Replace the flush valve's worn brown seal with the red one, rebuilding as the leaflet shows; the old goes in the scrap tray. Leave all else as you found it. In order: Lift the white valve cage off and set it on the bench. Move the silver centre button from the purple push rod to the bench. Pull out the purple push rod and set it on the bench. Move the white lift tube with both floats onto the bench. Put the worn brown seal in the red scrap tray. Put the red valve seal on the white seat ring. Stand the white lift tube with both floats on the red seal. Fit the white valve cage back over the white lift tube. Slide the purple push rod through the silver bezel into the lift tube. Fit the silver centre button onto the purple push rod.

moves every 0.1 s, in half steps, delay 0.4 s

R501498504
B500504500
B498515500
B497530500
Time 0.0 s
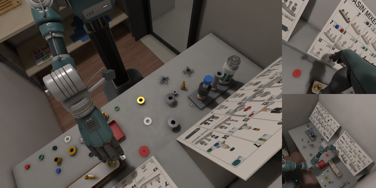C562 R459631283500600500548500412096t515488623i521606624m504606625r487607622l472604602e407643343

B496544500
B495553499
B494558499
B494557499
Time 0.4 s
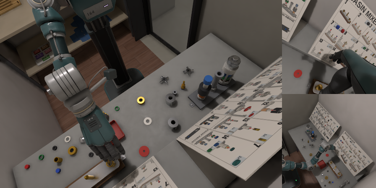C562 R461631284500600500547500412096t515488623i521606624m504606625r487607622l472604602e409643344

B495551500
B496541500
B497528500
B499514499
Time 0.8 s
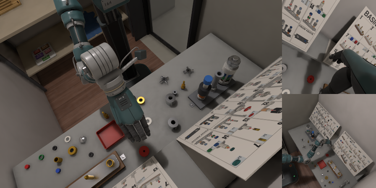C562 R481631298499600500547500412096t515488623i521606624m504606625r487607622l472604602e427643356

hold
hold
R498500500
hold
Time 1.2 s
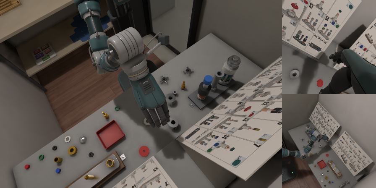C562 R495631307499600500547500412096t515488623i521606624m504606625r487607622l472604602e441643367

hold
hold
hold
hold
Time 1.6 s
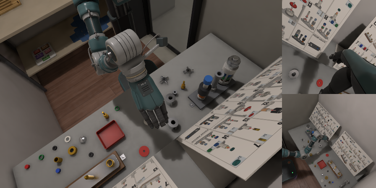C562 R493631306500600500547500412096t515488623i521606624m504606625r487607622l472604602e442643367

R521500517t500501500i500499500m500499500r500499500l500499500e493496497
R544504535500498500500t500506501i500494501m500493500r500493500l500495503e497496496
R567506550500496500500t500511501i500489501m500488500r500488500l500492504e506494497
R578508558500496500500t500513501i500487501m500488500r500488500e512490496
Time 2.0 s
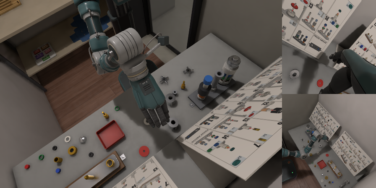C562 R494631307500600500547500412096t515488623i521606624m504606625r487607622l472604602e442643367

R585506563t500506500i500495500m500495500r500495500l501493503e511482492
R585508563500496500500t500502500r500496500e510472486
R583508563t500508500i500496500m500497500e512468486
R583508563502496498500t500502500i500498500m500498500r500498500e518462485
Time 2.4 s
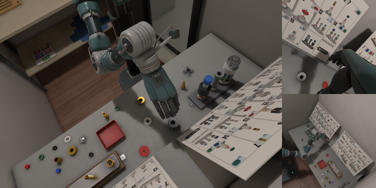C562 R504632314499600500549500413085t515497624i521596626m504597625r488597622l472598606e442642366

R585508563502496498500t500506500i500498500m500498500r500499500e524456486
R585508561t500498500m500499500e531452489
R585508563500496500500e537448492
R583510563500496500500e547456500
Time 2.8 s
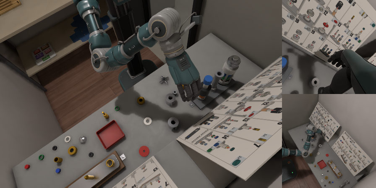C562 R523634327499600499551500414071t515505625i521590626m504592625r488591622l473593608e445636364

R583508563500496498500e561476516
R585508563500496498500t500499500e570490529
R585508563e572488533
R585508563500496500500e565468528
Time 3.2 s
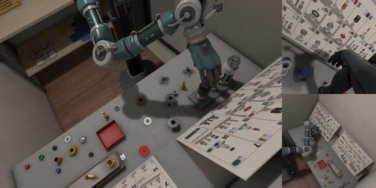C562 R541636341499600500553500415071t515504625i521590626m504591625r488591622l473593608e452626362

R583508563500496500500e558446523
R581512560500496498500e559438525
R571526553500496498500e549448526
R558540545e543462527
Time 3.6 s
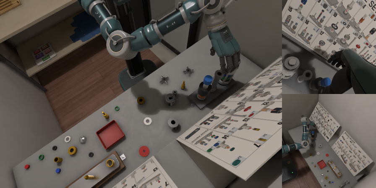C562 R559638354499600500555500416072t515504625i521590626m504591625r488591622l473593608e466622367

R535546527e525480518
R512544512e507490505
R500526502e502496500
hold
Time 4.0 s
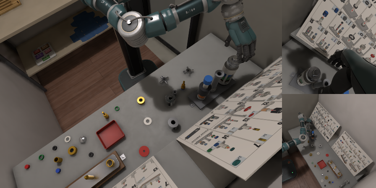C562 R576643366499600500558500418072t515503625i521590626m504591625r488591622l473593608e479610373

R498500502
hold
hold
hold
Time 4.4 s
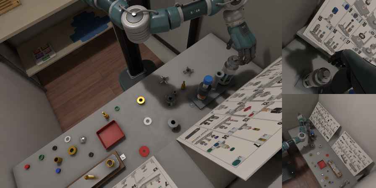C562 R579651368500600500558500418072t515503625i521590626m504591625r488591622l473593608e482607375

R496498503
hold
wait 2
R497522496e498500498
R498546490
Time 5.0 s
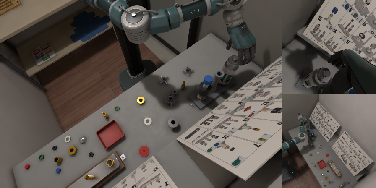C562 R579651368500600500558500418072t515503625i521590626m504591625r488591622l473593608e482607375

R498562490
R498564498
R498558502
R498546502
R498528502
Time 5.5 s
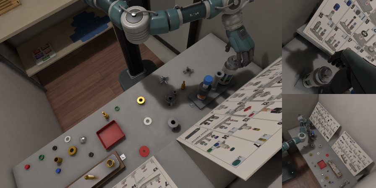C562 R579655367500600500558500418072t515503625i521590626m504591625r488591622l473593608e481608374

hold
hold
hold
Rt500504500i500496500m500495500r500495500l500491501
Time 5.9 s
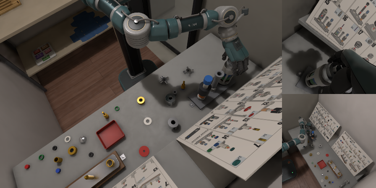C562 R579668366500600500558500418072t515503625i521590626m504591625r488591622l473593608e481615376

hold
Rt500504500i500496500m500495500r500495500l500493501
Rt500504500i500495500m500495500r500495500l500494500
Rt500504500m500495500r500495500
Rt500504500i500495500m500495500r500495500l500496500
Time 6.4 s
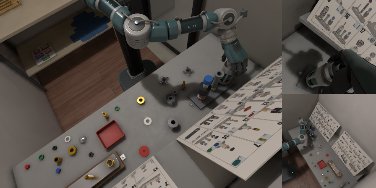C562 R579669366500600500558500418068t515505625i521588626m504588625r488588622l473587609e481616376

Rt500504500i500495500m500499500r500495500l500495500
Rt500504500i500501500m500501500r500495500l500495500
Rt500504500i500498500m500498500l500501500
Rt501515498i500491499m500494499
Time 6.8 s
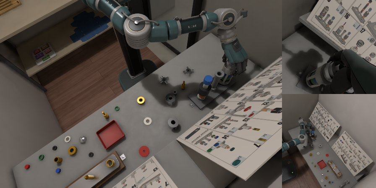C562 R579669366500600500558500418058t515510625i521583626m504583625r488582622l473579609e481616376

Rt502525496i500485498m500491498
Rt502527495i499484498m500490498
Rt502529494i499482497m500488498r500499500l500499500
Rr500497500l500498500
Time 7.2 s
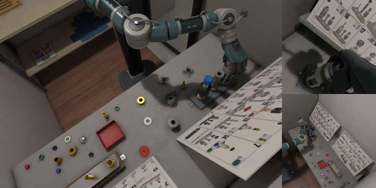C562 R579669366500600500558500418055t515513625i521582626m504583626r488577622l473576609e481616376

hold
Rt501528494
hold
R498496502r500496499
R498492502
R498482502
R498466502e501478496
R498452500
R498438500
R498424502
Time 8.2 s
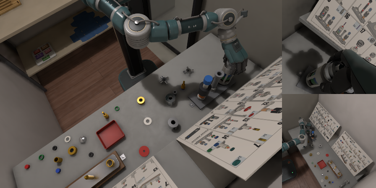C562 R579669366500600500558500418052t515514625i521581625m504581625r487573621l473576609e481615376

R498412500e503452495
R498404500e503426495
R498396500e502418500
R500392502e505418507
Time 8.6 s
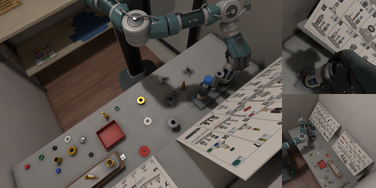C562 R578659366500600500558500418052t515514625i521580625m504581625r487573621l473576609e481610375

R500392502e504426512
R497408507e502440512
R495434517e502448512
R494468535e499466508
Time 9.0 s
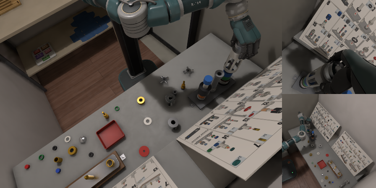C562 R578639366500600500558500418052t515514625i521580625m504581625r487573621l473576609e481596374

R490506560e498490502
R487536579t500529493r500498500e502510500
R484552588e506520501
R484562586e511524504
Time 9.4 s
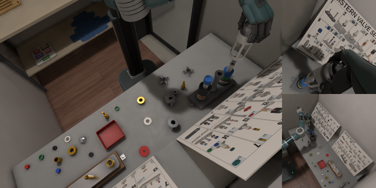C562 R578620368500600500558500418052t515514625i521580625m503581625r487573621l473576609e481582376

R485570580e515542506
R487578571
R488586563
R490592550e513566508
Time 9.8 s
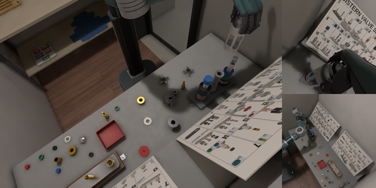C562 R576626383500600500558499418052t515514624i521580625m503581625r487573622l473576609e482582376

R492598540
R495598529502500500500e504606512
R497592519e494622513
R495580509e492596513
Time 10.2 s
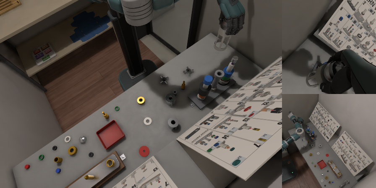C562 R573643398500600500558499418052t515514624i521580625m503581625r487573622l473576609e485591378

R497558505e494558511
R498532502e493536507
R498512500
R498502500
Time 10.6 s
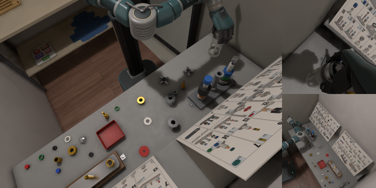C562 R572664404500600501558500418052t515514624i521580625m503581625r487573622l473576609e486612380

hold
hold
R498500502
R498504502
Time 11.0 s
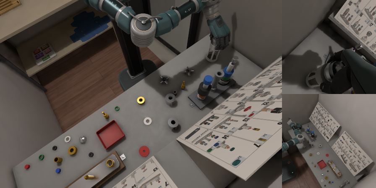C562 R572672405500600501558500418052t515514624i521580625m503581625r487573622l473576609e485621382

R498510502
R498510500e499516504
R498510500498500500500e497522507
R498510500e497520507
R498498500500500500500e500496498
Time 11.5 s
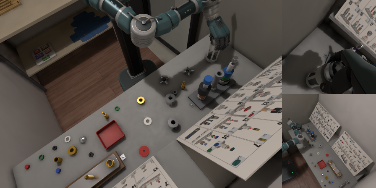C562 R572673405500600500558500418052t515514624i521580625m503581625r487573622l473576609e485622382

Re499494496
hold
hold
hold
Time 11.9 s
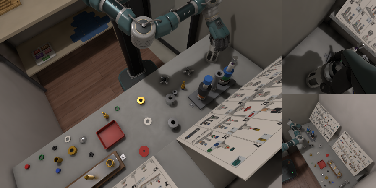C562 R572675405500600500558500418052t515514624i521580625m503581625r487573622l473576609e485625383

hold
R498500502t501525495i499485498m501490498r501499500
Rt500511499i500494500m501496500
Rt500499500i500501500m500501500r500501500
Rt500499500i500501500l500501500
Rt500499500i500502500m499502500r499502500l500503500
Rt500499500i500502500m500502500r500503500l500504500
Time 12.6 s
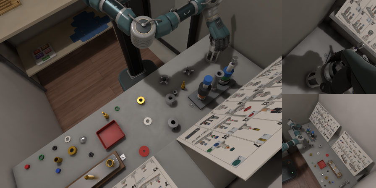C562 R572675404500600500558500418052t515514624i521580625m504581625r487573622l473576609e485624383

Rt500496500i500504500m500504500r500505500l500506500
Rt500490500i500509500m500509500r500514500l500513499
Rt500492500i500507500m500506500r500514500l500512499
Rt500496500i500503500
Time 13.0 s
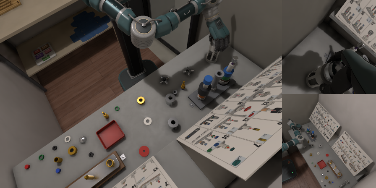C562 R572675405500600500558500418057t515511624i521583625m503583626r487575622l473578609e485624383

R498496500
R498478500
R498452502
R498426502
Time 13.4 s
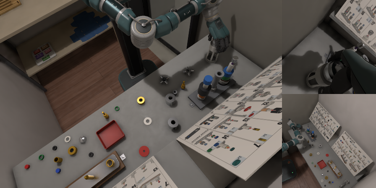C562 R572675405500600500558500418073t515503624i521591625m503591626r487589622l472592608e485624383

R500412500e508444489
R503412481e505422481
R505422459e496422476
R509442430e486436474
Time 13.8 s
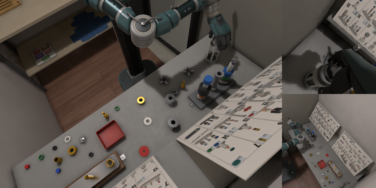C562 R572668404500600500558500418073t515503624i521591625m503591626r487591622l473591608e485622382

R513460409e482458477
R514474398e480474479
R514480398
R513486407
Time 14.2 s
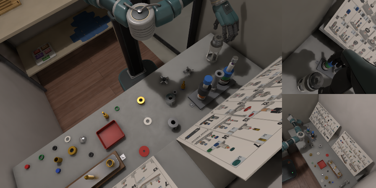C562 R573651398500600500558500418073t515503624i521591625m503591626r487591622l473591608e485608379

R513492417498498500500
R509508442
R503526471
R501524492
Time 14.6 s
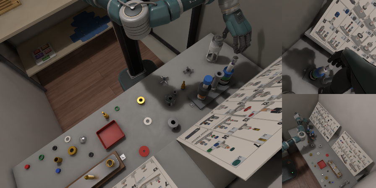C562 R576645376500600501558501418073t515503624i521591625m503591626r487591622l473591608e482601374

R500510500
hold
hold
hold
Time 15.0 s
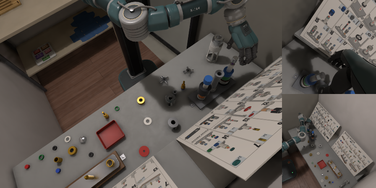C562 R578648366499600500558500419073t515503624i521591625m503591626r487591622l473591608e481603374

Rt500499500i499501500m501497499r500499500
Rt500495500i497506500m501479492r500490499l500497501
Rt501490500i496511500m501462476r501462484l503472501
Rt500487499i495512499m501461462r503452460l507450483
Ri497508498m502477463r503467453l506455458
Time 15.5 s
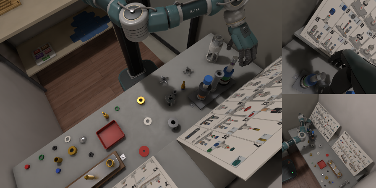C562 R578649366499600500558500419073t515503624i521591625m503590626r487591622l473591608e481603374

Rt500495499r502489464l503480453
Rm501497491l500499471
Rm500499494l500501492
R498500502t500506501i499498500m500500496r500500498l500501497
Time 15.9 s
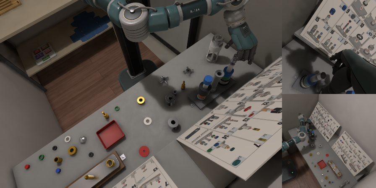C562 R578649366499600500558500419070t515490624i516603625m505548593r489545592l477547600e481603374

R496506503500502498500t500512502i499493502
R496512503t500516501i500488501
R496518503t500513500i500485501
R498520502502500500500t500510500i500489500
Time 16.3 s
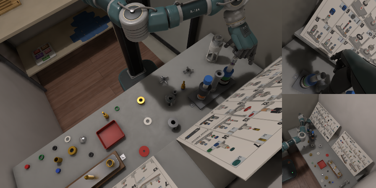C562 R578649366499600500558500419072t515488623i516606624m506543576r490541567l479538562e481603374

R498522502t500511500i500489500
R498522502500500500500t500514500i500488500
R498514502i500489500
Rt500501500i500498500
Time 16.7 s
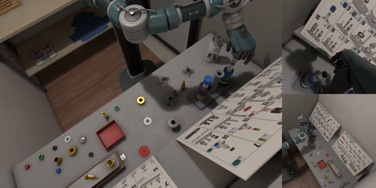C562 R578652366500600500558500418046t515506624i515590625m506543575r490541566l479539560e480605373

R498500502t501511498i501488498m500500498r500500498l500500498
Rt500501500i500496500m500500499r500499500l501500500
Rt501507499i501491499r500500499l501500500
Rt499498501i499501501m500500501r500500501l500500501
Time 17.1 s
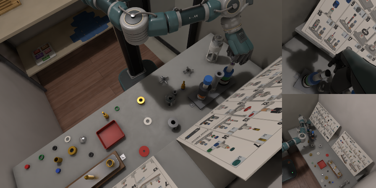C562 R578655366500600500558500418026t515519625i515577626m506543575r490541566l479539560e480607374

Rt500503500i500497500
Rt499503500i499497500
Rt500505500i500495500
Rt500504500i500496500
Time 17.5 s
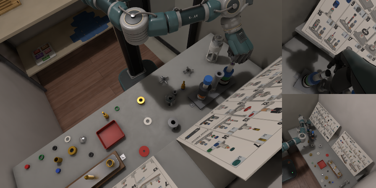C562 R578656366500600500558500418017t516524624i516569625m506543573r490540565l479539559e480607374

Rt500504500i500496500
Rt500504500i500495500
Rt500504500i500495500
Rt500502499i500497499
Rt500507498i501493498m500500497r500500497l501500497
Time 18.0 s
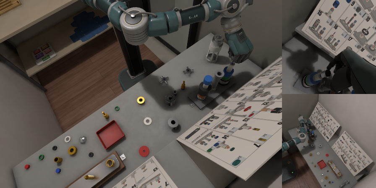C562 R578656366500600500558500418011t515528624i515566625m506543574r490540566l478539560e480608374

Ri501493497
R498496502t501509498i502492498m500500497r500500497
R498490502i501492498m500500497r500500497l501500497
R498476502t501509498m500500497r500500497e504482499
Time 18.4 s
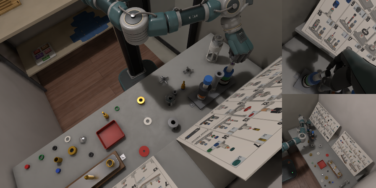C562 R578655366500600500558500418009t515530625i515564626m506543574r490540566l478539560e480607374

R498462502t501507498i501493498m500500497r500500497l500500498
R493456507t501505499i501496499m500500497r500500497l500500498
R486460516t501504499r499501498l500501499
R471486531i500496499r499502500
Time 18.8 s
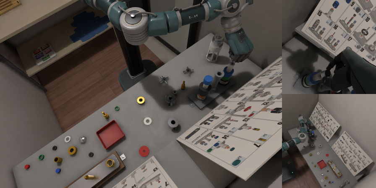C562 R578655366500600500558500418008t515530624i516563625m506544570r490540562l479539556e480607373

R457520549m500500501l500501501
R447550559e470528480
R443566562t500506499i500495499e473534484
R447578557500500502500t501507498i501494498m500500499e476542490
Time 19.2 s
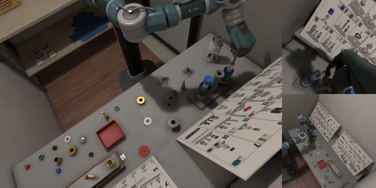C562 R577647367500600500557500418009t515530624i516563625m506544567r490540559l479540553e479602372

R453586550t500506499r500500499l500500499
R464594542t500504499i501495499e483576507
R471602535e484584513
R480606526i500496499m500500501r500500501l501500501e486572516
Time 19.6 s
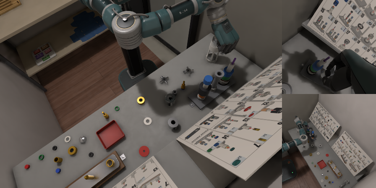C562 R566655378501600500558499418009t515530624i515563625m507544567r490542560l478541554e473607368

R486604516e491558518
R492590511e489562522
R497572507e488560524
R498548502e491544520
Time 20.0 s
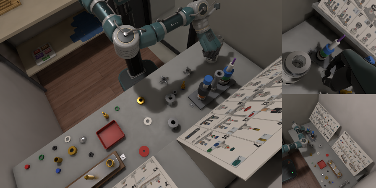C562 R558676387500600500558500418009t515530624i515563625m507544566r490542559l478541553e469622369

R500528502e492530513
R500514502
hold
hold
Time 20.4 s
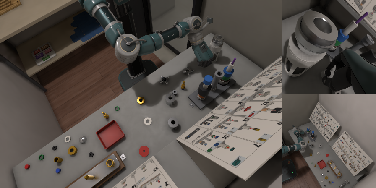C562 R556695389500600500557500418009t515530624i515563625m507544567r490542560l479541554e467635373

hold
Rt500503499i500497499
Rt500501500i500499500
Rt500499500i500501500
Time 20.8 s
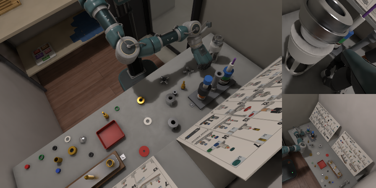C562 R556699389500600500558500418008t515530624i515563625m507544567r490542560l479541555e466639375

Rt500498500i500502500
Rt500498500i500502500
Rt500497500i500503500
Rt500495500i500504500m500500502r500500502l500500501
Ri500504500m500499503r500498503l500500502
Rm500499504r500498503
Rm500499503r500499503l500500502
R498488502m500500502
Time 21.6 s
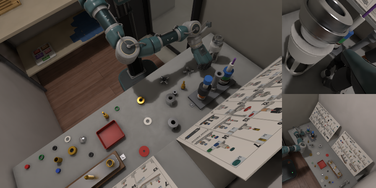C562 R556699389500600500558500418013t515527624i515566625m507544567r490542560l479541555e466639375

R498462502m500500502r500500502
R502434500m500501502l500499501
R505410495
R510398488r500501501e513448480
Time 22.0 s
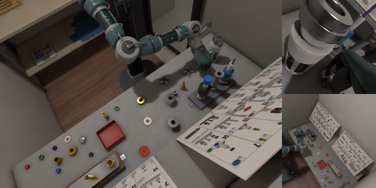C562 R556699389500600500558500418018t515523624i515570625m507542571r490540564l478541557e466639375

R519394481l501500501e519440483
R528398473e520438487
R537404464e524422488
R543410454l500499501e527420494
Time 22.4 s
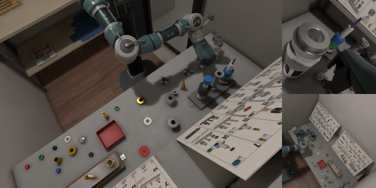C562 R556687389500600500557500418019t515523624i515571625m507543574r490540566l478540558e466634373

R548416448e528418499
R552428445e530426507
R554440445
R547464452
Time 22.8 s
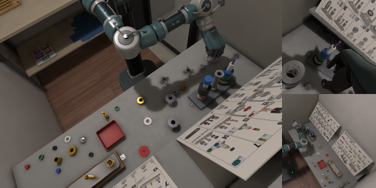C562 R562665383500600500557500418019t515523624i515571625m507543574r490540566l479540559e471620369

R531504467
R517536481498500498500
R505548493
R500540500
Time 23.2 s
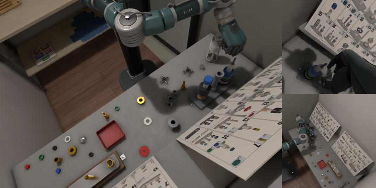C562 R573649371499600500558501418019t515523624i515571625m507543574r490540566l478539560e478605371

R498520502
hold
hold
hold
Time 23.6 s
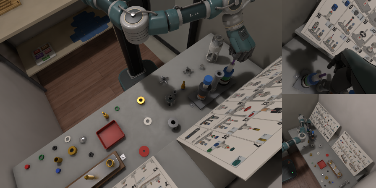C562 R578654366500600500558500418019t515523624i515571625m507543574r490540566l478539560e481607374

R498500500t500504500i500495500
Rt500505500
Rt500505500i500495500
Rt500504500i500495500
Rt500504500i500495500
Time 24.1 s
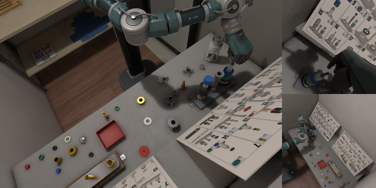C562 R578656366500600500558500418019t515523624i515571625m507543574r490540566l478539560e480609374

Rt500504500i500494500
Rt500504500i501494500
Rt500504500i501494500
Rt500504500i501494500
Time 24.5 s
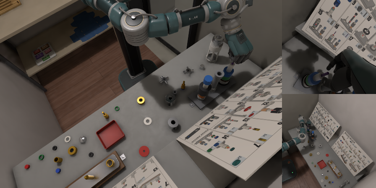C562 R578657366500600500558500418010t515529624i515565626m507543574r490540566l478539560e480609374

Rt500504500i501494500
Rt500501499i500498499
Rt500504499i500495498m500500499r500500498l500500498
R498498502t500505498m500500497r500500497l501500497
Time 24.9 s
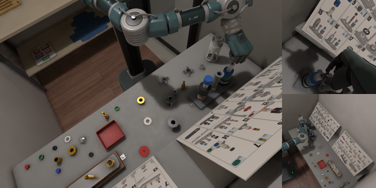C562 R578657366500600500558500418002t515534624i516557626m507543574r490540566l478539560e480609374

R498494502t501506499i501495499r500500497
R498484502m500500497r500500497l501501498
R498468502
R498452502e502470498
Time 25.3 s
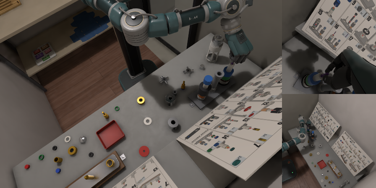C562 R578657366500600500558500418000t515534624i516555626m507543574r490540566l478539559e480609374

R498440502i501494498m500500498r500501498l500500499e504450497
R493440505e497448494
R476458516e483466484
R456486527e470490475
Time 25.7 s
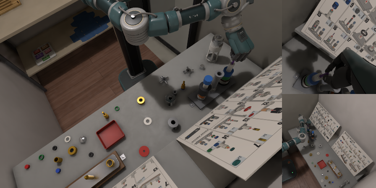C562 R578653366500600500558500418000t515535625i516555626m507543570r490540562l479540556e480607374

R437518537e454510467
R424538545e450530466
R417546550500500500500e450542470
R415548552
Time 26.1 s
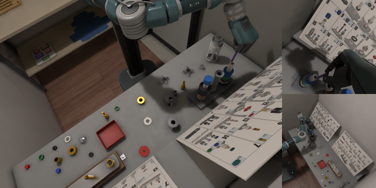C562 R576642367500600500558500418000t515535625i517554626m507543568r490541561l479540555e479598372

R415548552
R417548552
R418550554
R418552554500500500500e462530488
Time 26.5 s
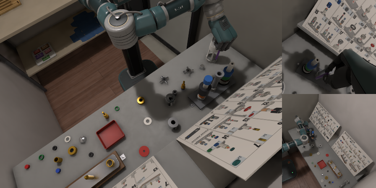C562 R561648375501600499558499418000t515535625i517554626m507543568r490541561l479540555e468603364

R421556549
R430564544
R443576538
R460578529498500502500e483542505
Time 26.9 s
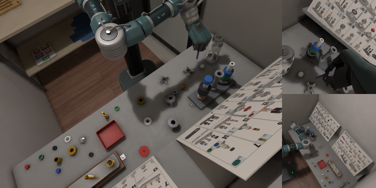C562 R543659386501600499558499418000t515535625i517554626m507543568r490541561l479540555e458611360

R478568516e491532506
R493548507e495522505
R501530504
R502514502
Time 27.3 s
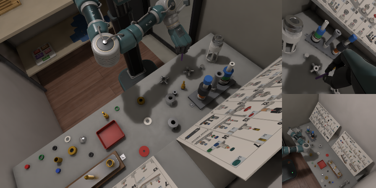C562 R527673395502600499558498418000t515535625i517554626m507543568r490541561l479540555e452619359

R500510502
R500506502
hold
hold
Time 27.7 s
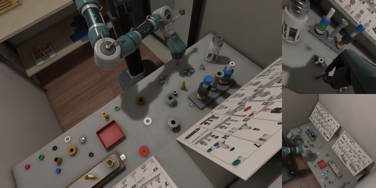C562 R525684397501600498558498418000t515535625i517554626m507543568r490541561l479540555e450625361

hold
R500500502
hold
R503502504
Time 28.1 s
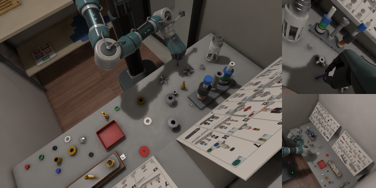C562 R525685397501600498558498418000t515535625i517554626m507543568r490541561l479540555e450625361

hold
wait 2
Rt500503499i500497499
Rt500501500i500499500
Rt500499500i500501500
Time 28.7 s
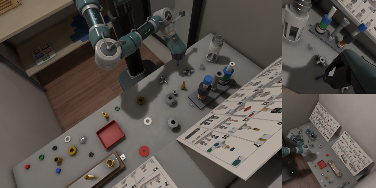C562 R525685397501600498558498418000t515535625i517554626m507543568r490541561l479540555e451626361

R500500502t500498500i500501500
Rt500498500i500502500
Rt500497500i500503500
Ri499505500m500500501r500500501l500500501
Rt500500499m500500502r500500502l500500502
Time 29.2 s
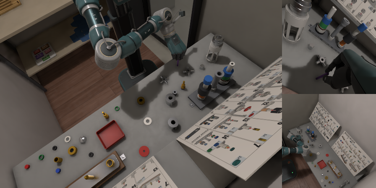C562 R525685397501600498558498418000t515535625i516555626m507543568r490541561l479540555e451626361

Rt500502500m500499503r500499503l500499502
Ri500501499m500499503r500499503l500499502
Rt500501500i500500499m500500502r500500502l500500502
Rm499500502r500500502
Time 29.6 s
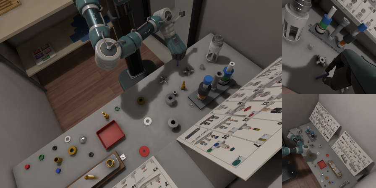C562 R525685397501600498558498418005t515531625i516558626m507543568r490541561l479540555e451626361

Rm499501502
Rl501500501
hold
R500496502
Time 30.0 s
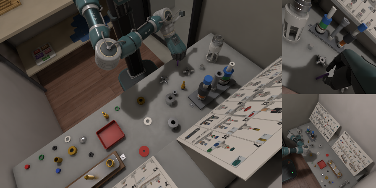C562 R525685397501600498558498418003t515533625i516560625m507543572r490541565l478539558e451626361

R500488502
R502474502
R504458501
R515444493e507466491
R539438479e517458493
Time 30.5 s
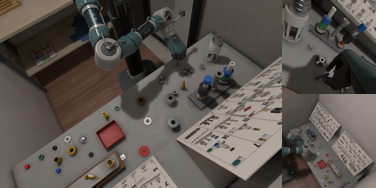C562 R525685397501600498558498418004t515533624i516560625m506544574r490540566l479539560e451626361

R563442465e524458496
R578456457
R586466454502500500500
R587468451
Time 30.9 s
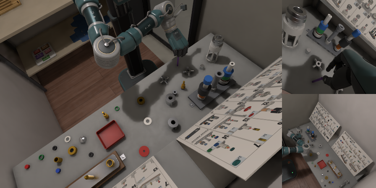C562 R527675395501600498558498418004t515533624i516560625m506544574r490540566l479539560e451621360

R587470451e543476515
R585472452e546476519
R585470452e551478524
R585470452500500500500
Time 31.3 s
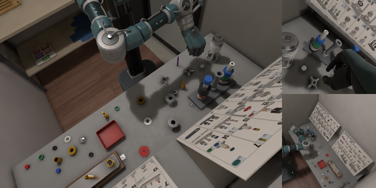C562 R544666386501600500557499418004t515533624i516560625m506544574r490540566l479539560e458614361

R583474452
R576482457
R559496466
R533516480
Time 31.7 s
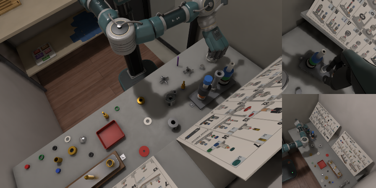C562 R563660375500600500558500418004t515533624i516560625m506544574r490540566l479539560e468609365

R513526492
R502518500
hold
hold
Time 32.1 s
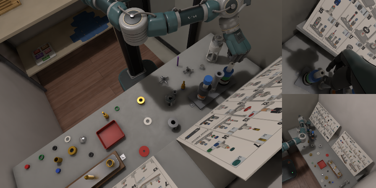C562 R578657366499600501558501418004t515533624i516560625m506544574r490540566l479539560e479607373

hold
hold
hold
R498498500
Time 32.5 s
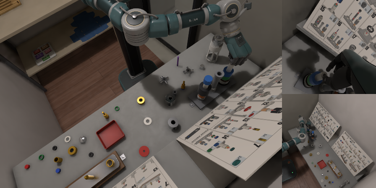C562 R578660366500600500558500418004t515533624i516560625m506544574r490540566l479539560e481609374

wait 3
R496510503t500495500i499505500
R496524503t500490500i499510500
R496534503e498512502
R498536502
R498524502i500502500
hold
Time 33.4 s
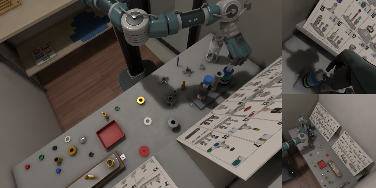C562 R578661366500600500558500418006t515532624i515561625m506544574r490540566l479539560e480610374

hold
hold
Rt500503500i500498500
Rt500505500i500496500
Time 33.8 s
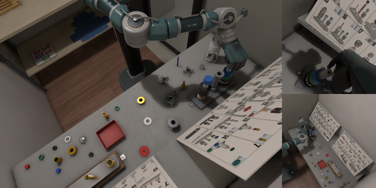C562 R578668366500600500558500418018t515524624i515570625m506544574r490540566l479539560e480612375

Rt500505500i500496500
Rt500505500i500495500
Rt500504500i500495500
Rt500504500i500495500
Rt500501500i500499500
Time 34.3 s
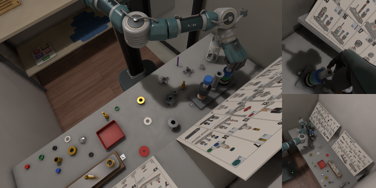C562 R578668366500600500558500418014t515527624i515568625m506544574r490540566l479539560e480612375

Rt501505498i501495498m500500499r500500499l500500499
Rt501510497i501490497m500500497r500500497l500500497
Rt501513496i501488496
Rm500500497r500500497l501500497
Rt501510497i502491497m500500497r500500497
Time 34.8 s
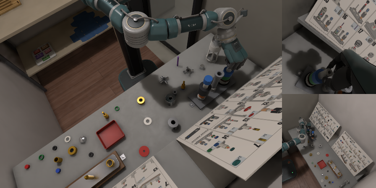C562 R578668366500600500558500418009t515530625i515564626m506544574r490540566l479539560e480612375

Rt500506499i501495499m500500497l501501498
Rt500505499i501496499m500500497r500500497l500500498
Rm500500497r499501498l500501498
R498496502
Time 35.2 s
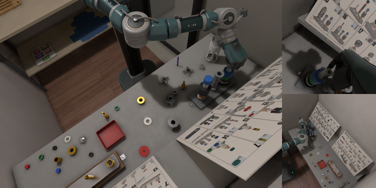C562 R578668366500600500558500418007t515531624i515563625m506544571r490540563l479539556e480612375

R498486502i500495499r499502499l500501499
R498472502
R500454502
R498440502
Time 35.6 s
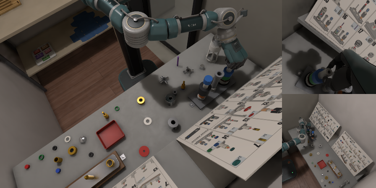C562 R578668366500600500558500418008t515531624i516564625m506544567r490540559l479540554e480612375

R498430502
R498430502
R492444511e497466494
R482462523
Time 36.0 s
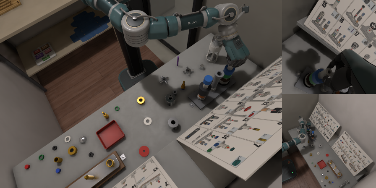C562 R578662366500600500558500418008t515531624i515564625m506544566r490542558l479541553e480610374

R466492542
R455520562
R447540571500498502500i501494498
R445544576t501507498i501492498e482524489
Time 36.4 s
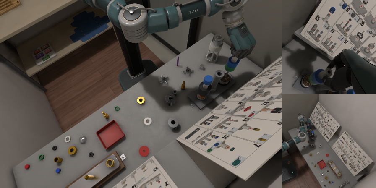C562 R577649367500600500558500418008t515531624i515564625m506544566r490542558l479541553e480603373

R444544576t501508498i501491498m500501498r500501499l500500499e482526491
R444546576t501510497r500501498l500501499e489526496
R444548576t501511497i502489497m500501498l500501499
R445548576t501512496i502488496
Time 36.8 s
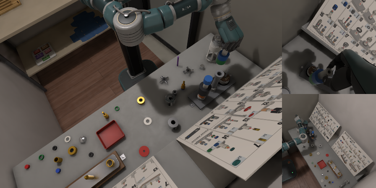C562 R569651378500600500558500419008t515531624i515564625m506544566r490542558l479541553e475605369

R452556569t501510498i502490497m500500499r500500499l500500499e494564511
R461564557t501511497i502489496e491586520
R475564534t500510497i501490497e487584520
R488554516t500506498i500495498e485568519
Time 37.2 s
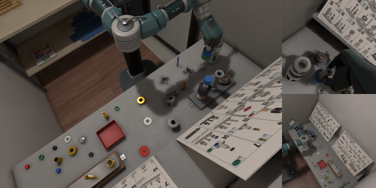C562 R556661394500600500558499419008t515532624i515563625m506545564r490543557l478542552e472610368

R497538505t500505499i500496499m500500501r500500501l501500501e488548514
R500522502t501505499m500500502e491530510
Rr500499502l501499502
R500502502m500500502
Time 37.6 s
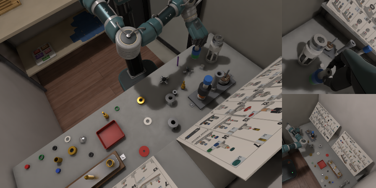C562 R548674405500600500558500419008t515531624i516562625m506545563r490543556l478542551e470626371

hold
hold
Rt500503499i501496499
Rt500501500i500499500
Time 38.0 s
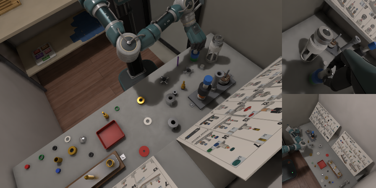C562 R548680406500600500558500419008t515531624i515564625m506545564r490542557l478541552e469633373

Rt500499500i500501500
Rt500499500i500501500
Rt500498500i500502500
Rt500498500i500503500
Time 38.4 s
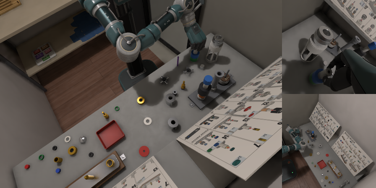C562 R548680406500600500558500419009t515531624i515564625m506545565r490542558l479541553e469633373

Rt500494500i499506500m500500501r500500501l500500501
Rt500489500i499510500m500498504r500500503l500498502
Rt500485500i500514500m500499504r500500504l501498503
Rt500488500m500500502l501498503
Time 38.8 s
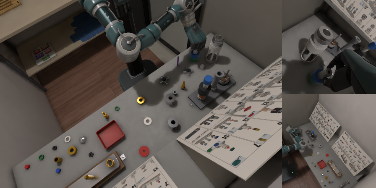C562 R548680406500600500558500419012t515529624i515566625m506545566r490542558l479541553e469633373

Rm500500505r500500502l500500502
Rr500500502l500500502
Rr500500502
Rl501500502
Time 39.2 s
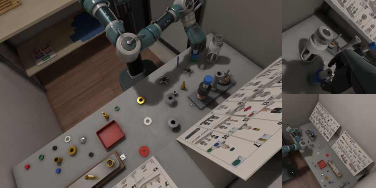C562 R548680406500600500558500419031t515516624i515579625m506543569r490542562l479539556e469633373

R498494502r500499501
R498472500r500499501
R502450498r500499501l500501501
R514444484
R527452465
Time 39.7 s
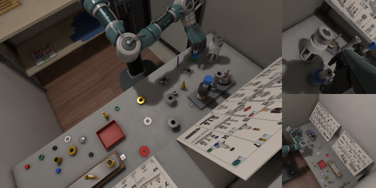C562 R548680406500600500558500419037t515511624i515582625m506543574r490542564l479538558e469633373

R545470440498500502500
R556490422e511468494
R563498415498500502500
R563498413
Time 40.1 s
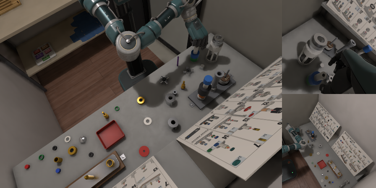C562 R549671404500600500558500419037t515511624i515582625m506543574r490540566l479539560e469630372

R563498415498502500500
R563500415496502501500
R556508424496500501500
R547520438e530490523
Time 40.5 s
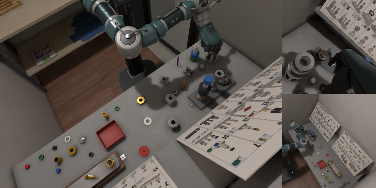C562 R560668388498600499558501419037t515511624i515582625m506543574r490540566l479539560e472623371

R526546463
R510570486498500498500
R500582500
R498578502
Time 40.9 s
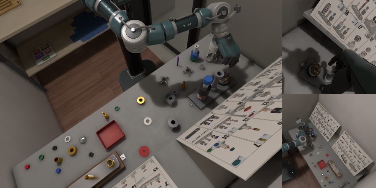C562 R573668370496600498558501418037t515511624i515582625m506543574r490540566l479539560e478620375

R499566504
R499550504
R498526502
R498508500
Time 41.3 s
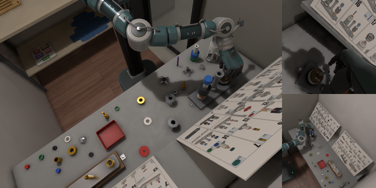C562 R577681365496600498558501418037t515511624i515582625m506543574r490540566l479539560e481625380

hold
hold
Rt500505500i500495500
hold
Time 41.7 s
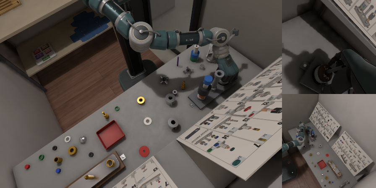C562 R577692365496600497558500418037t515511624i515582625m506543574r490540566l479539560e482630383

Ri500495500
Rt500504500i500495500
Rt500504500i499500500
Rt500504500i500501500
R498498502t501503499i501495499
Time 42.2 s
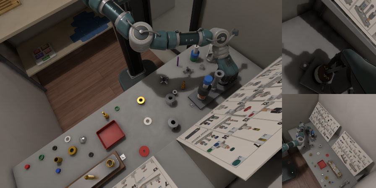C562 R577692365496600497558500418031t515515624i515579625m506543574r490540566l479539560e482630383

R498494502t501506499i502489499m500500498r500500498l500500498
R500492502t501510498i501487498m500500497r500500497
R500490502t501508499i501491499m500500497r500500497l501500497
R498482502t501511498i501490498m500500497r500500497e503488493
R498464502t501512498i501489498m500500497r500500497l501501498e500478488
R500448502m500500497r500500497l500500498
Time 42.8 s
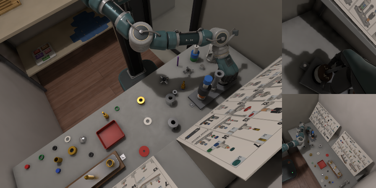C562 R577692365496600497558500418027t515518624i515576625m506543573r490540565l479539559e482630383

R500434502m500500497r500500497l500500498
R498428502
R498424502m500500497r500501497l500501498
R494418499e497456480
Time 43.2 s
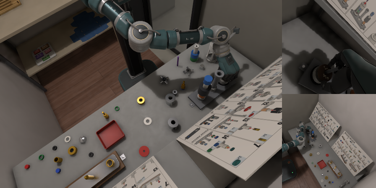C562 R577688365496600497558500418025t515519624i515575625m506543569r490540561l479540556e481627381

R485408494e491436471
R466408487m500501498r499501499l500501498e473434460
R442416477e452462453
R422436468500504500500
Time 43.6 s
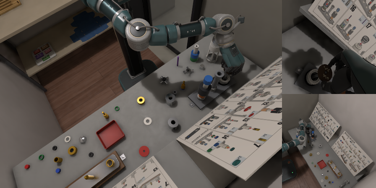C562 R577673365496600497558500418025t515519624i515574625m506543566r490540558l479540554e481621378

R409460462500512500500m500501499r500502499
R402482459500520502500
R400496458502526502500
R398508458502526502500e422508468
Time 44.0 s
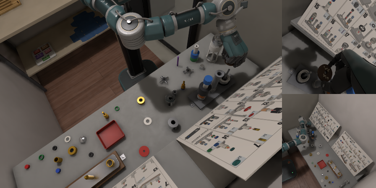C562 R570654362496600497558500418025t515519624i515574625m506544563r490542556l478541551e475610369

R398516458500524502500e421508472
R398520458500520502500e415512477
R398520458500518502500e412516482
R400520460500518502500e415512488
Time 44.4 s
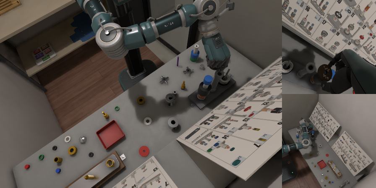C562 R550648353496600498547500412026t515519624i515574625m506545562r490543556l478542551e459610360

R402522459500518502500e412510492
R402520459500518500500
R400520460500518500500
R401518462500516502500
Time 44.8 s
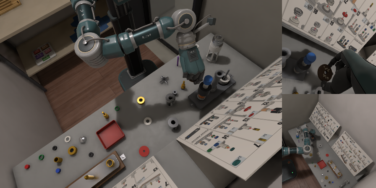C562 R528652343496600498532500405026t515519624i515574625m506545562r490543556l478542551e440612355

R402518459500516502500e414498510
R402520459500516502500
R402518459498518502500
R402518461498518500500
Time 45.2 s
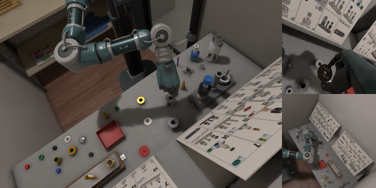C562 R506657334496600499519500402026t515519624i515574625m506545562r490543556l478542551e420615354

R400520460500518500500
R400520460500518500500e428492528
R400518460500516500500e432486529
R402518459500518500500e438490530
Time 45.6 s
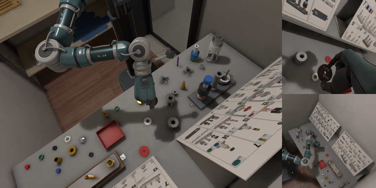C562 R485661324495600500507500400026t515519624i515574625m506545562r490543556l478542551e402615357

R402524461500524502500e448496529
R409532462498524502500e459498525
R413542464498518500500
R424558470498510500500
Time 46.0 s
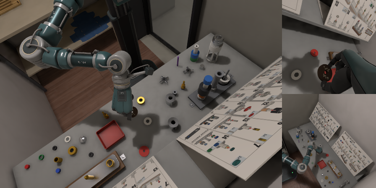C562 R463665315495600500494500400026t515519624i515574625m506545562r490543556l478542551e386613362

R440576477
R462578488
R483566497
R498542500500500500500
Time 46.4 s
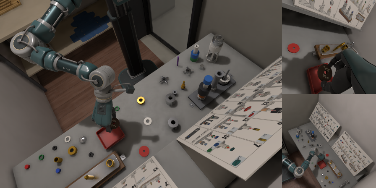C562 R443673306495600501479500402026t515519624i515574625m506545562r490543556l478542551e377613368

R502518502
hold
R501498504
hold
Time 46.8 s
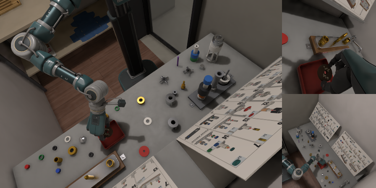C562 R434688302495600501477500403026t515519624i515574625m506545562r490543556l478542551e375617371

hold
hold
R505498503
hold
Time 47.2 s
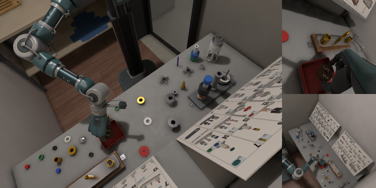C562 R434691302495600501477500403026t515519624i515574625m506545562r490543556l478542551e375618370

R503496504
hold
hold
R498514502
R496528503500498498500
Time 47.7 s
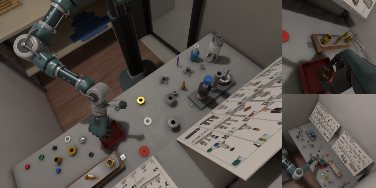C562 R434691302495600501477500403026t515519624i515574625m506545562r490543556l478542551e375618370

R499534504
R498530502e508508497
R500526502e509504494
R500516502
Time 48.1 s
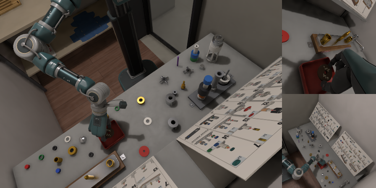C562 R434692302495600501477500403026t515519624i515574625m506545562r490543556l478542551e375618370

R501508504
hold
hold
Rt501508499i501492499
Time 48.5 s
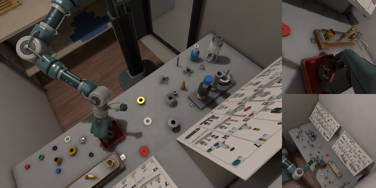C562 R434699302496600501478500402026t515519624i515574625m506545562r490543556l478542551e376620370

Rt500503500i500497500
Rt500499500i500501500
Rt500499500i500501500
Rt500498500i500502500
Rt500498500i500502500
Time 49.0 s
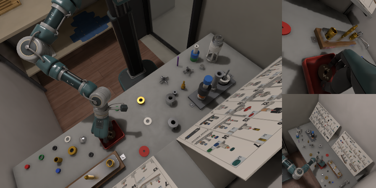C562 R434700302496600501478500402026t515519624i515574625m506545562r490543556l478542551e377620370

Rt500498500i500503500
Ri500502500
R502494502
R502470502
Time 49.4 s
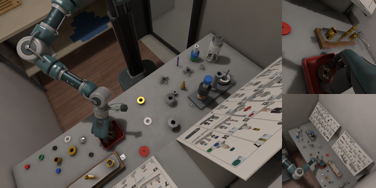C562 R434700302496600501478500402029t515517624i515576625m506545562r490543556l478542551e377620370

R502446502t500499500m500499504r500499502l500499501
R510434498m500499506r500498506l501498505
R519438493500498502500m500500506r500499504l500499504
R536458484500486502500m500500506r500497504l500499503
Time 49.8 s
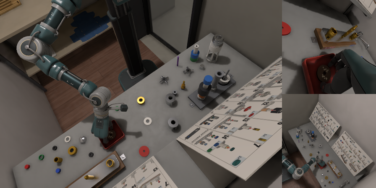C562 R434699302496600501478500402032t515515624i515579625m506545562r490543556l478542551e377620370

R551482476498476502500m500500505r500498504l500500502
R568496467499468504500m500499504
R583502460499464504500m500499503l501500502
R591502459499464504500r500500502e566508467
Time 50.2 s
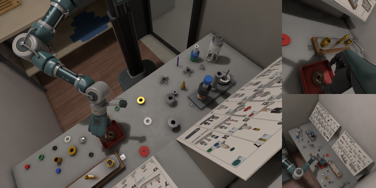C562 R436686301495600501480500402032t515515624i515579625m506544569r490542560l478540555e376616370

R589502459496464503500l500500502e568506469
R581502462496464503500r500501501l500500502e565506473
R571508466498464502500r500501501
R562516470498472502500
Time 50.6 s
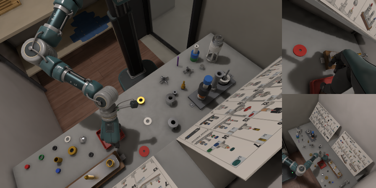C562 R452686293492600499504500400032t515515624i515579625m506543574r490540564l478540557e385619365

R551530477498480500500
R532542487498490500500
R513544496
R504526501
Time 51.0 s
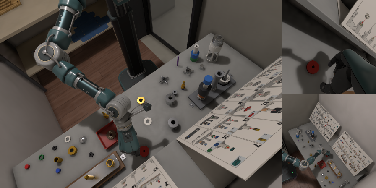C562 R469687284490599496530499405032t515515624i515579625m506543574r490540566l478539559e399620359

hold
hold
hold
R500500502
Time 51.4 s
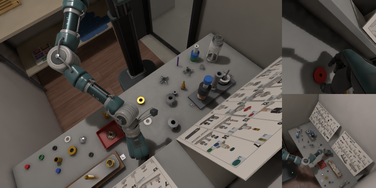C562 R475696281490599496536499407032t515515624i515579625m506543574r490540566l478539559e408624358

Rt500499500i500502500
Rt500493501i500508501
Rt500484501i500517501
Rt500478500i500522499
Rt501481498i501517497
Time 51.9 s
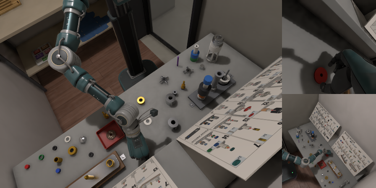C562 R475696281490599495536499407032t515515624i515579625m506543574r490540566l478539559e409625358

hold
hold
hold
hold
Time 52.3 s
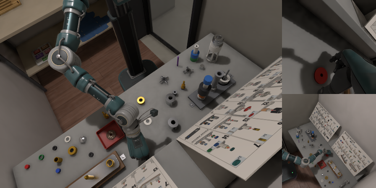C562 R475696281490599495536499407062t515495625i515600625m506543574r490540566l478539559e409625358

Ri500498501
R497500505t500505501i500487502
R495504507t500511501i500482497
R497506507t500512501
R501504504t500511499i500490488
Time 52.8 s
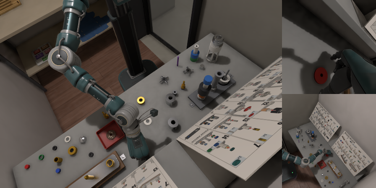C562 R475696281490599495536499407072t515488623i515605624m506543574r490540566l478539559e409625358

R503504504t500510493i500496492
R501504504t500512485i500496492
R500504502t501510491i500498500
R500504502t500510500i501488495m500500498r500500498l501500498
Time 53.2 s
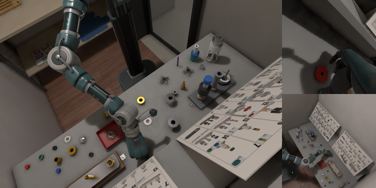C562 R474698282490599495536499407050t516500624i515586621m506543574r490540566l478539559e408625358

R501506504t499499499i500499497m500501500r500499500l501500500
R501506504t499502497i500499500r500499500
R501504504t500509491i501495497m500500498r500501498l500500499
R500504502t500501500i500498498m500500499r500501500l500499500
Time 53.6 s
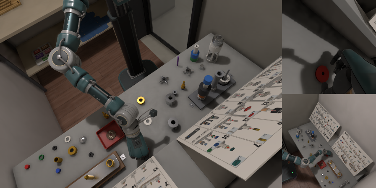C562 R474699281490599495536499407033t516514613i516580613m506543574r490540566l478539559e409626358

Rt500503501i500495497m500500497r500501498l500500498
Rt500493499i499507501m500500502r500500502l500500501
hold
R501498504t500495498
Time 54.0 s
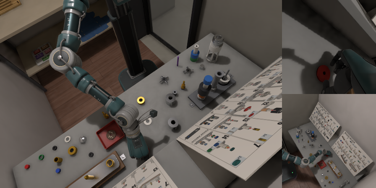C562 R474700282490599495536499407022t515521609i516573609m506544573r490540565l479539558e409626358

R501500504
R501506504
R503514504498498500500
R503516504
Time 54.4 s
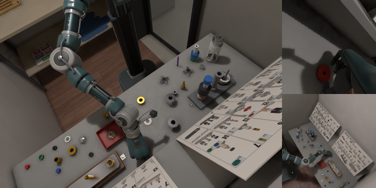C562 R474701281490599495536499407031t516515609i516578609m506544574r490540566l479539559e409627358

R501514504
R500508502
R500504502
hold
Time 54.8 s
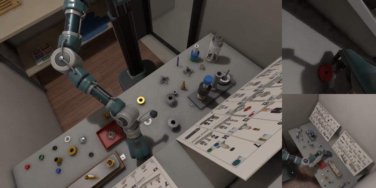C562 R474703282490599494536498407032t516514609i516579609m506544574r490540566l479539559e410628359

R499502504
hold
R500502502
R500502502
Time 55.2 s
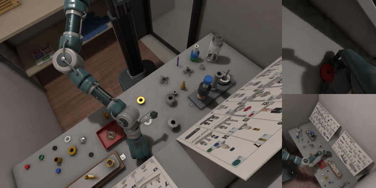C562 R474705282490599494536498407032t516514609i516579609m506544574r490540566l479539559e411629359

Ri500501501
Rt500499501
hold
hold
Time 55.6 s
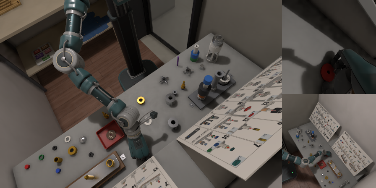C562 R474705282490599494536498407032t515514608i516579609m506544574r490540566l479539559e411629359

Rt501505498i501496498
hold
R501500504
Rt500498500
Rt499500500i500497499m500500499r500500499
Rt500503500i501495499m500500497r500500497l500500497
Rl501500497
Rt501506498i501495499m500500497r500500497
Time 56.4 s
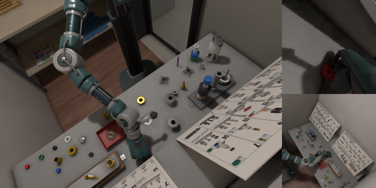C562 R474705282490599494536498407028t516518607i516576608m506544574r490540566l479539559e411629359

R500498502t501505498m500500497r500500497l501501498
R500494502m500500497r500500497l500500498
R500486502m500500497r500500497l500500498
R499478504m500500497l500501498
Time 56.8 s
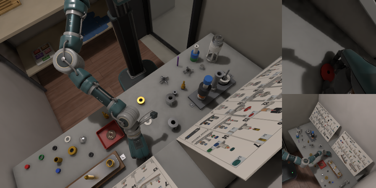C562 R474705282490599494536498407027t516517607i517574607m506544572r490540564l479539557e411629359

R499470508t499504499i500494499m500500497r500501498l500501498
R501454516
R502432526m500500497r500501498l500501498
R510418539
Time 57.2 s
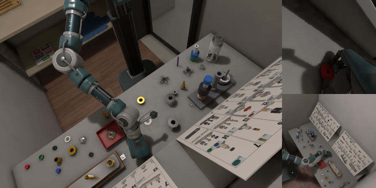C562 R474704282490599494536498407026t517519607i517575608m506544568r490540560l479540555e410629359

R526414550
R546418555i501494498m500501499r499501498e500468490
R561430561502496500500
R573440563504494499500
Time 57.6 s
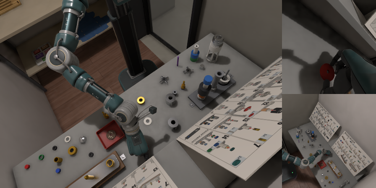C562 R474694284490599494536498407026t517519607i516575608m506544565r490541558l479541552e405625359

R579450564502492500500
R581456564502492500500
R583462563502492500500e553490487
R585464561502494500500e559488488
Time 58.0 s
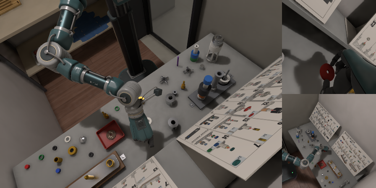C562 R482678296491599494537498407026t517519607i516574608m506545563r490542556l478542551e403618357

R587466561502494500500e563492492
R585466563502494498500e566490493
R585466563500494498500
R585466561500494500500
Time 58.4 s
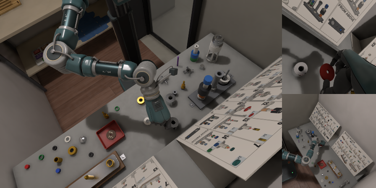C562 R499668309492600495542499409026t517519607i516574608m506545563r490542556l478542551e412617355

R585466561502496500500
R585466563502496498500
R585466563500494498500e579486511
R585466561500494498500e581480515
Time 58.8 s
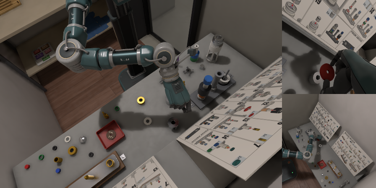C562 R518661322493600495546499411026t517519607i516574608m506545563r490542556l478542551e426614354

R587470563500494498500e582484521
R587476563500492498500e583490527
R588482565502490498500e580490532
R588494565502490498500e581494537
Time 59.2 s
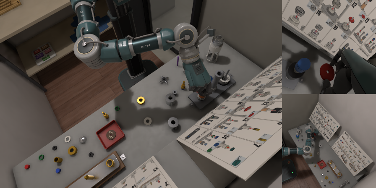C562 R536654335494600496549499413026t517519607i516574608m506545563r490542556l478542551e443612355

R588506565500492498500e580486542
R583526561500496498500e576490546
R573548553e569506550
R555574542e556530548
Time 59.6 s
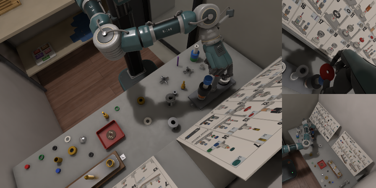C562 R555649348495600496554499416026t517519607i516574608m506545563r490542556l478542551e461609361

R535590529e535544539
R517588516
R505570507
R498544502
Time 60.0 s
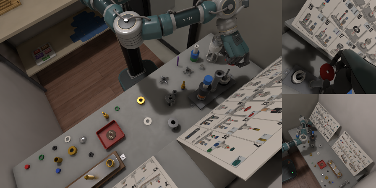C562 R573654361496600497557499418026t517519607i516574608m506545563r490542556l478542551e477608371

R496518503
Re498512502
hold
Rt499504499i501493497r500501500
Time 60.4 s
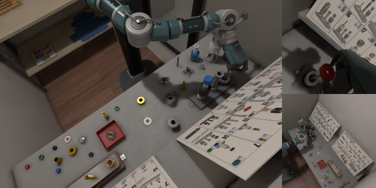C562 R578672365496600496557499418026t517519607i516574608m506545563r490542556l478542551e482617378

hold
hold
hold
R498498500
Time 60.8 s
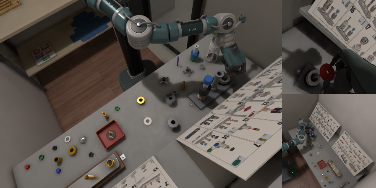C562 R578674365496600496557499418026t517519607i516574608m506545563r490542556l478542551e482619378

hold
hold
hold
R496502503
R495504505
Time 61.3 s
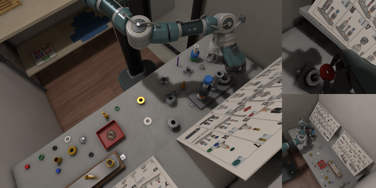C562 R578674365496600496557499418026t516518607i516574608m506545563r490543556l478542551e482619378

R495506505
R499508504
R498510502
R498510502
R498510502
R498510502
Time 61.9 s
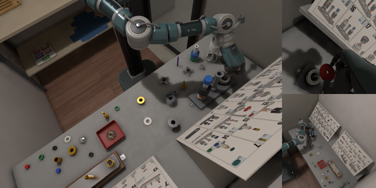C562 R577675365496600496557499418026t516518607i516574608m506545563r490543556l478542551e481620378

R498508502
hold
hold
hold
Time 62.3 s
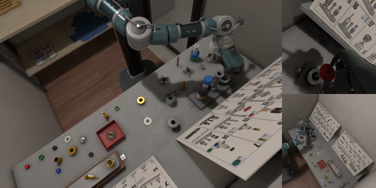C562 R577678365496600496557499418026t516518607i516574608m506545563r490543556l478542551e481621378

R498516502
R498536502
R498546502
R498546502
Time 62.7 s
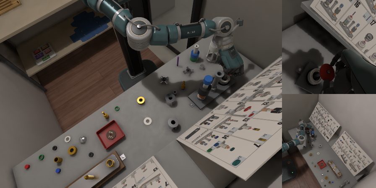C562 R577679365496600496557499418026t516518607i516574608m506545563r490543556l478542551e481621379

R499542504
R498534502
R498524502
R498518502
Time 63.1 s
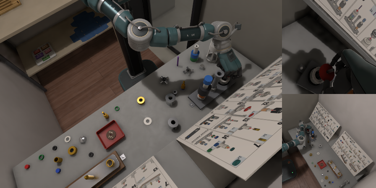C562 R577685365496600496557499418026t516519607i516574608m506545563r490543556l478542551e482625380

hold
hold
hold
Rt500502500i501497499
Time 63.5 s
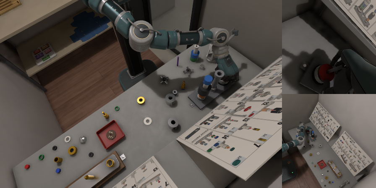C562 R577693365496600496557499418026t516519607i516574608m506545563r490543556l478542551e482629383

Rt501500500i500500501
Rt500499500i500501500
Rt500498500i500502500
Rt499497501i499503500
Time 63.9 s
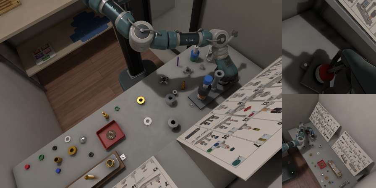C562 R577694365496600496557499418026t516519607i516574608m506545563r490543556l478542551e482629383

Rt499494505i499506504m500499503r500499502l500499501
Ri499506505m500499506r500497504l501497503
R498500502m500500506r500498506l500498505
Rm500500506r500499505l500499503
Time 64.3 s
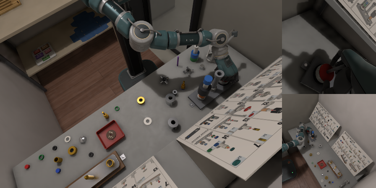C562 R577694365496600496557499418028t516517607i516575608m506545563r490543556l478542551e482629383

Rm500500505r500500504l500500502
R498484502m500499504l501500502e503486493
R498456500r500500502
R500428500r500500502l501500502
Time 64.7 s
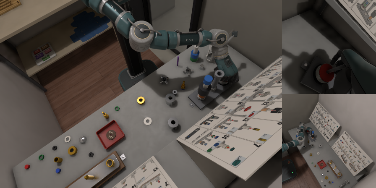C562 R577694365496600496557499418037t515512612i515582613m506544569r490540561l478539555e482629383

R498410500m500500501l500500502
R495408507
R490416514l500500501e494458479
R475438534
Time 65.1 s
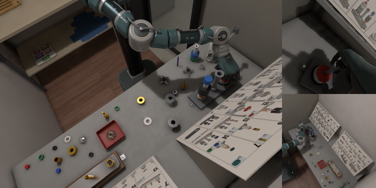C562 R577688365496600496557499418036t515512612i515582613m506543574r490540565l479539557e482626381

R455464562502500500500
R440482581504500497500
R434492590e466512479
R432496592504500499500e475512486
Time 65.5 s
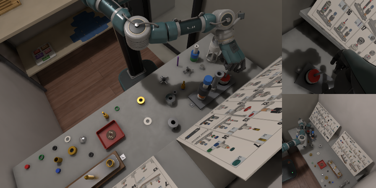C562 R576670367497600496557499418036t515512612i515582613m506543574r490540566l479539559e480618376

R434500594504498499500e483516493
R436502590e488520498
R439506587502500500500e492520501
R452518567504500499500
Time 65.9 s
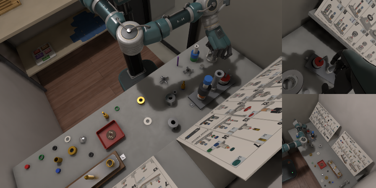C562 R563666384499600497557499418036t515512612i515582613m506543574r490540566l479539559e474618371

R474532539
R490532516
R497518509
hold
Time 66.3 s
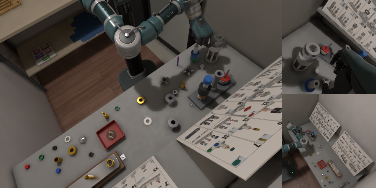C562 R550666402501600499558499419036t515512612i515582613m506543574r490540566l479539559e471622370

hold
hold
hold
hold
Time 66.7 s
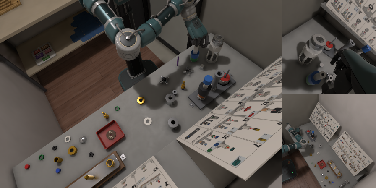C562 R547671405500600500558500419036t515512612i515582613m506543574r490540566l479539559e470626371

R500502502
hold
R500500502
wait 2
Rt501499501i500501502
Rt501495506i499507507
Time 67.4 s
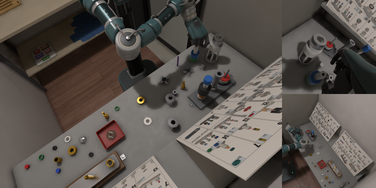C562 R548672406500600500558500419036t515512612i515582613m506543574r490540566l479539559e470626371

Rt501487511i499515511
Rt500482510i500519508
Rt500483504i501514503
Rt500491500
Rt500495499
hold
Rt499499500
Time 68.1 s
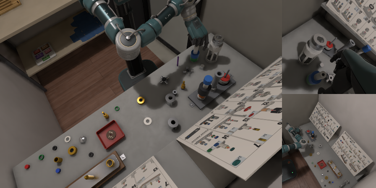C562 R548672406500600500558500419058t516498623i514599624m506543574r490540566l479539559e470626371

hold
R500502502t500505501i500495501
R500508502498500500500t500511501i500489501
R503514504t500515501i500488500
R503516504t500513500
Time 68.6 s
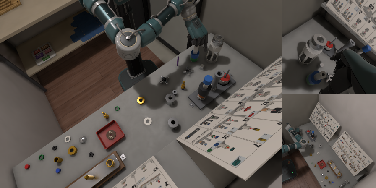C562 R548672406500600500558500419071t515488623i515604624m506543574r490540566l479539559e470626371

R500518502500502500500t500512500i500492499
R498520502t500513500i500488500
R500522502t500513500i500486500e493524507
R500522502t500501500i500496500e491532510
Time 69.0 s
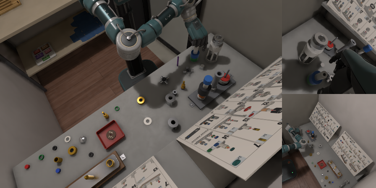C562 R548674406500600500558500419051t515501624i515591626m506543574r490540566l479539559e470627372

R498516502t500508499i500492499m500500499r500500499l500500499e491524506
Rt500499500i500498500m500501500r500500501l501500500
Rt500503500i500496500r500500501l500500501
R500500502t500503500i500497500r500500501l500500501
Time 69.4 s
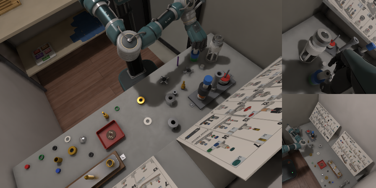C562 R548678406500600500557500418029t515516624i515577625m506543574r490540566l479539559e470630373

Rt501518497i502483497m500500498r500500497l500501498
Rt500502500i500499500m500499500r500500499l501500500
Rt500504500i500496500m500500498r500500498l501500499
Rt499496501i499505501m500500501r500500501l500500501
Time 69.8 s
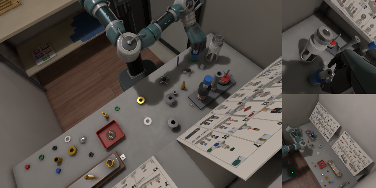C562 R548680406500600500557500418026t515518624i515574625m506544574r490540567l479539560e469633374

Rt500503500i500497500m499500500
Rt500500501i500501501m500500502
Rt500504501i500498501m500500501
Rt500504500i500497500
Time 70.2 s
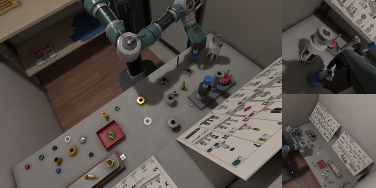C562 R548680406500600500557500418015t515526624i516567625m506544573r490540565l479539559e469633374

Rt500506500i500495500
Rt500506500i500495500
Rt500502499i500499499
Rt500506498i500494498m500500499r500500499l500500499
Rt501511496i501489496m500500497r500500497l501500497
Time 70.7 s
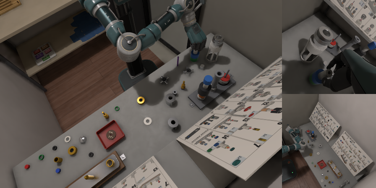C562 R548680406500600500557500418011t515528625i516566626m506543574r490540566l478539559e469633374

Rt501512496i502488496
Rt501512496i502488496m500500497r500500497l501501497
Ri502488497m500500497r500500497
Rt501508498i501492498m500500497l500500498
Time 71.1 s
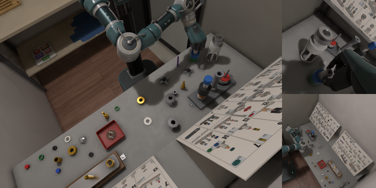C562 R548680406500600500557500418008t515531624i515564625m506544574r490540565l478539559e469633374

Rt501506499i501494499m500500497r500500497l500500498
Rm500500497l500500498
R500490502m500500497r500501498l500501498
R500476500m500500497
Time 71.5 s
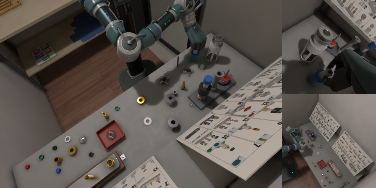C562 R548680406500600500557500418007t515531624i516563625m506544570r490540561l479540555e469633374

R505458493
R515440481m500501499r500501499
R529434465e510454486
R542438447e511428478
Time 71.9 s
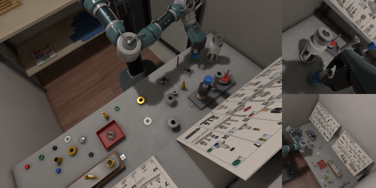C562 R548678406500600500557500418008t515531624i516563625m507544566r490541558l479541553e469633374

R548446435e511430482
R552450431t501507498r499501500e509450490
R554452430t501508498i501492498r499501499l500501499e511442494
R554452430t501509497i501491497m500500499e514440498
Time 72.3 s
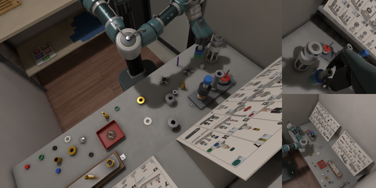C562 R553666400500600500557500418009t515531624i516563625m507545564r490542558l478541552e471627372

R552452431t501510497i501490497r500501499e517456505
R552454431500498498500t501512497i501488497e518466509
R548462435e522460513
R542472445i502488496r500500499e521466515
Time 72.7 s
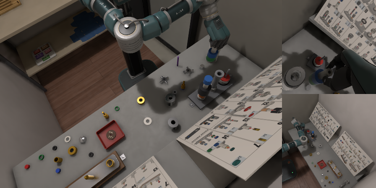C562 R564656385499600500557500418008t515531624i516563625m507545564r490542557l478542552e474613369

R530492463e519486515
R515516481e508506509
R503524493e505512503
hold
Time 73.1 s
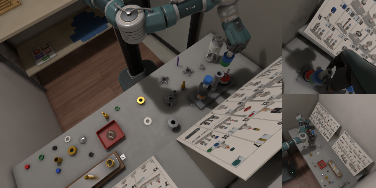C562 R575647370499600500558501419008t515531624i515563626m507545563r490543556l478542551e478603371

hold
R498498502
hold
hold
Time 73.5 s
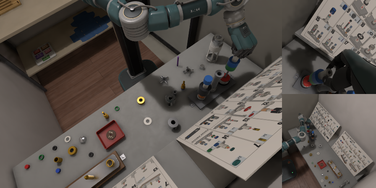C562 R578650366500600500558500419008t515531624i516562625m507545563r490543556l478542551e481602374

R496502503498500498500
R496506503
R496508503
R498510502
R499510504
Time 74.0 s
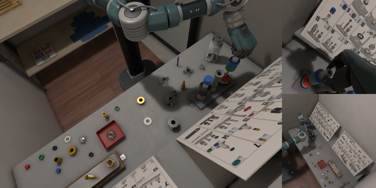C562 R578650366500600500558500419008t515531624i516562625m507545563r490543556l478542551e481602373

R499508504
R498508502
R498506502
hold
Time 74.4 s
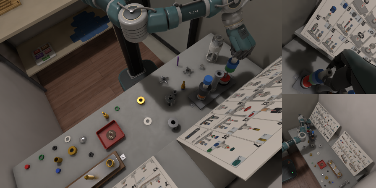C562 R578651366501600499558499419008t515531624i516562625m507545563r490543556l478542551e480603373

hold
hold
hold
hold
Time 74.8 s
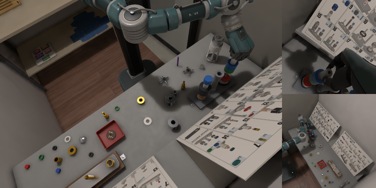C562 R578653366501600499558499419008t515531624i516562625m507545563r490543556l478542551e480605373

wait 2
R498522502
R498546502
R498556502
R498550502t502513496i501489497
R498540502
R498526502
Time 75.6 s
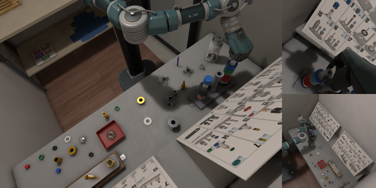C562 R578657366501600499558499419008t515531624i516562625m507545563r490543556l478542551e480606373

R498512502
hold
hold
Rt501509497i501491497
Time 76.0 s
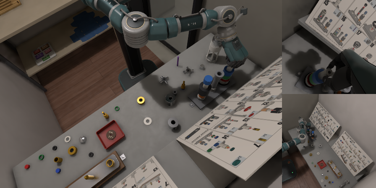C562 R578667366501600499558499419008t515532624i515563625m507545563r490543556l478542551e480612374

Rt500503499i500497499
Rt500499500i500501500
Rt500499500i500501500
Rt500498500i500502500
Rt500498500i500502500
Rt500494500i500505500m500500502r500499501l500499501
Rt500489500i500510500m500499505r500499502l500500503
Rt500485500i500514500m500498507r500498506l500499504
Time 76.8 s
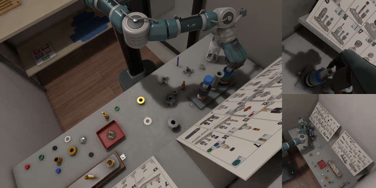C562 R578668366501600499558499419010t515530624i515565625m507545563r490543556l478542551e480613374

Rt500486500i500513500m500499507r500499504
Rm500500505l501498505
Rm500501503r500500502l501498503
Rl501499503
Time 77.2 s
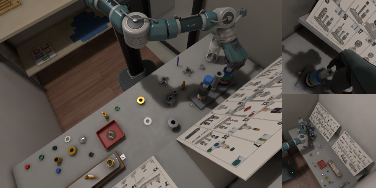C562 R578668366501600499558499419019t515524624i515571625m507544566r490542557l478541552e480613374

Rm500500501r500500502
R498494500r500500502
R498472500r500500502l500500501e504482497
R499450504r500500502e503468495
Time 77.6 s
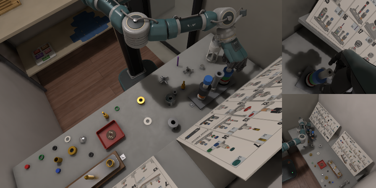C562 R578668366501600499558499419038t515510624i515584625m507543573r490541562l478539558e480613374

R496442523
R491446546
R486462573
R483478596500502502500
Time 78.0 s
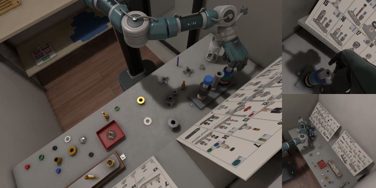C562 R578664366501600499558499419039t515510624i515584625m507543574r490541565l479539559e480611374

R483486606e517494516
R483490606502500502500e519492517
R484496598e522500521
R485504583e524504522
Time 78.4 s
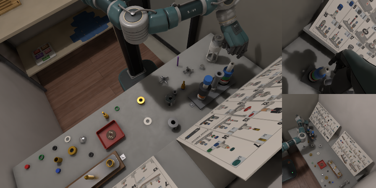C562 R576654378501600499558499419039t515510624i515584625m507543574r490541566l478539560e480606373

R491518556
R494530527
R497522509
hold
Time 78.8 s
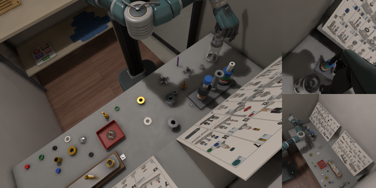C562 R572653399501600500558499418039t515510624i515584625m507543574r490541566l478539560e484605377

hold
hold
Rt500499500i500502500m500500501
Rt500494501i502507501m499501512
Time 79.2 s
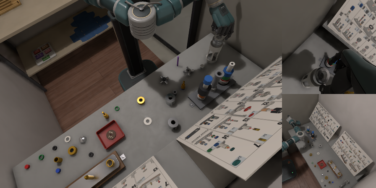C562 R571657404500600500558500418039t515510624i515584625m507543574r490541566l478539560e486607379

Rt500487501i505514501m498510532
Rt500482499i506515500m499538546
Rt500485498i506513498m501559536
Ri504507498m502544516
Rm501525501
Rm500510499
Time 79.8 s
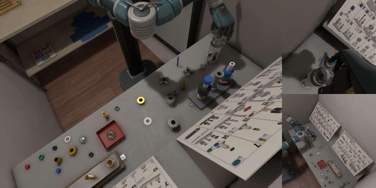C562 R571657404500600500558500418058t515500625i518596627m505548599r490541566l478539560e486607379

hold
R498502500t500505501i500495500m500491500
R498508500t500511501i500489500m500487500
R498514502t500515501i500490500m500488500
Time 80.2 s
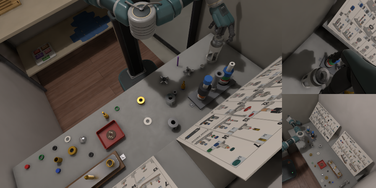C562 R571657404500600500558500418096t515488623i523604625m506602625r490541566l478539560e486607379

R498518502t500512500i501494498
R498520502t500505500m500495500
R498522502m500499500e496524503
R498522500t500507500i500497500m500497500l500500499e497530505
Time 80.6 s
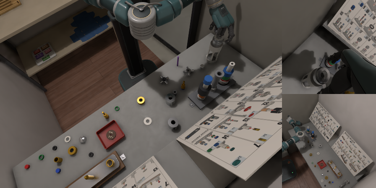C562 R571659404500600500558500418083t515496624i523594627m506594625r490541566l478539560e486608379

R498522500t500502500l501500500e497530505
R498516502t500505500i500495501m500497500l501500500e496522503
R498508502t500498500i500499500m501500500
hold
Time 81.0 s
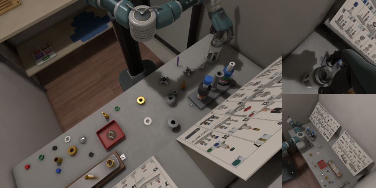C562 R571663404500600500558500418071t515504624i524591625m506590625r490541566l478539560e486611380

Ri500501500m500501500
hold
Rt500505500i500494500m500495500
Ri500495500m500495500
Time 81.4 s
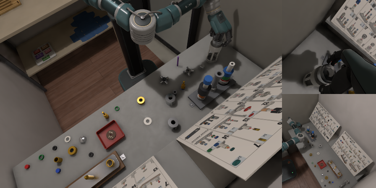C562 R571666404500600500558500418065t515508624i524587625m507587625r490541566l479539560e485616381

Rt500505500i500495500m500495500
Rt500504500i500495500m500495500
Rt500504500i500495500m500495500
Rt500504500i500495500m500495500
Rt500504500i500495500m500495500
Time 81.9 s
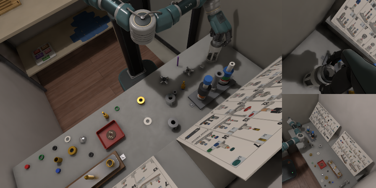C562 R571666404500600500558500418058t515511624i524583625m507584625r490541566l479539560e485616381

Rt500499500i500495500m500495500
Rt500505500i499498500m500498500
Rt501515498i499496499m500496499r500500498l500500498
Rt502525495i499492498m500493497r500500497
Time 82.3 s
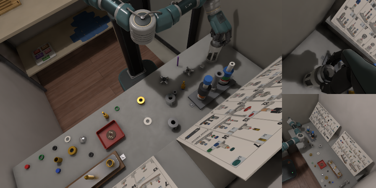C562 R571666404500600500558500418049t515514624i524578625m506578625r490541566l479539560e485616381

Ri499490498m499490497r500500497l501500497
Rt502523495i499487498m499487497r500500497
Ri499486498r500500497l501500497
R498488502r500500497
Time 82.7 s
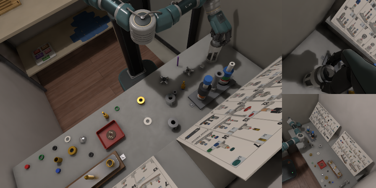C562 R571666404500600500558500418046t515516624i524577625m507577625r490541565l479539558e485616381

R498472500t501523495i499487498r500500497l500500498
R499448496r500501497l500500498
R500424488
R502408475e500432486
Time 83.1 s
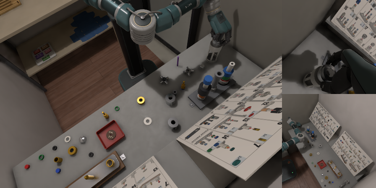C562 R571666404500600500558500418045t515517624i524576625m506576625r490540561l479539555e485616381

R504406461r499501498l500501499e497414484
R508408448
R510412438e484424486
R510422427r500501499l500501499e482420489
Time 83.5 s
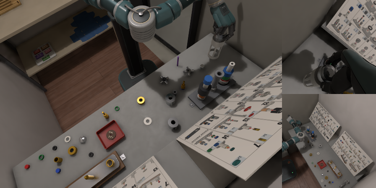C562 R572654402500600500558500418045t515517624i524576625m506576625r490541558l479539553e486611379

R511426421e483432493
R511436419e489460496
R513442417e494476499
R510466427e498490500
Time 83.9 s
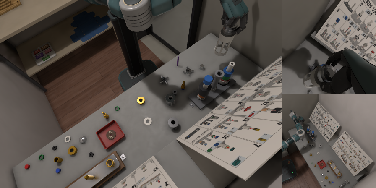C562 R574634390500600500558500418045t515517624i524576625m506576625r490542556l479540552e483594376

R507498446e500504498
R503532467e499520494
R500560488e499532492
R500570500
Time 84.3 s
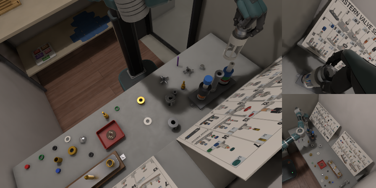C562 R577621372500600500558501418045t515517624i524576625m506576625r490543556l478541551e481583375

R498560502
R498540502
R498518502
hold
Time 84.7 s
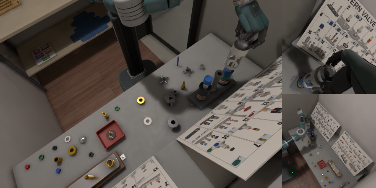C562 R578630366500600500558500418045t515517624i524576625m506576625r490543556l478541551e480587374

hold
R501510504
R501524504
R501544504
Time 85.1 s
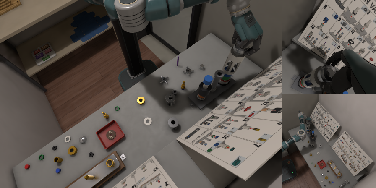C562 R578638366500600500558500418045t515517624i524576625m506576625r490543556l478541551e480592373

R500556502
R498558502
R498548502e502522502
R498528502
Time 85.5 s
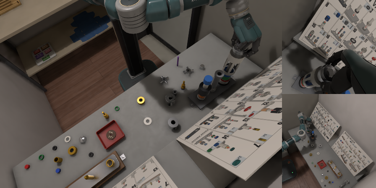C562 R578641366500600500558500418045t515517624i524576625m506576625r490543556l478541551e481593373

hold
hold
hold
hold
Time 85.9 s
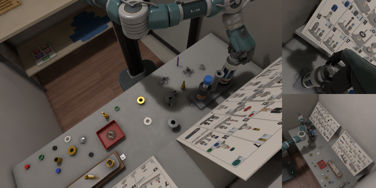C562 R578653366500600500558500418045t515517624i524576625m506576625r490543556l478541551e481599373

R498498500
R498500498
R498504498
R498508500
R498510502
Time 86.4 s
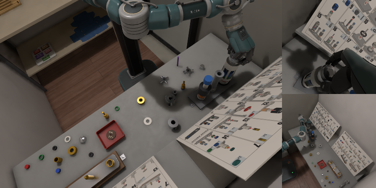C562 R578653366500600500558500418045t515517624i524576625m506576625r490543556l478541551e481600373

R498510502
R498508502
R501506504498500500500
R501504504e507514505
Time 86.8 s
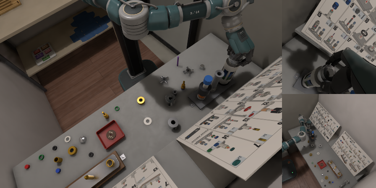C562 R578654366500600500558500418045t515517624i524576625m506576625r490543556l478541551e481600373

R499504504e505522503
R498506502e500520502
R498510500
R498510500
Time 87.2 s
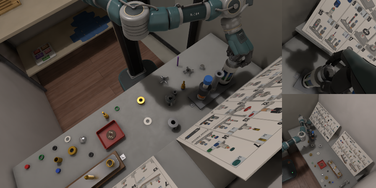C562 R578656366500600499558500418045t515517624i524576625m506576625r490543556l478541551e481602374

R498510502
R498510502
R498510502
R498510502
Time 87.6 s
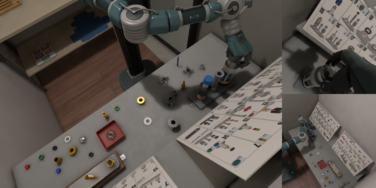C562 R578658366500600499558500418045t515517624i524576625m506576625r490543556l478541551e481605374

R498512502
R500512502
R500498502
hold
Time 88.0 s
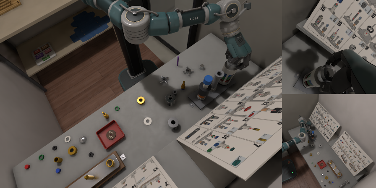C562 R578660366500600499558499418045t515517624i524576625m506576625r490543556l478541551e481606374

hold
hold
hold
hold
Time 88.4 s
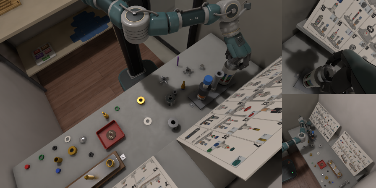C562 R578661366500600499558500418045t515516624i524576625m506576625r490543556l478541551e481607374

R498500502t500513498i499493499m501493498
Rt500501500i500499500m500499500
Rt500499500i500501500m500501500
Rt500499500i500502500m499502500
Rt500499500i500502500m500502500
Rt500498500i500503500m500502500
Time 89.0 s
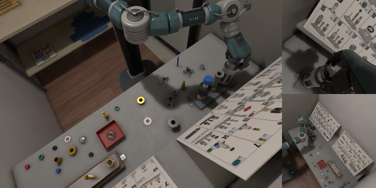C562 R578661366500600499558500418046t514516624i524576625m506576625r490543556l478541551e481607374

Rt501494500i500506500m500506500r500498502l500499502
Rt501496500r500498506l501498505
Rr500500505
Rr500500503
R498488502r500500502l500500502
R498468502r500500502
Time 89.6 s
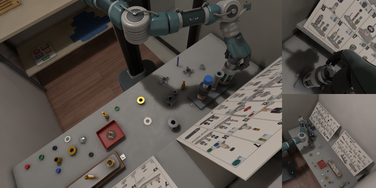C562 R578661366500600499558500418054t514512624i524581625m506581625r490542556l478541551e481607374

R498452502r500500502l500500502
R498450502r500500502
R498462500r500500502l500500502
R500482502r500500502
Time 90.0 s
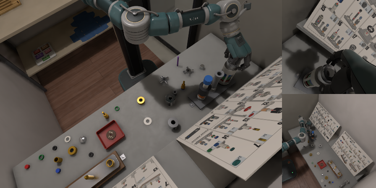C562 R578660366500600499558500418060t515509624i524584625m506584625r490541562l479539556e481607374

hold
Rr500499501
hold
Ri499501500m500499500
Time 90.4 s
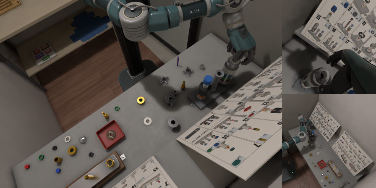C562 R578651366500600499558499418060t515509624i524584625m506584625r490541564l478539559e481602374

Rt500496501i498506501m500491498
Rt500488501i495514501m499474483
Rt500483499i494517499m500462461
Rt500484498i494514497m501473457
Ri496507498m501488470
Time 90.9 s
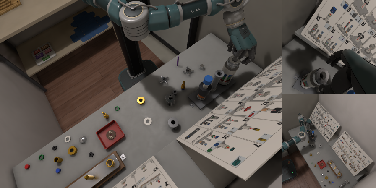C562 R579650366500600499558500418060t515509624i524585625m506584625r490540566l478539559e481602374

Rm501499488
Rm500499495
hold
hold
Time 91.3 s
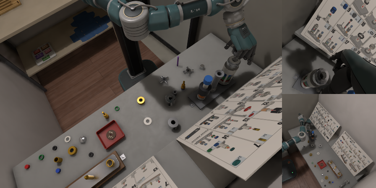C562 R579650366500600499558500418070t515490624i517604624m506545582r490540566l478539559e481602374

hold
R489484506t500506502i500498501
R474476514t500512501i499492501
R452490528t500515501i500488501e467492473
R434514541t500511500i500488500e456502467
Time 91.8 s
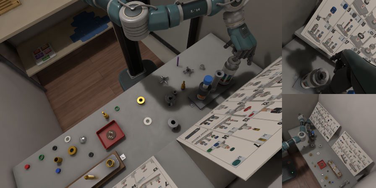C562 R579650366500600499558500418071t515488623i516604624m506543574r490540566l478539559e481602374

R421530547t500510500i500490500e448514464
R415536550t500512500i500489500e446520466
R415538550t500511500i500489500
R415540550t500510500i500489500
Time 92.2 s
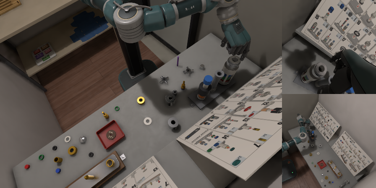C562 R572648370500600499558499418051t515502625i515593626m506543574r490540566l478539559e477600370

R415540552t500509500i500488500
R415538552t500509500i500488500e461520484
R415540552t500509500i500494500e464522488
R417542550t500504500i500496500e466524489
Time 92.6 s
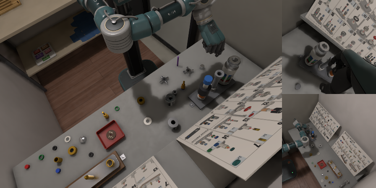C562 R554656380501600499558499418032t515515625i515579626m506543574r490540566l478539559e466604363

R427552546
R439562538t500504499i500493499
R463560524t500502500i500499500
R486548512
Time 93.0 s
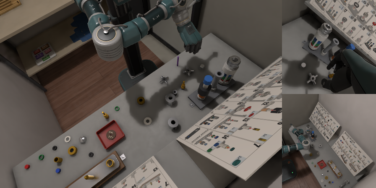C562 R535664390501600499558499418015t515525625i515567626m506543574r490540566l478539559e457609359

R497528505
hold
hold
hold
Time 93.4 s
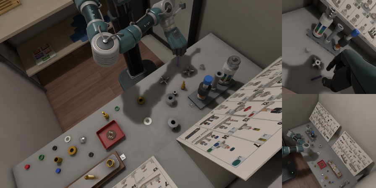C562 R524676397501600499558499418011t515528625i516564626m506543574r490540566l478539559e452617359

hold
R502500502
R505500503
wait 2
R500500502
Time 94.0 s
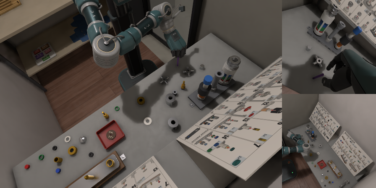C562 R524679397500600499558499418011t515528625i516565626m506543574r490540566l478539559e451619359

hold
R500502502
R500514502502500502500
R501526504e498510502
R501530504e501510504
R501526504e500508502
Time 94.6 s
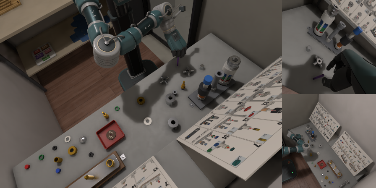C562 R524679397500600499558499418011t515528625i516565626m506543574r490540566l478539559e452619359

R500514502e498508502
R500504502e498504500
hold
hold
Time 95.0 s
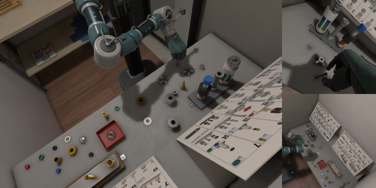C562 R524684397499600500558501418011t515528625i516565626m506543574r490540566l478539559e452621360

Rt500504500i500496500
Rt500506500i500494500
Rt500506500i500493500
Rt500506500i501493500
Rt500506500i501493500
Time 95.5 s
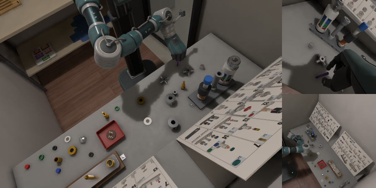C562 R524685397499600500558501418011t515528625i516565626m506543574r490540566l478539559e452622360

Rt500506499i501493499
Rt500503499i500495499
R500496502t501505498i501494498m500500498r500501498l501500498
R500490502t500506498m500500497r500500497
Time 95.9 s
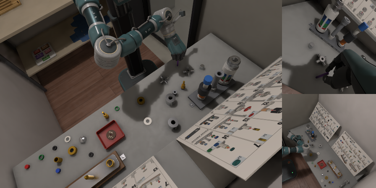C562 R524685397499600500558501418000t515535625i516557626m506543574r490540566l478539559e452622360

R500472502t500505498m500500497r500500497l501500497
R504452501m500500497r500500497
R515428495e507458491
R526410488m500501498r500501498l500501499e511448492
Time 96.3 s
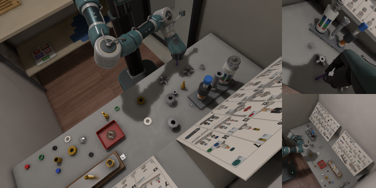C562 R524685397499600500558501418000t515536625i516555626m506543573r490540565l479539558e452622360

R543406477e515444495
R556412471e520444499
R567422465
R574430459
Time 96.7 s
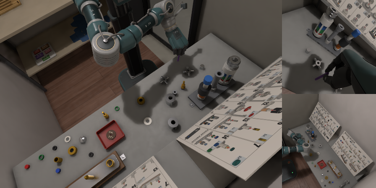C562 R526672396500600500558500418000t515536624i517555626m506543569r490540562l479539556e452616359

R580440457
R582446454500502498500
R584450454
R585452452
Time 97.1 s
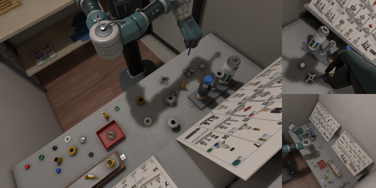C562 R539654389499600501558501418000t515536624i517555626m506544568r490541561l479540555e457605359

R587452451e550472530
R583454452e550472534
R576462457e551476538
R565476463
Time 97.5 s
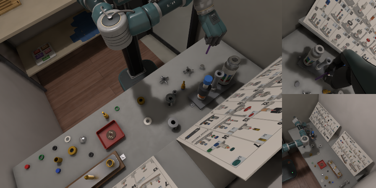C562 R557643378499600501557501418000t515536624i517555626m506544568r490541561l479540555e465599363

R541500477497500496500
R518522489
R504522497498500498500t501505499
hold
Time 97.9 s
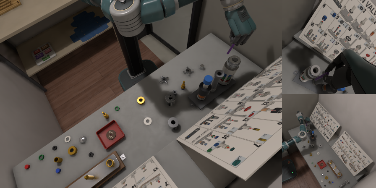C562 R574634368499600501557502418000t515536624i517555626m506544568r490541561l479540555e477593370

R498500502
hold
hold
hold
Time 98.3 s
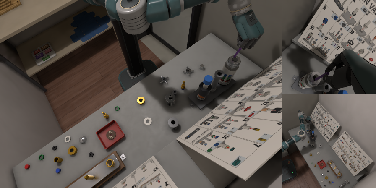C562 R578637366500600500557500418000t515536624i517555626m506544568r490541561l479540555e481594374

hold
R496500501
hold
hold
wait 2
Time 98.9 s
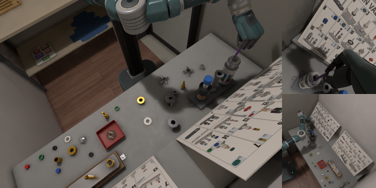C562 R578637366500600500557500418000t515536625i517555626m506544568r490541561l479540555e481594374

R502500500
R506502497
R506504497
R504506497
R500508500
R498510502
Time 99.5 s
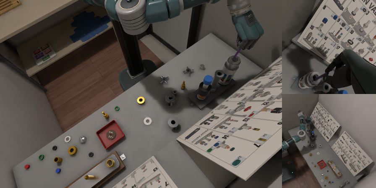C562 R578637365500600500557500418000t515536625i517555626m506544568r490541561l479540555e481595373

R498510502
R498510502
R498510502
R498510502
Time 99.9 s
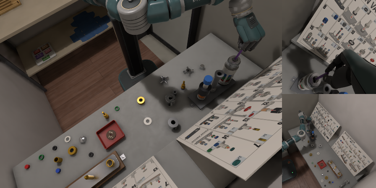C562 R579638364500600500557500418000t515536625i517555626m506544568r490541561l479540555e481595374

R498510502
R498510502
R498510502
R498510502
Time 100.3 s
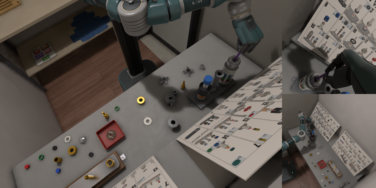C562 R579641365500600500557500418000t515536625i517555626m506544568r490541561l479540555e481597374

R498508502
R498508502
R498506502
R498504502
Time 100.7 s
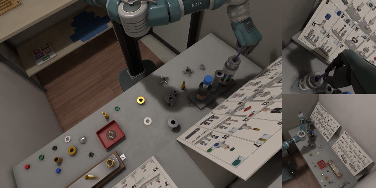C562 R579643365500600500557500418000t515536625i517555626m506544568r490541561l479540555e481598374

R500502502
R500504502
R498504502
hold
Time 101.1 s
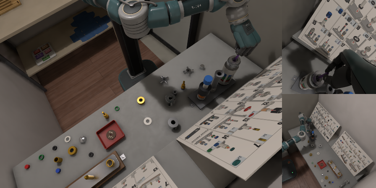C562 R579645365500600500557500418000t515536625i517555626m506544568r490541561l479540555e481599374

R498502502
R498504502
R496506503
R497508505
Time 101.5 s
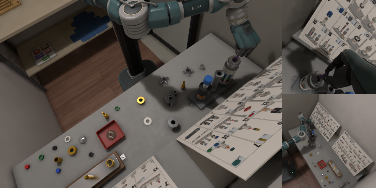C562 R579646365500600500557500418000t515536625i517555626m506544568r490541561l479540555e481600374

R497510505
R497510505
R495508505
R495508505
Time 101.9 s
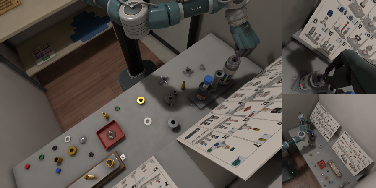C562 R579647365500600500557500418000t515536625i517555626m506544568r490541561l479540555e481600374

R496510503
R498510502
R498510502
R498510502e502502502
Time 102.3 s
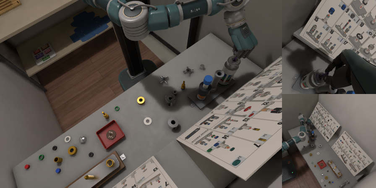C562 R579649365500600500557500418000t515536625i517555626m506544568r490541561l479540555e481602373

R498512502e502502502
R498510502e502504502
hold
hold
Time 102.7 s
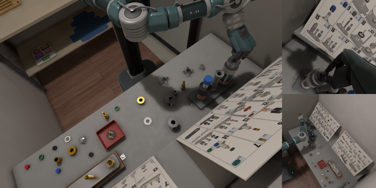C562 R578651365500600500557500418000t515536625i517555626m506544568r490541561l479540555e481603373

hold
Rt501503499i500497499
Rt500501500i500499500
Rt500499500i500501500
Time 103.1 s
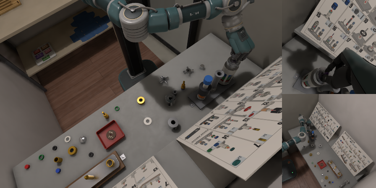C562 R578654366500600500557500418000t515536625i517555626m506544568r490541561l479540555e481603373

Rt500498500i500501500
Rt500498500i500502500
Rt500497500i500503500
Rt500493500i499509499m500500502r500500502l500500502
Rt500488500i499514499m500499503l500499502
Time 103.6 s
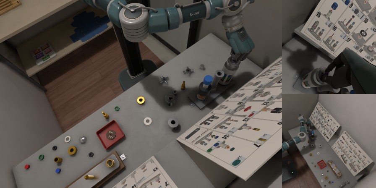C562 R578654366500600500557500418000t515535625i516556627m506544568r490541561l479540555e481603373

Rt500491499i499511499m500499504l500499503
Rt500496500r500500502l500500502
Rm500500502l500500502
Rr500500502
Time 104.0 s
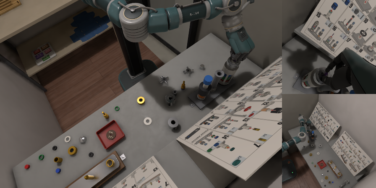C562 R578654366500600500557500418006t515531625i516559626m506544569r490541561l479540556e481603373

R500486502t500501500m500500501
R498464502r500499501
R491454510r500499501
R481464519
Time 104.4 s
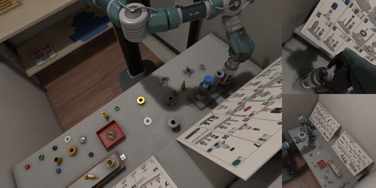C562 R578654365500600500557500418019t515523625i515570625m506543573r490541564l478539559e481603373

R469488535
R454516552e474508480
R445542560e470518479
R443558562e473528482
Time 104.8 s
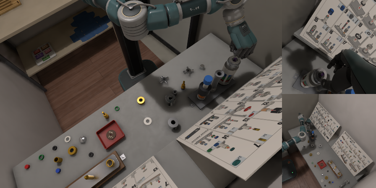C562 R577647367500600500557500418019t515523625i515571625m506543574r490540566l478539559e480601373

R447570557500498502500e478538487
R453580550e483558495
R464588540e484576503
R473594533
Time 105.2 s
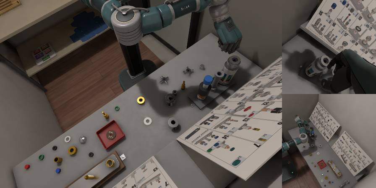C562 R567652377501600500557499418019t515523625i515571625m506543574r490540566l478539559e475601369

R480598524
R486598516
R493586509e491564518
R497566507e491558518
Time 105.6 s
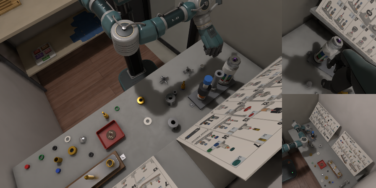C562 R558669386500600500558500418019t515523625i515571625m506543574r490540566l478539559e470613367

R499540504
R498516502
hold
hold
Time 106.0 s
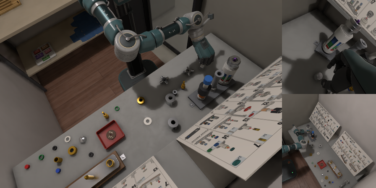C562 R556689389500600500558500419019t515523625i515571625m506543574r490540566l478539559e468627370

R502512502e497520509
R504524501e495538517
R503528504e493538517
R501522504e494528513
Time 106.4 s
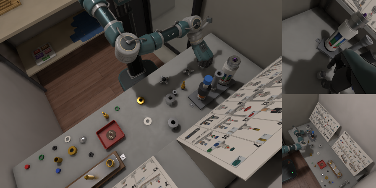C562 R556693389500600500558500419019t515523625i515571625m506543574r490540566l478539559e468631372

R500512502
R500504502
hold
hold
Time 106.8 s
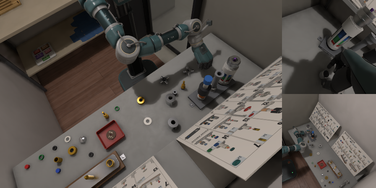C562 R556697389500600500558500419019t515523625i515571625m506543574r490540566l478539559e467637374

Rt500504499i500498500
Rt500506499i500496500
Rt500505500
Rt500503500i500496500
Rt500503500i500496500
Rt500503500i500496500
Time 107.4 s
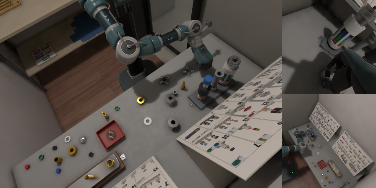C562 R556698390500600500558500419018t515524625i515570625m506543574r490540566l478539559e466639375

Rt500503500i500496500
Rt500501499i500498499
Rt500505498i500494498m500500498r500501498l501500499
Rt500508498i501492498m500500497r500500497l501500497
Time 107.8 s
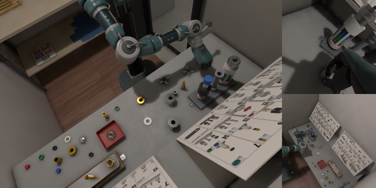C562 R556698390500600500558500419010t515529624i516566625m506543574r490540566l478539559e466639375

Ri501493498m500500497
R500496502m500500497r500500497l501500497e496506503
R500490500t501508498i501493498m500500497r500500497e495510505
R498476500m500500497l500500498e498500498
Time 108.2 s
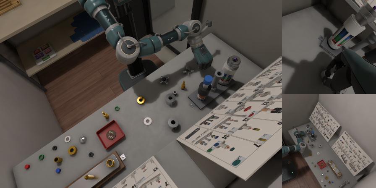C562 R556698390500600500558500419008t515530624i515564625m506543573r490540565l479539559e466639375

R500458500m500500497r499500497l500500498e501486492
R504432497e506472485
R507412495m500500497r500501497l500501498e509460482
R512402488e514454484
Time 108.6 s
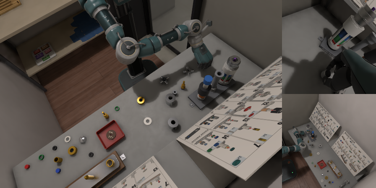C562 R556697389500600500558500418008t515531624i516563625m506543569r491540561l479539555e466640376

R517400483e518444485
R524404474m500501498r499501499l500501499e523418480
R531406467e523410482
R538412457e525410490
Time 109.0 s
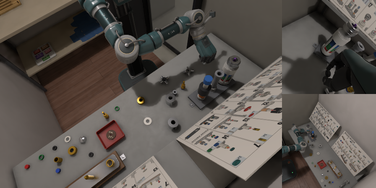C562 R557682388500600500558500418008t515531624i516563625m506544565r490540558l479540553e467635373

R545420452m500501499r500502499l500501499e524416498
R550428447500502500500e526430508
R550438445t501505499i500496499m500500501r500501500e529440516
R545454450t501503499i500497499m500499503r500499502l501499502e527452518
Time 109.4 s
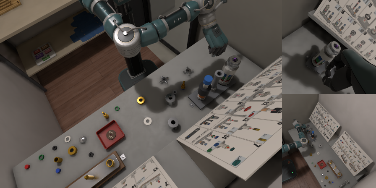C562 R563661382500600500558500419008t515531624i516563625m506544563r490541557l478541552e471619369

R536474460500500498500m500499503r500499503
R520504476t501504499i501495499m500500503
R509524490t500503500i500496500m500500502l500500501
R502522500t500504499r500500501l500500501
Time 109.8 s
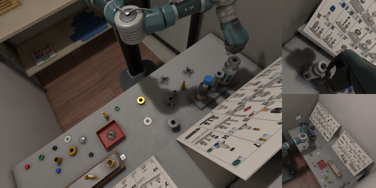C562 R574647370499600500557501418009t515531624i515564625m506545563r490543556l478542551e477603371

Rt500503499m500500501
R498500502t500505499i501495499m500500501
hold
hold
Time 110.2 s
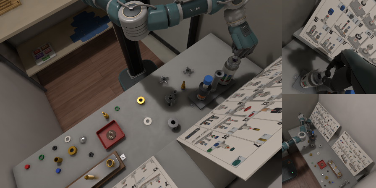C562 R578648365500600501557501418009t516531624i515564626m507544566r490542559l478541553e481601373

R498500502500500498500
R498502502
R498502502499500496500
R501504504
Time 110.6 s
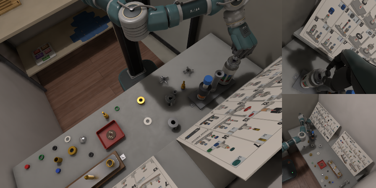C562 R578649365500600500557500418008t515531624i515564626m507544567r490542560l478541554e481602373

R501506504
R498508502
R498510502
R498510502
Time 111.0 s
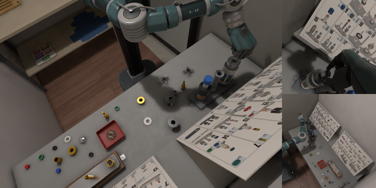C562 R578649365502600500557499418008t515531624i515564626m507544567r490542560l478541554e480603373

R498510502
R498510502
R498510502
R500508502
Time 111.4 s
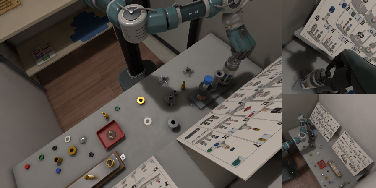C562 R578651366502600500557499418008t515531624i515564626m507544567r490542560l478541554e480604373

R500506502
R498502502
hold
hold
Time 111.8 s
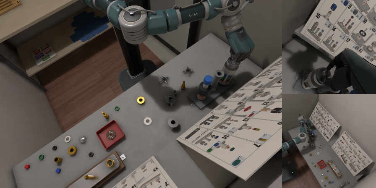C562 R578653366502600500557499418008t515531624i515564626m507544567r490542560l478541554e480605373

Rt500503500i500496499l500499501
Rt500501500i500499500l500500501
Rt500499500i500501500l500501500
Ri500501500l500501499
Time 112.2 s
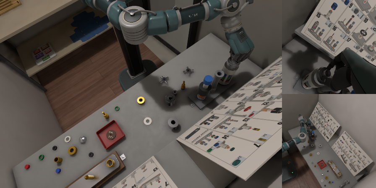C562 R578654366502600500557499418008t515531624i515564626m507544567r490542560l478541554e480606373

Rt500498500i500502500
Rt500498500i500502500
Ri500502500l500499500
Rm500500502r500499503l501498503
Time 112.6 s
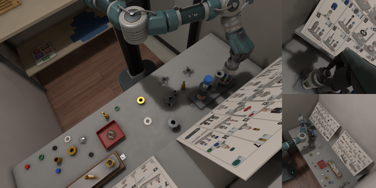C562 R578654366502600500557499418010t515530625i515565626m507544567r490542560l478541554e480606373

Rt500499500m500501503r500498503
Ri500499500m500501503r500498503l501499504
Rm500500502r500499503l500500502
R498502502m500500502l500500502
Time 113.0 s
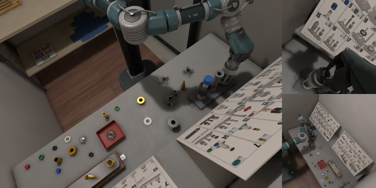C562 R578654366502600500557499418013t515528625i515567626m507544567r490542560l478541554e480606373

R498506502
R498508502i500500499m500500502r500501501
R498512502
hold
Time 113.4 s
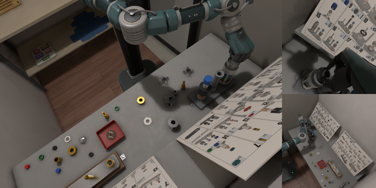C562 R578654366502600500557499418014t515527625i515567626m507544571r490540564l478539558e480606373

R498498502i499500500m499499501
hold
R500500502
hold
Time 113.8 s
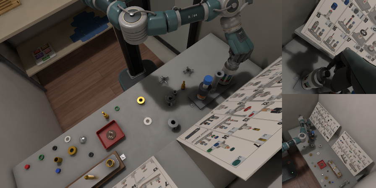C562 R578655366503600500557498418014t515527625i515567625m507544573r490540565l478539559e480606373

hold
hold
R498494502t500495499i500504500
R498490502t500488499i500511500
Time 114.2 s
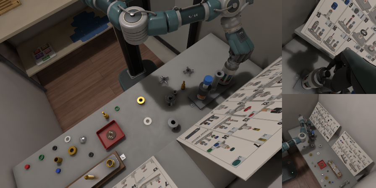C562 R578655365502600500557499418014t515527625i515567625m506544574r490540566l478539559e480606373

R498486502t500484500i500515500
R498478502t500483500i500516500
R493456507t500488500i500512500
R485438519
R469442544
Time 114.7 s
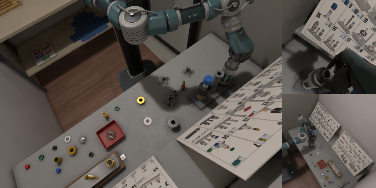C562 R578654366502600500557499418021t515522624i515572625m506544574r490540566l478539559e480606373

R458454564
R457472562
R465484548
R480494528
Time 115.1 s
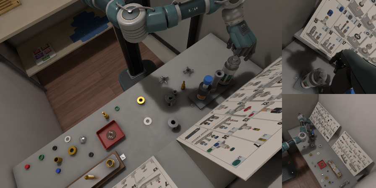C562 R577645367502600500557499418046t515505624i515589625m506543574r490540566l478539559e479602372

hold
hold
hold
hold
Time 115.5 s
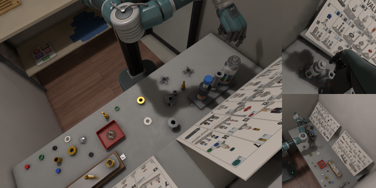C562 R569638379503600500557498418048t515504624i515589625m506543574r490540566l478539559e475599369

hold
R499500504
hold
R501500504
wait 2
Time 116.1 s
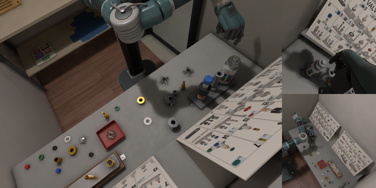C562 R568638380502600500557499418048t515504624i515589625m506543574r490540566l478539559e475599369

R498498502
hold
hold
hold
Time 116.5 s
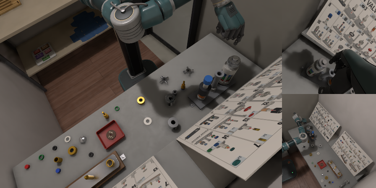C562 R568638380502600500557499418048t515504624i515589625m506543574r490540566l478539559e475599369

hold
hold
hold
hold
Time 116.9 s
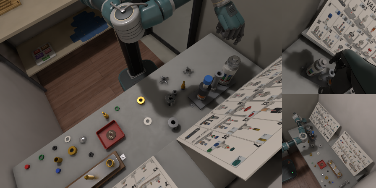C562 R568638380502600500557499418048t515504624i515589625m506543574r490540566l478539559e475599369

hold
hold
hold
hold
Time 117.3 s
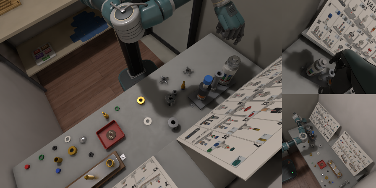C562 R568638380502600500557499418048t515504624i515589625m506543574r490540566l478539559e475599369

done
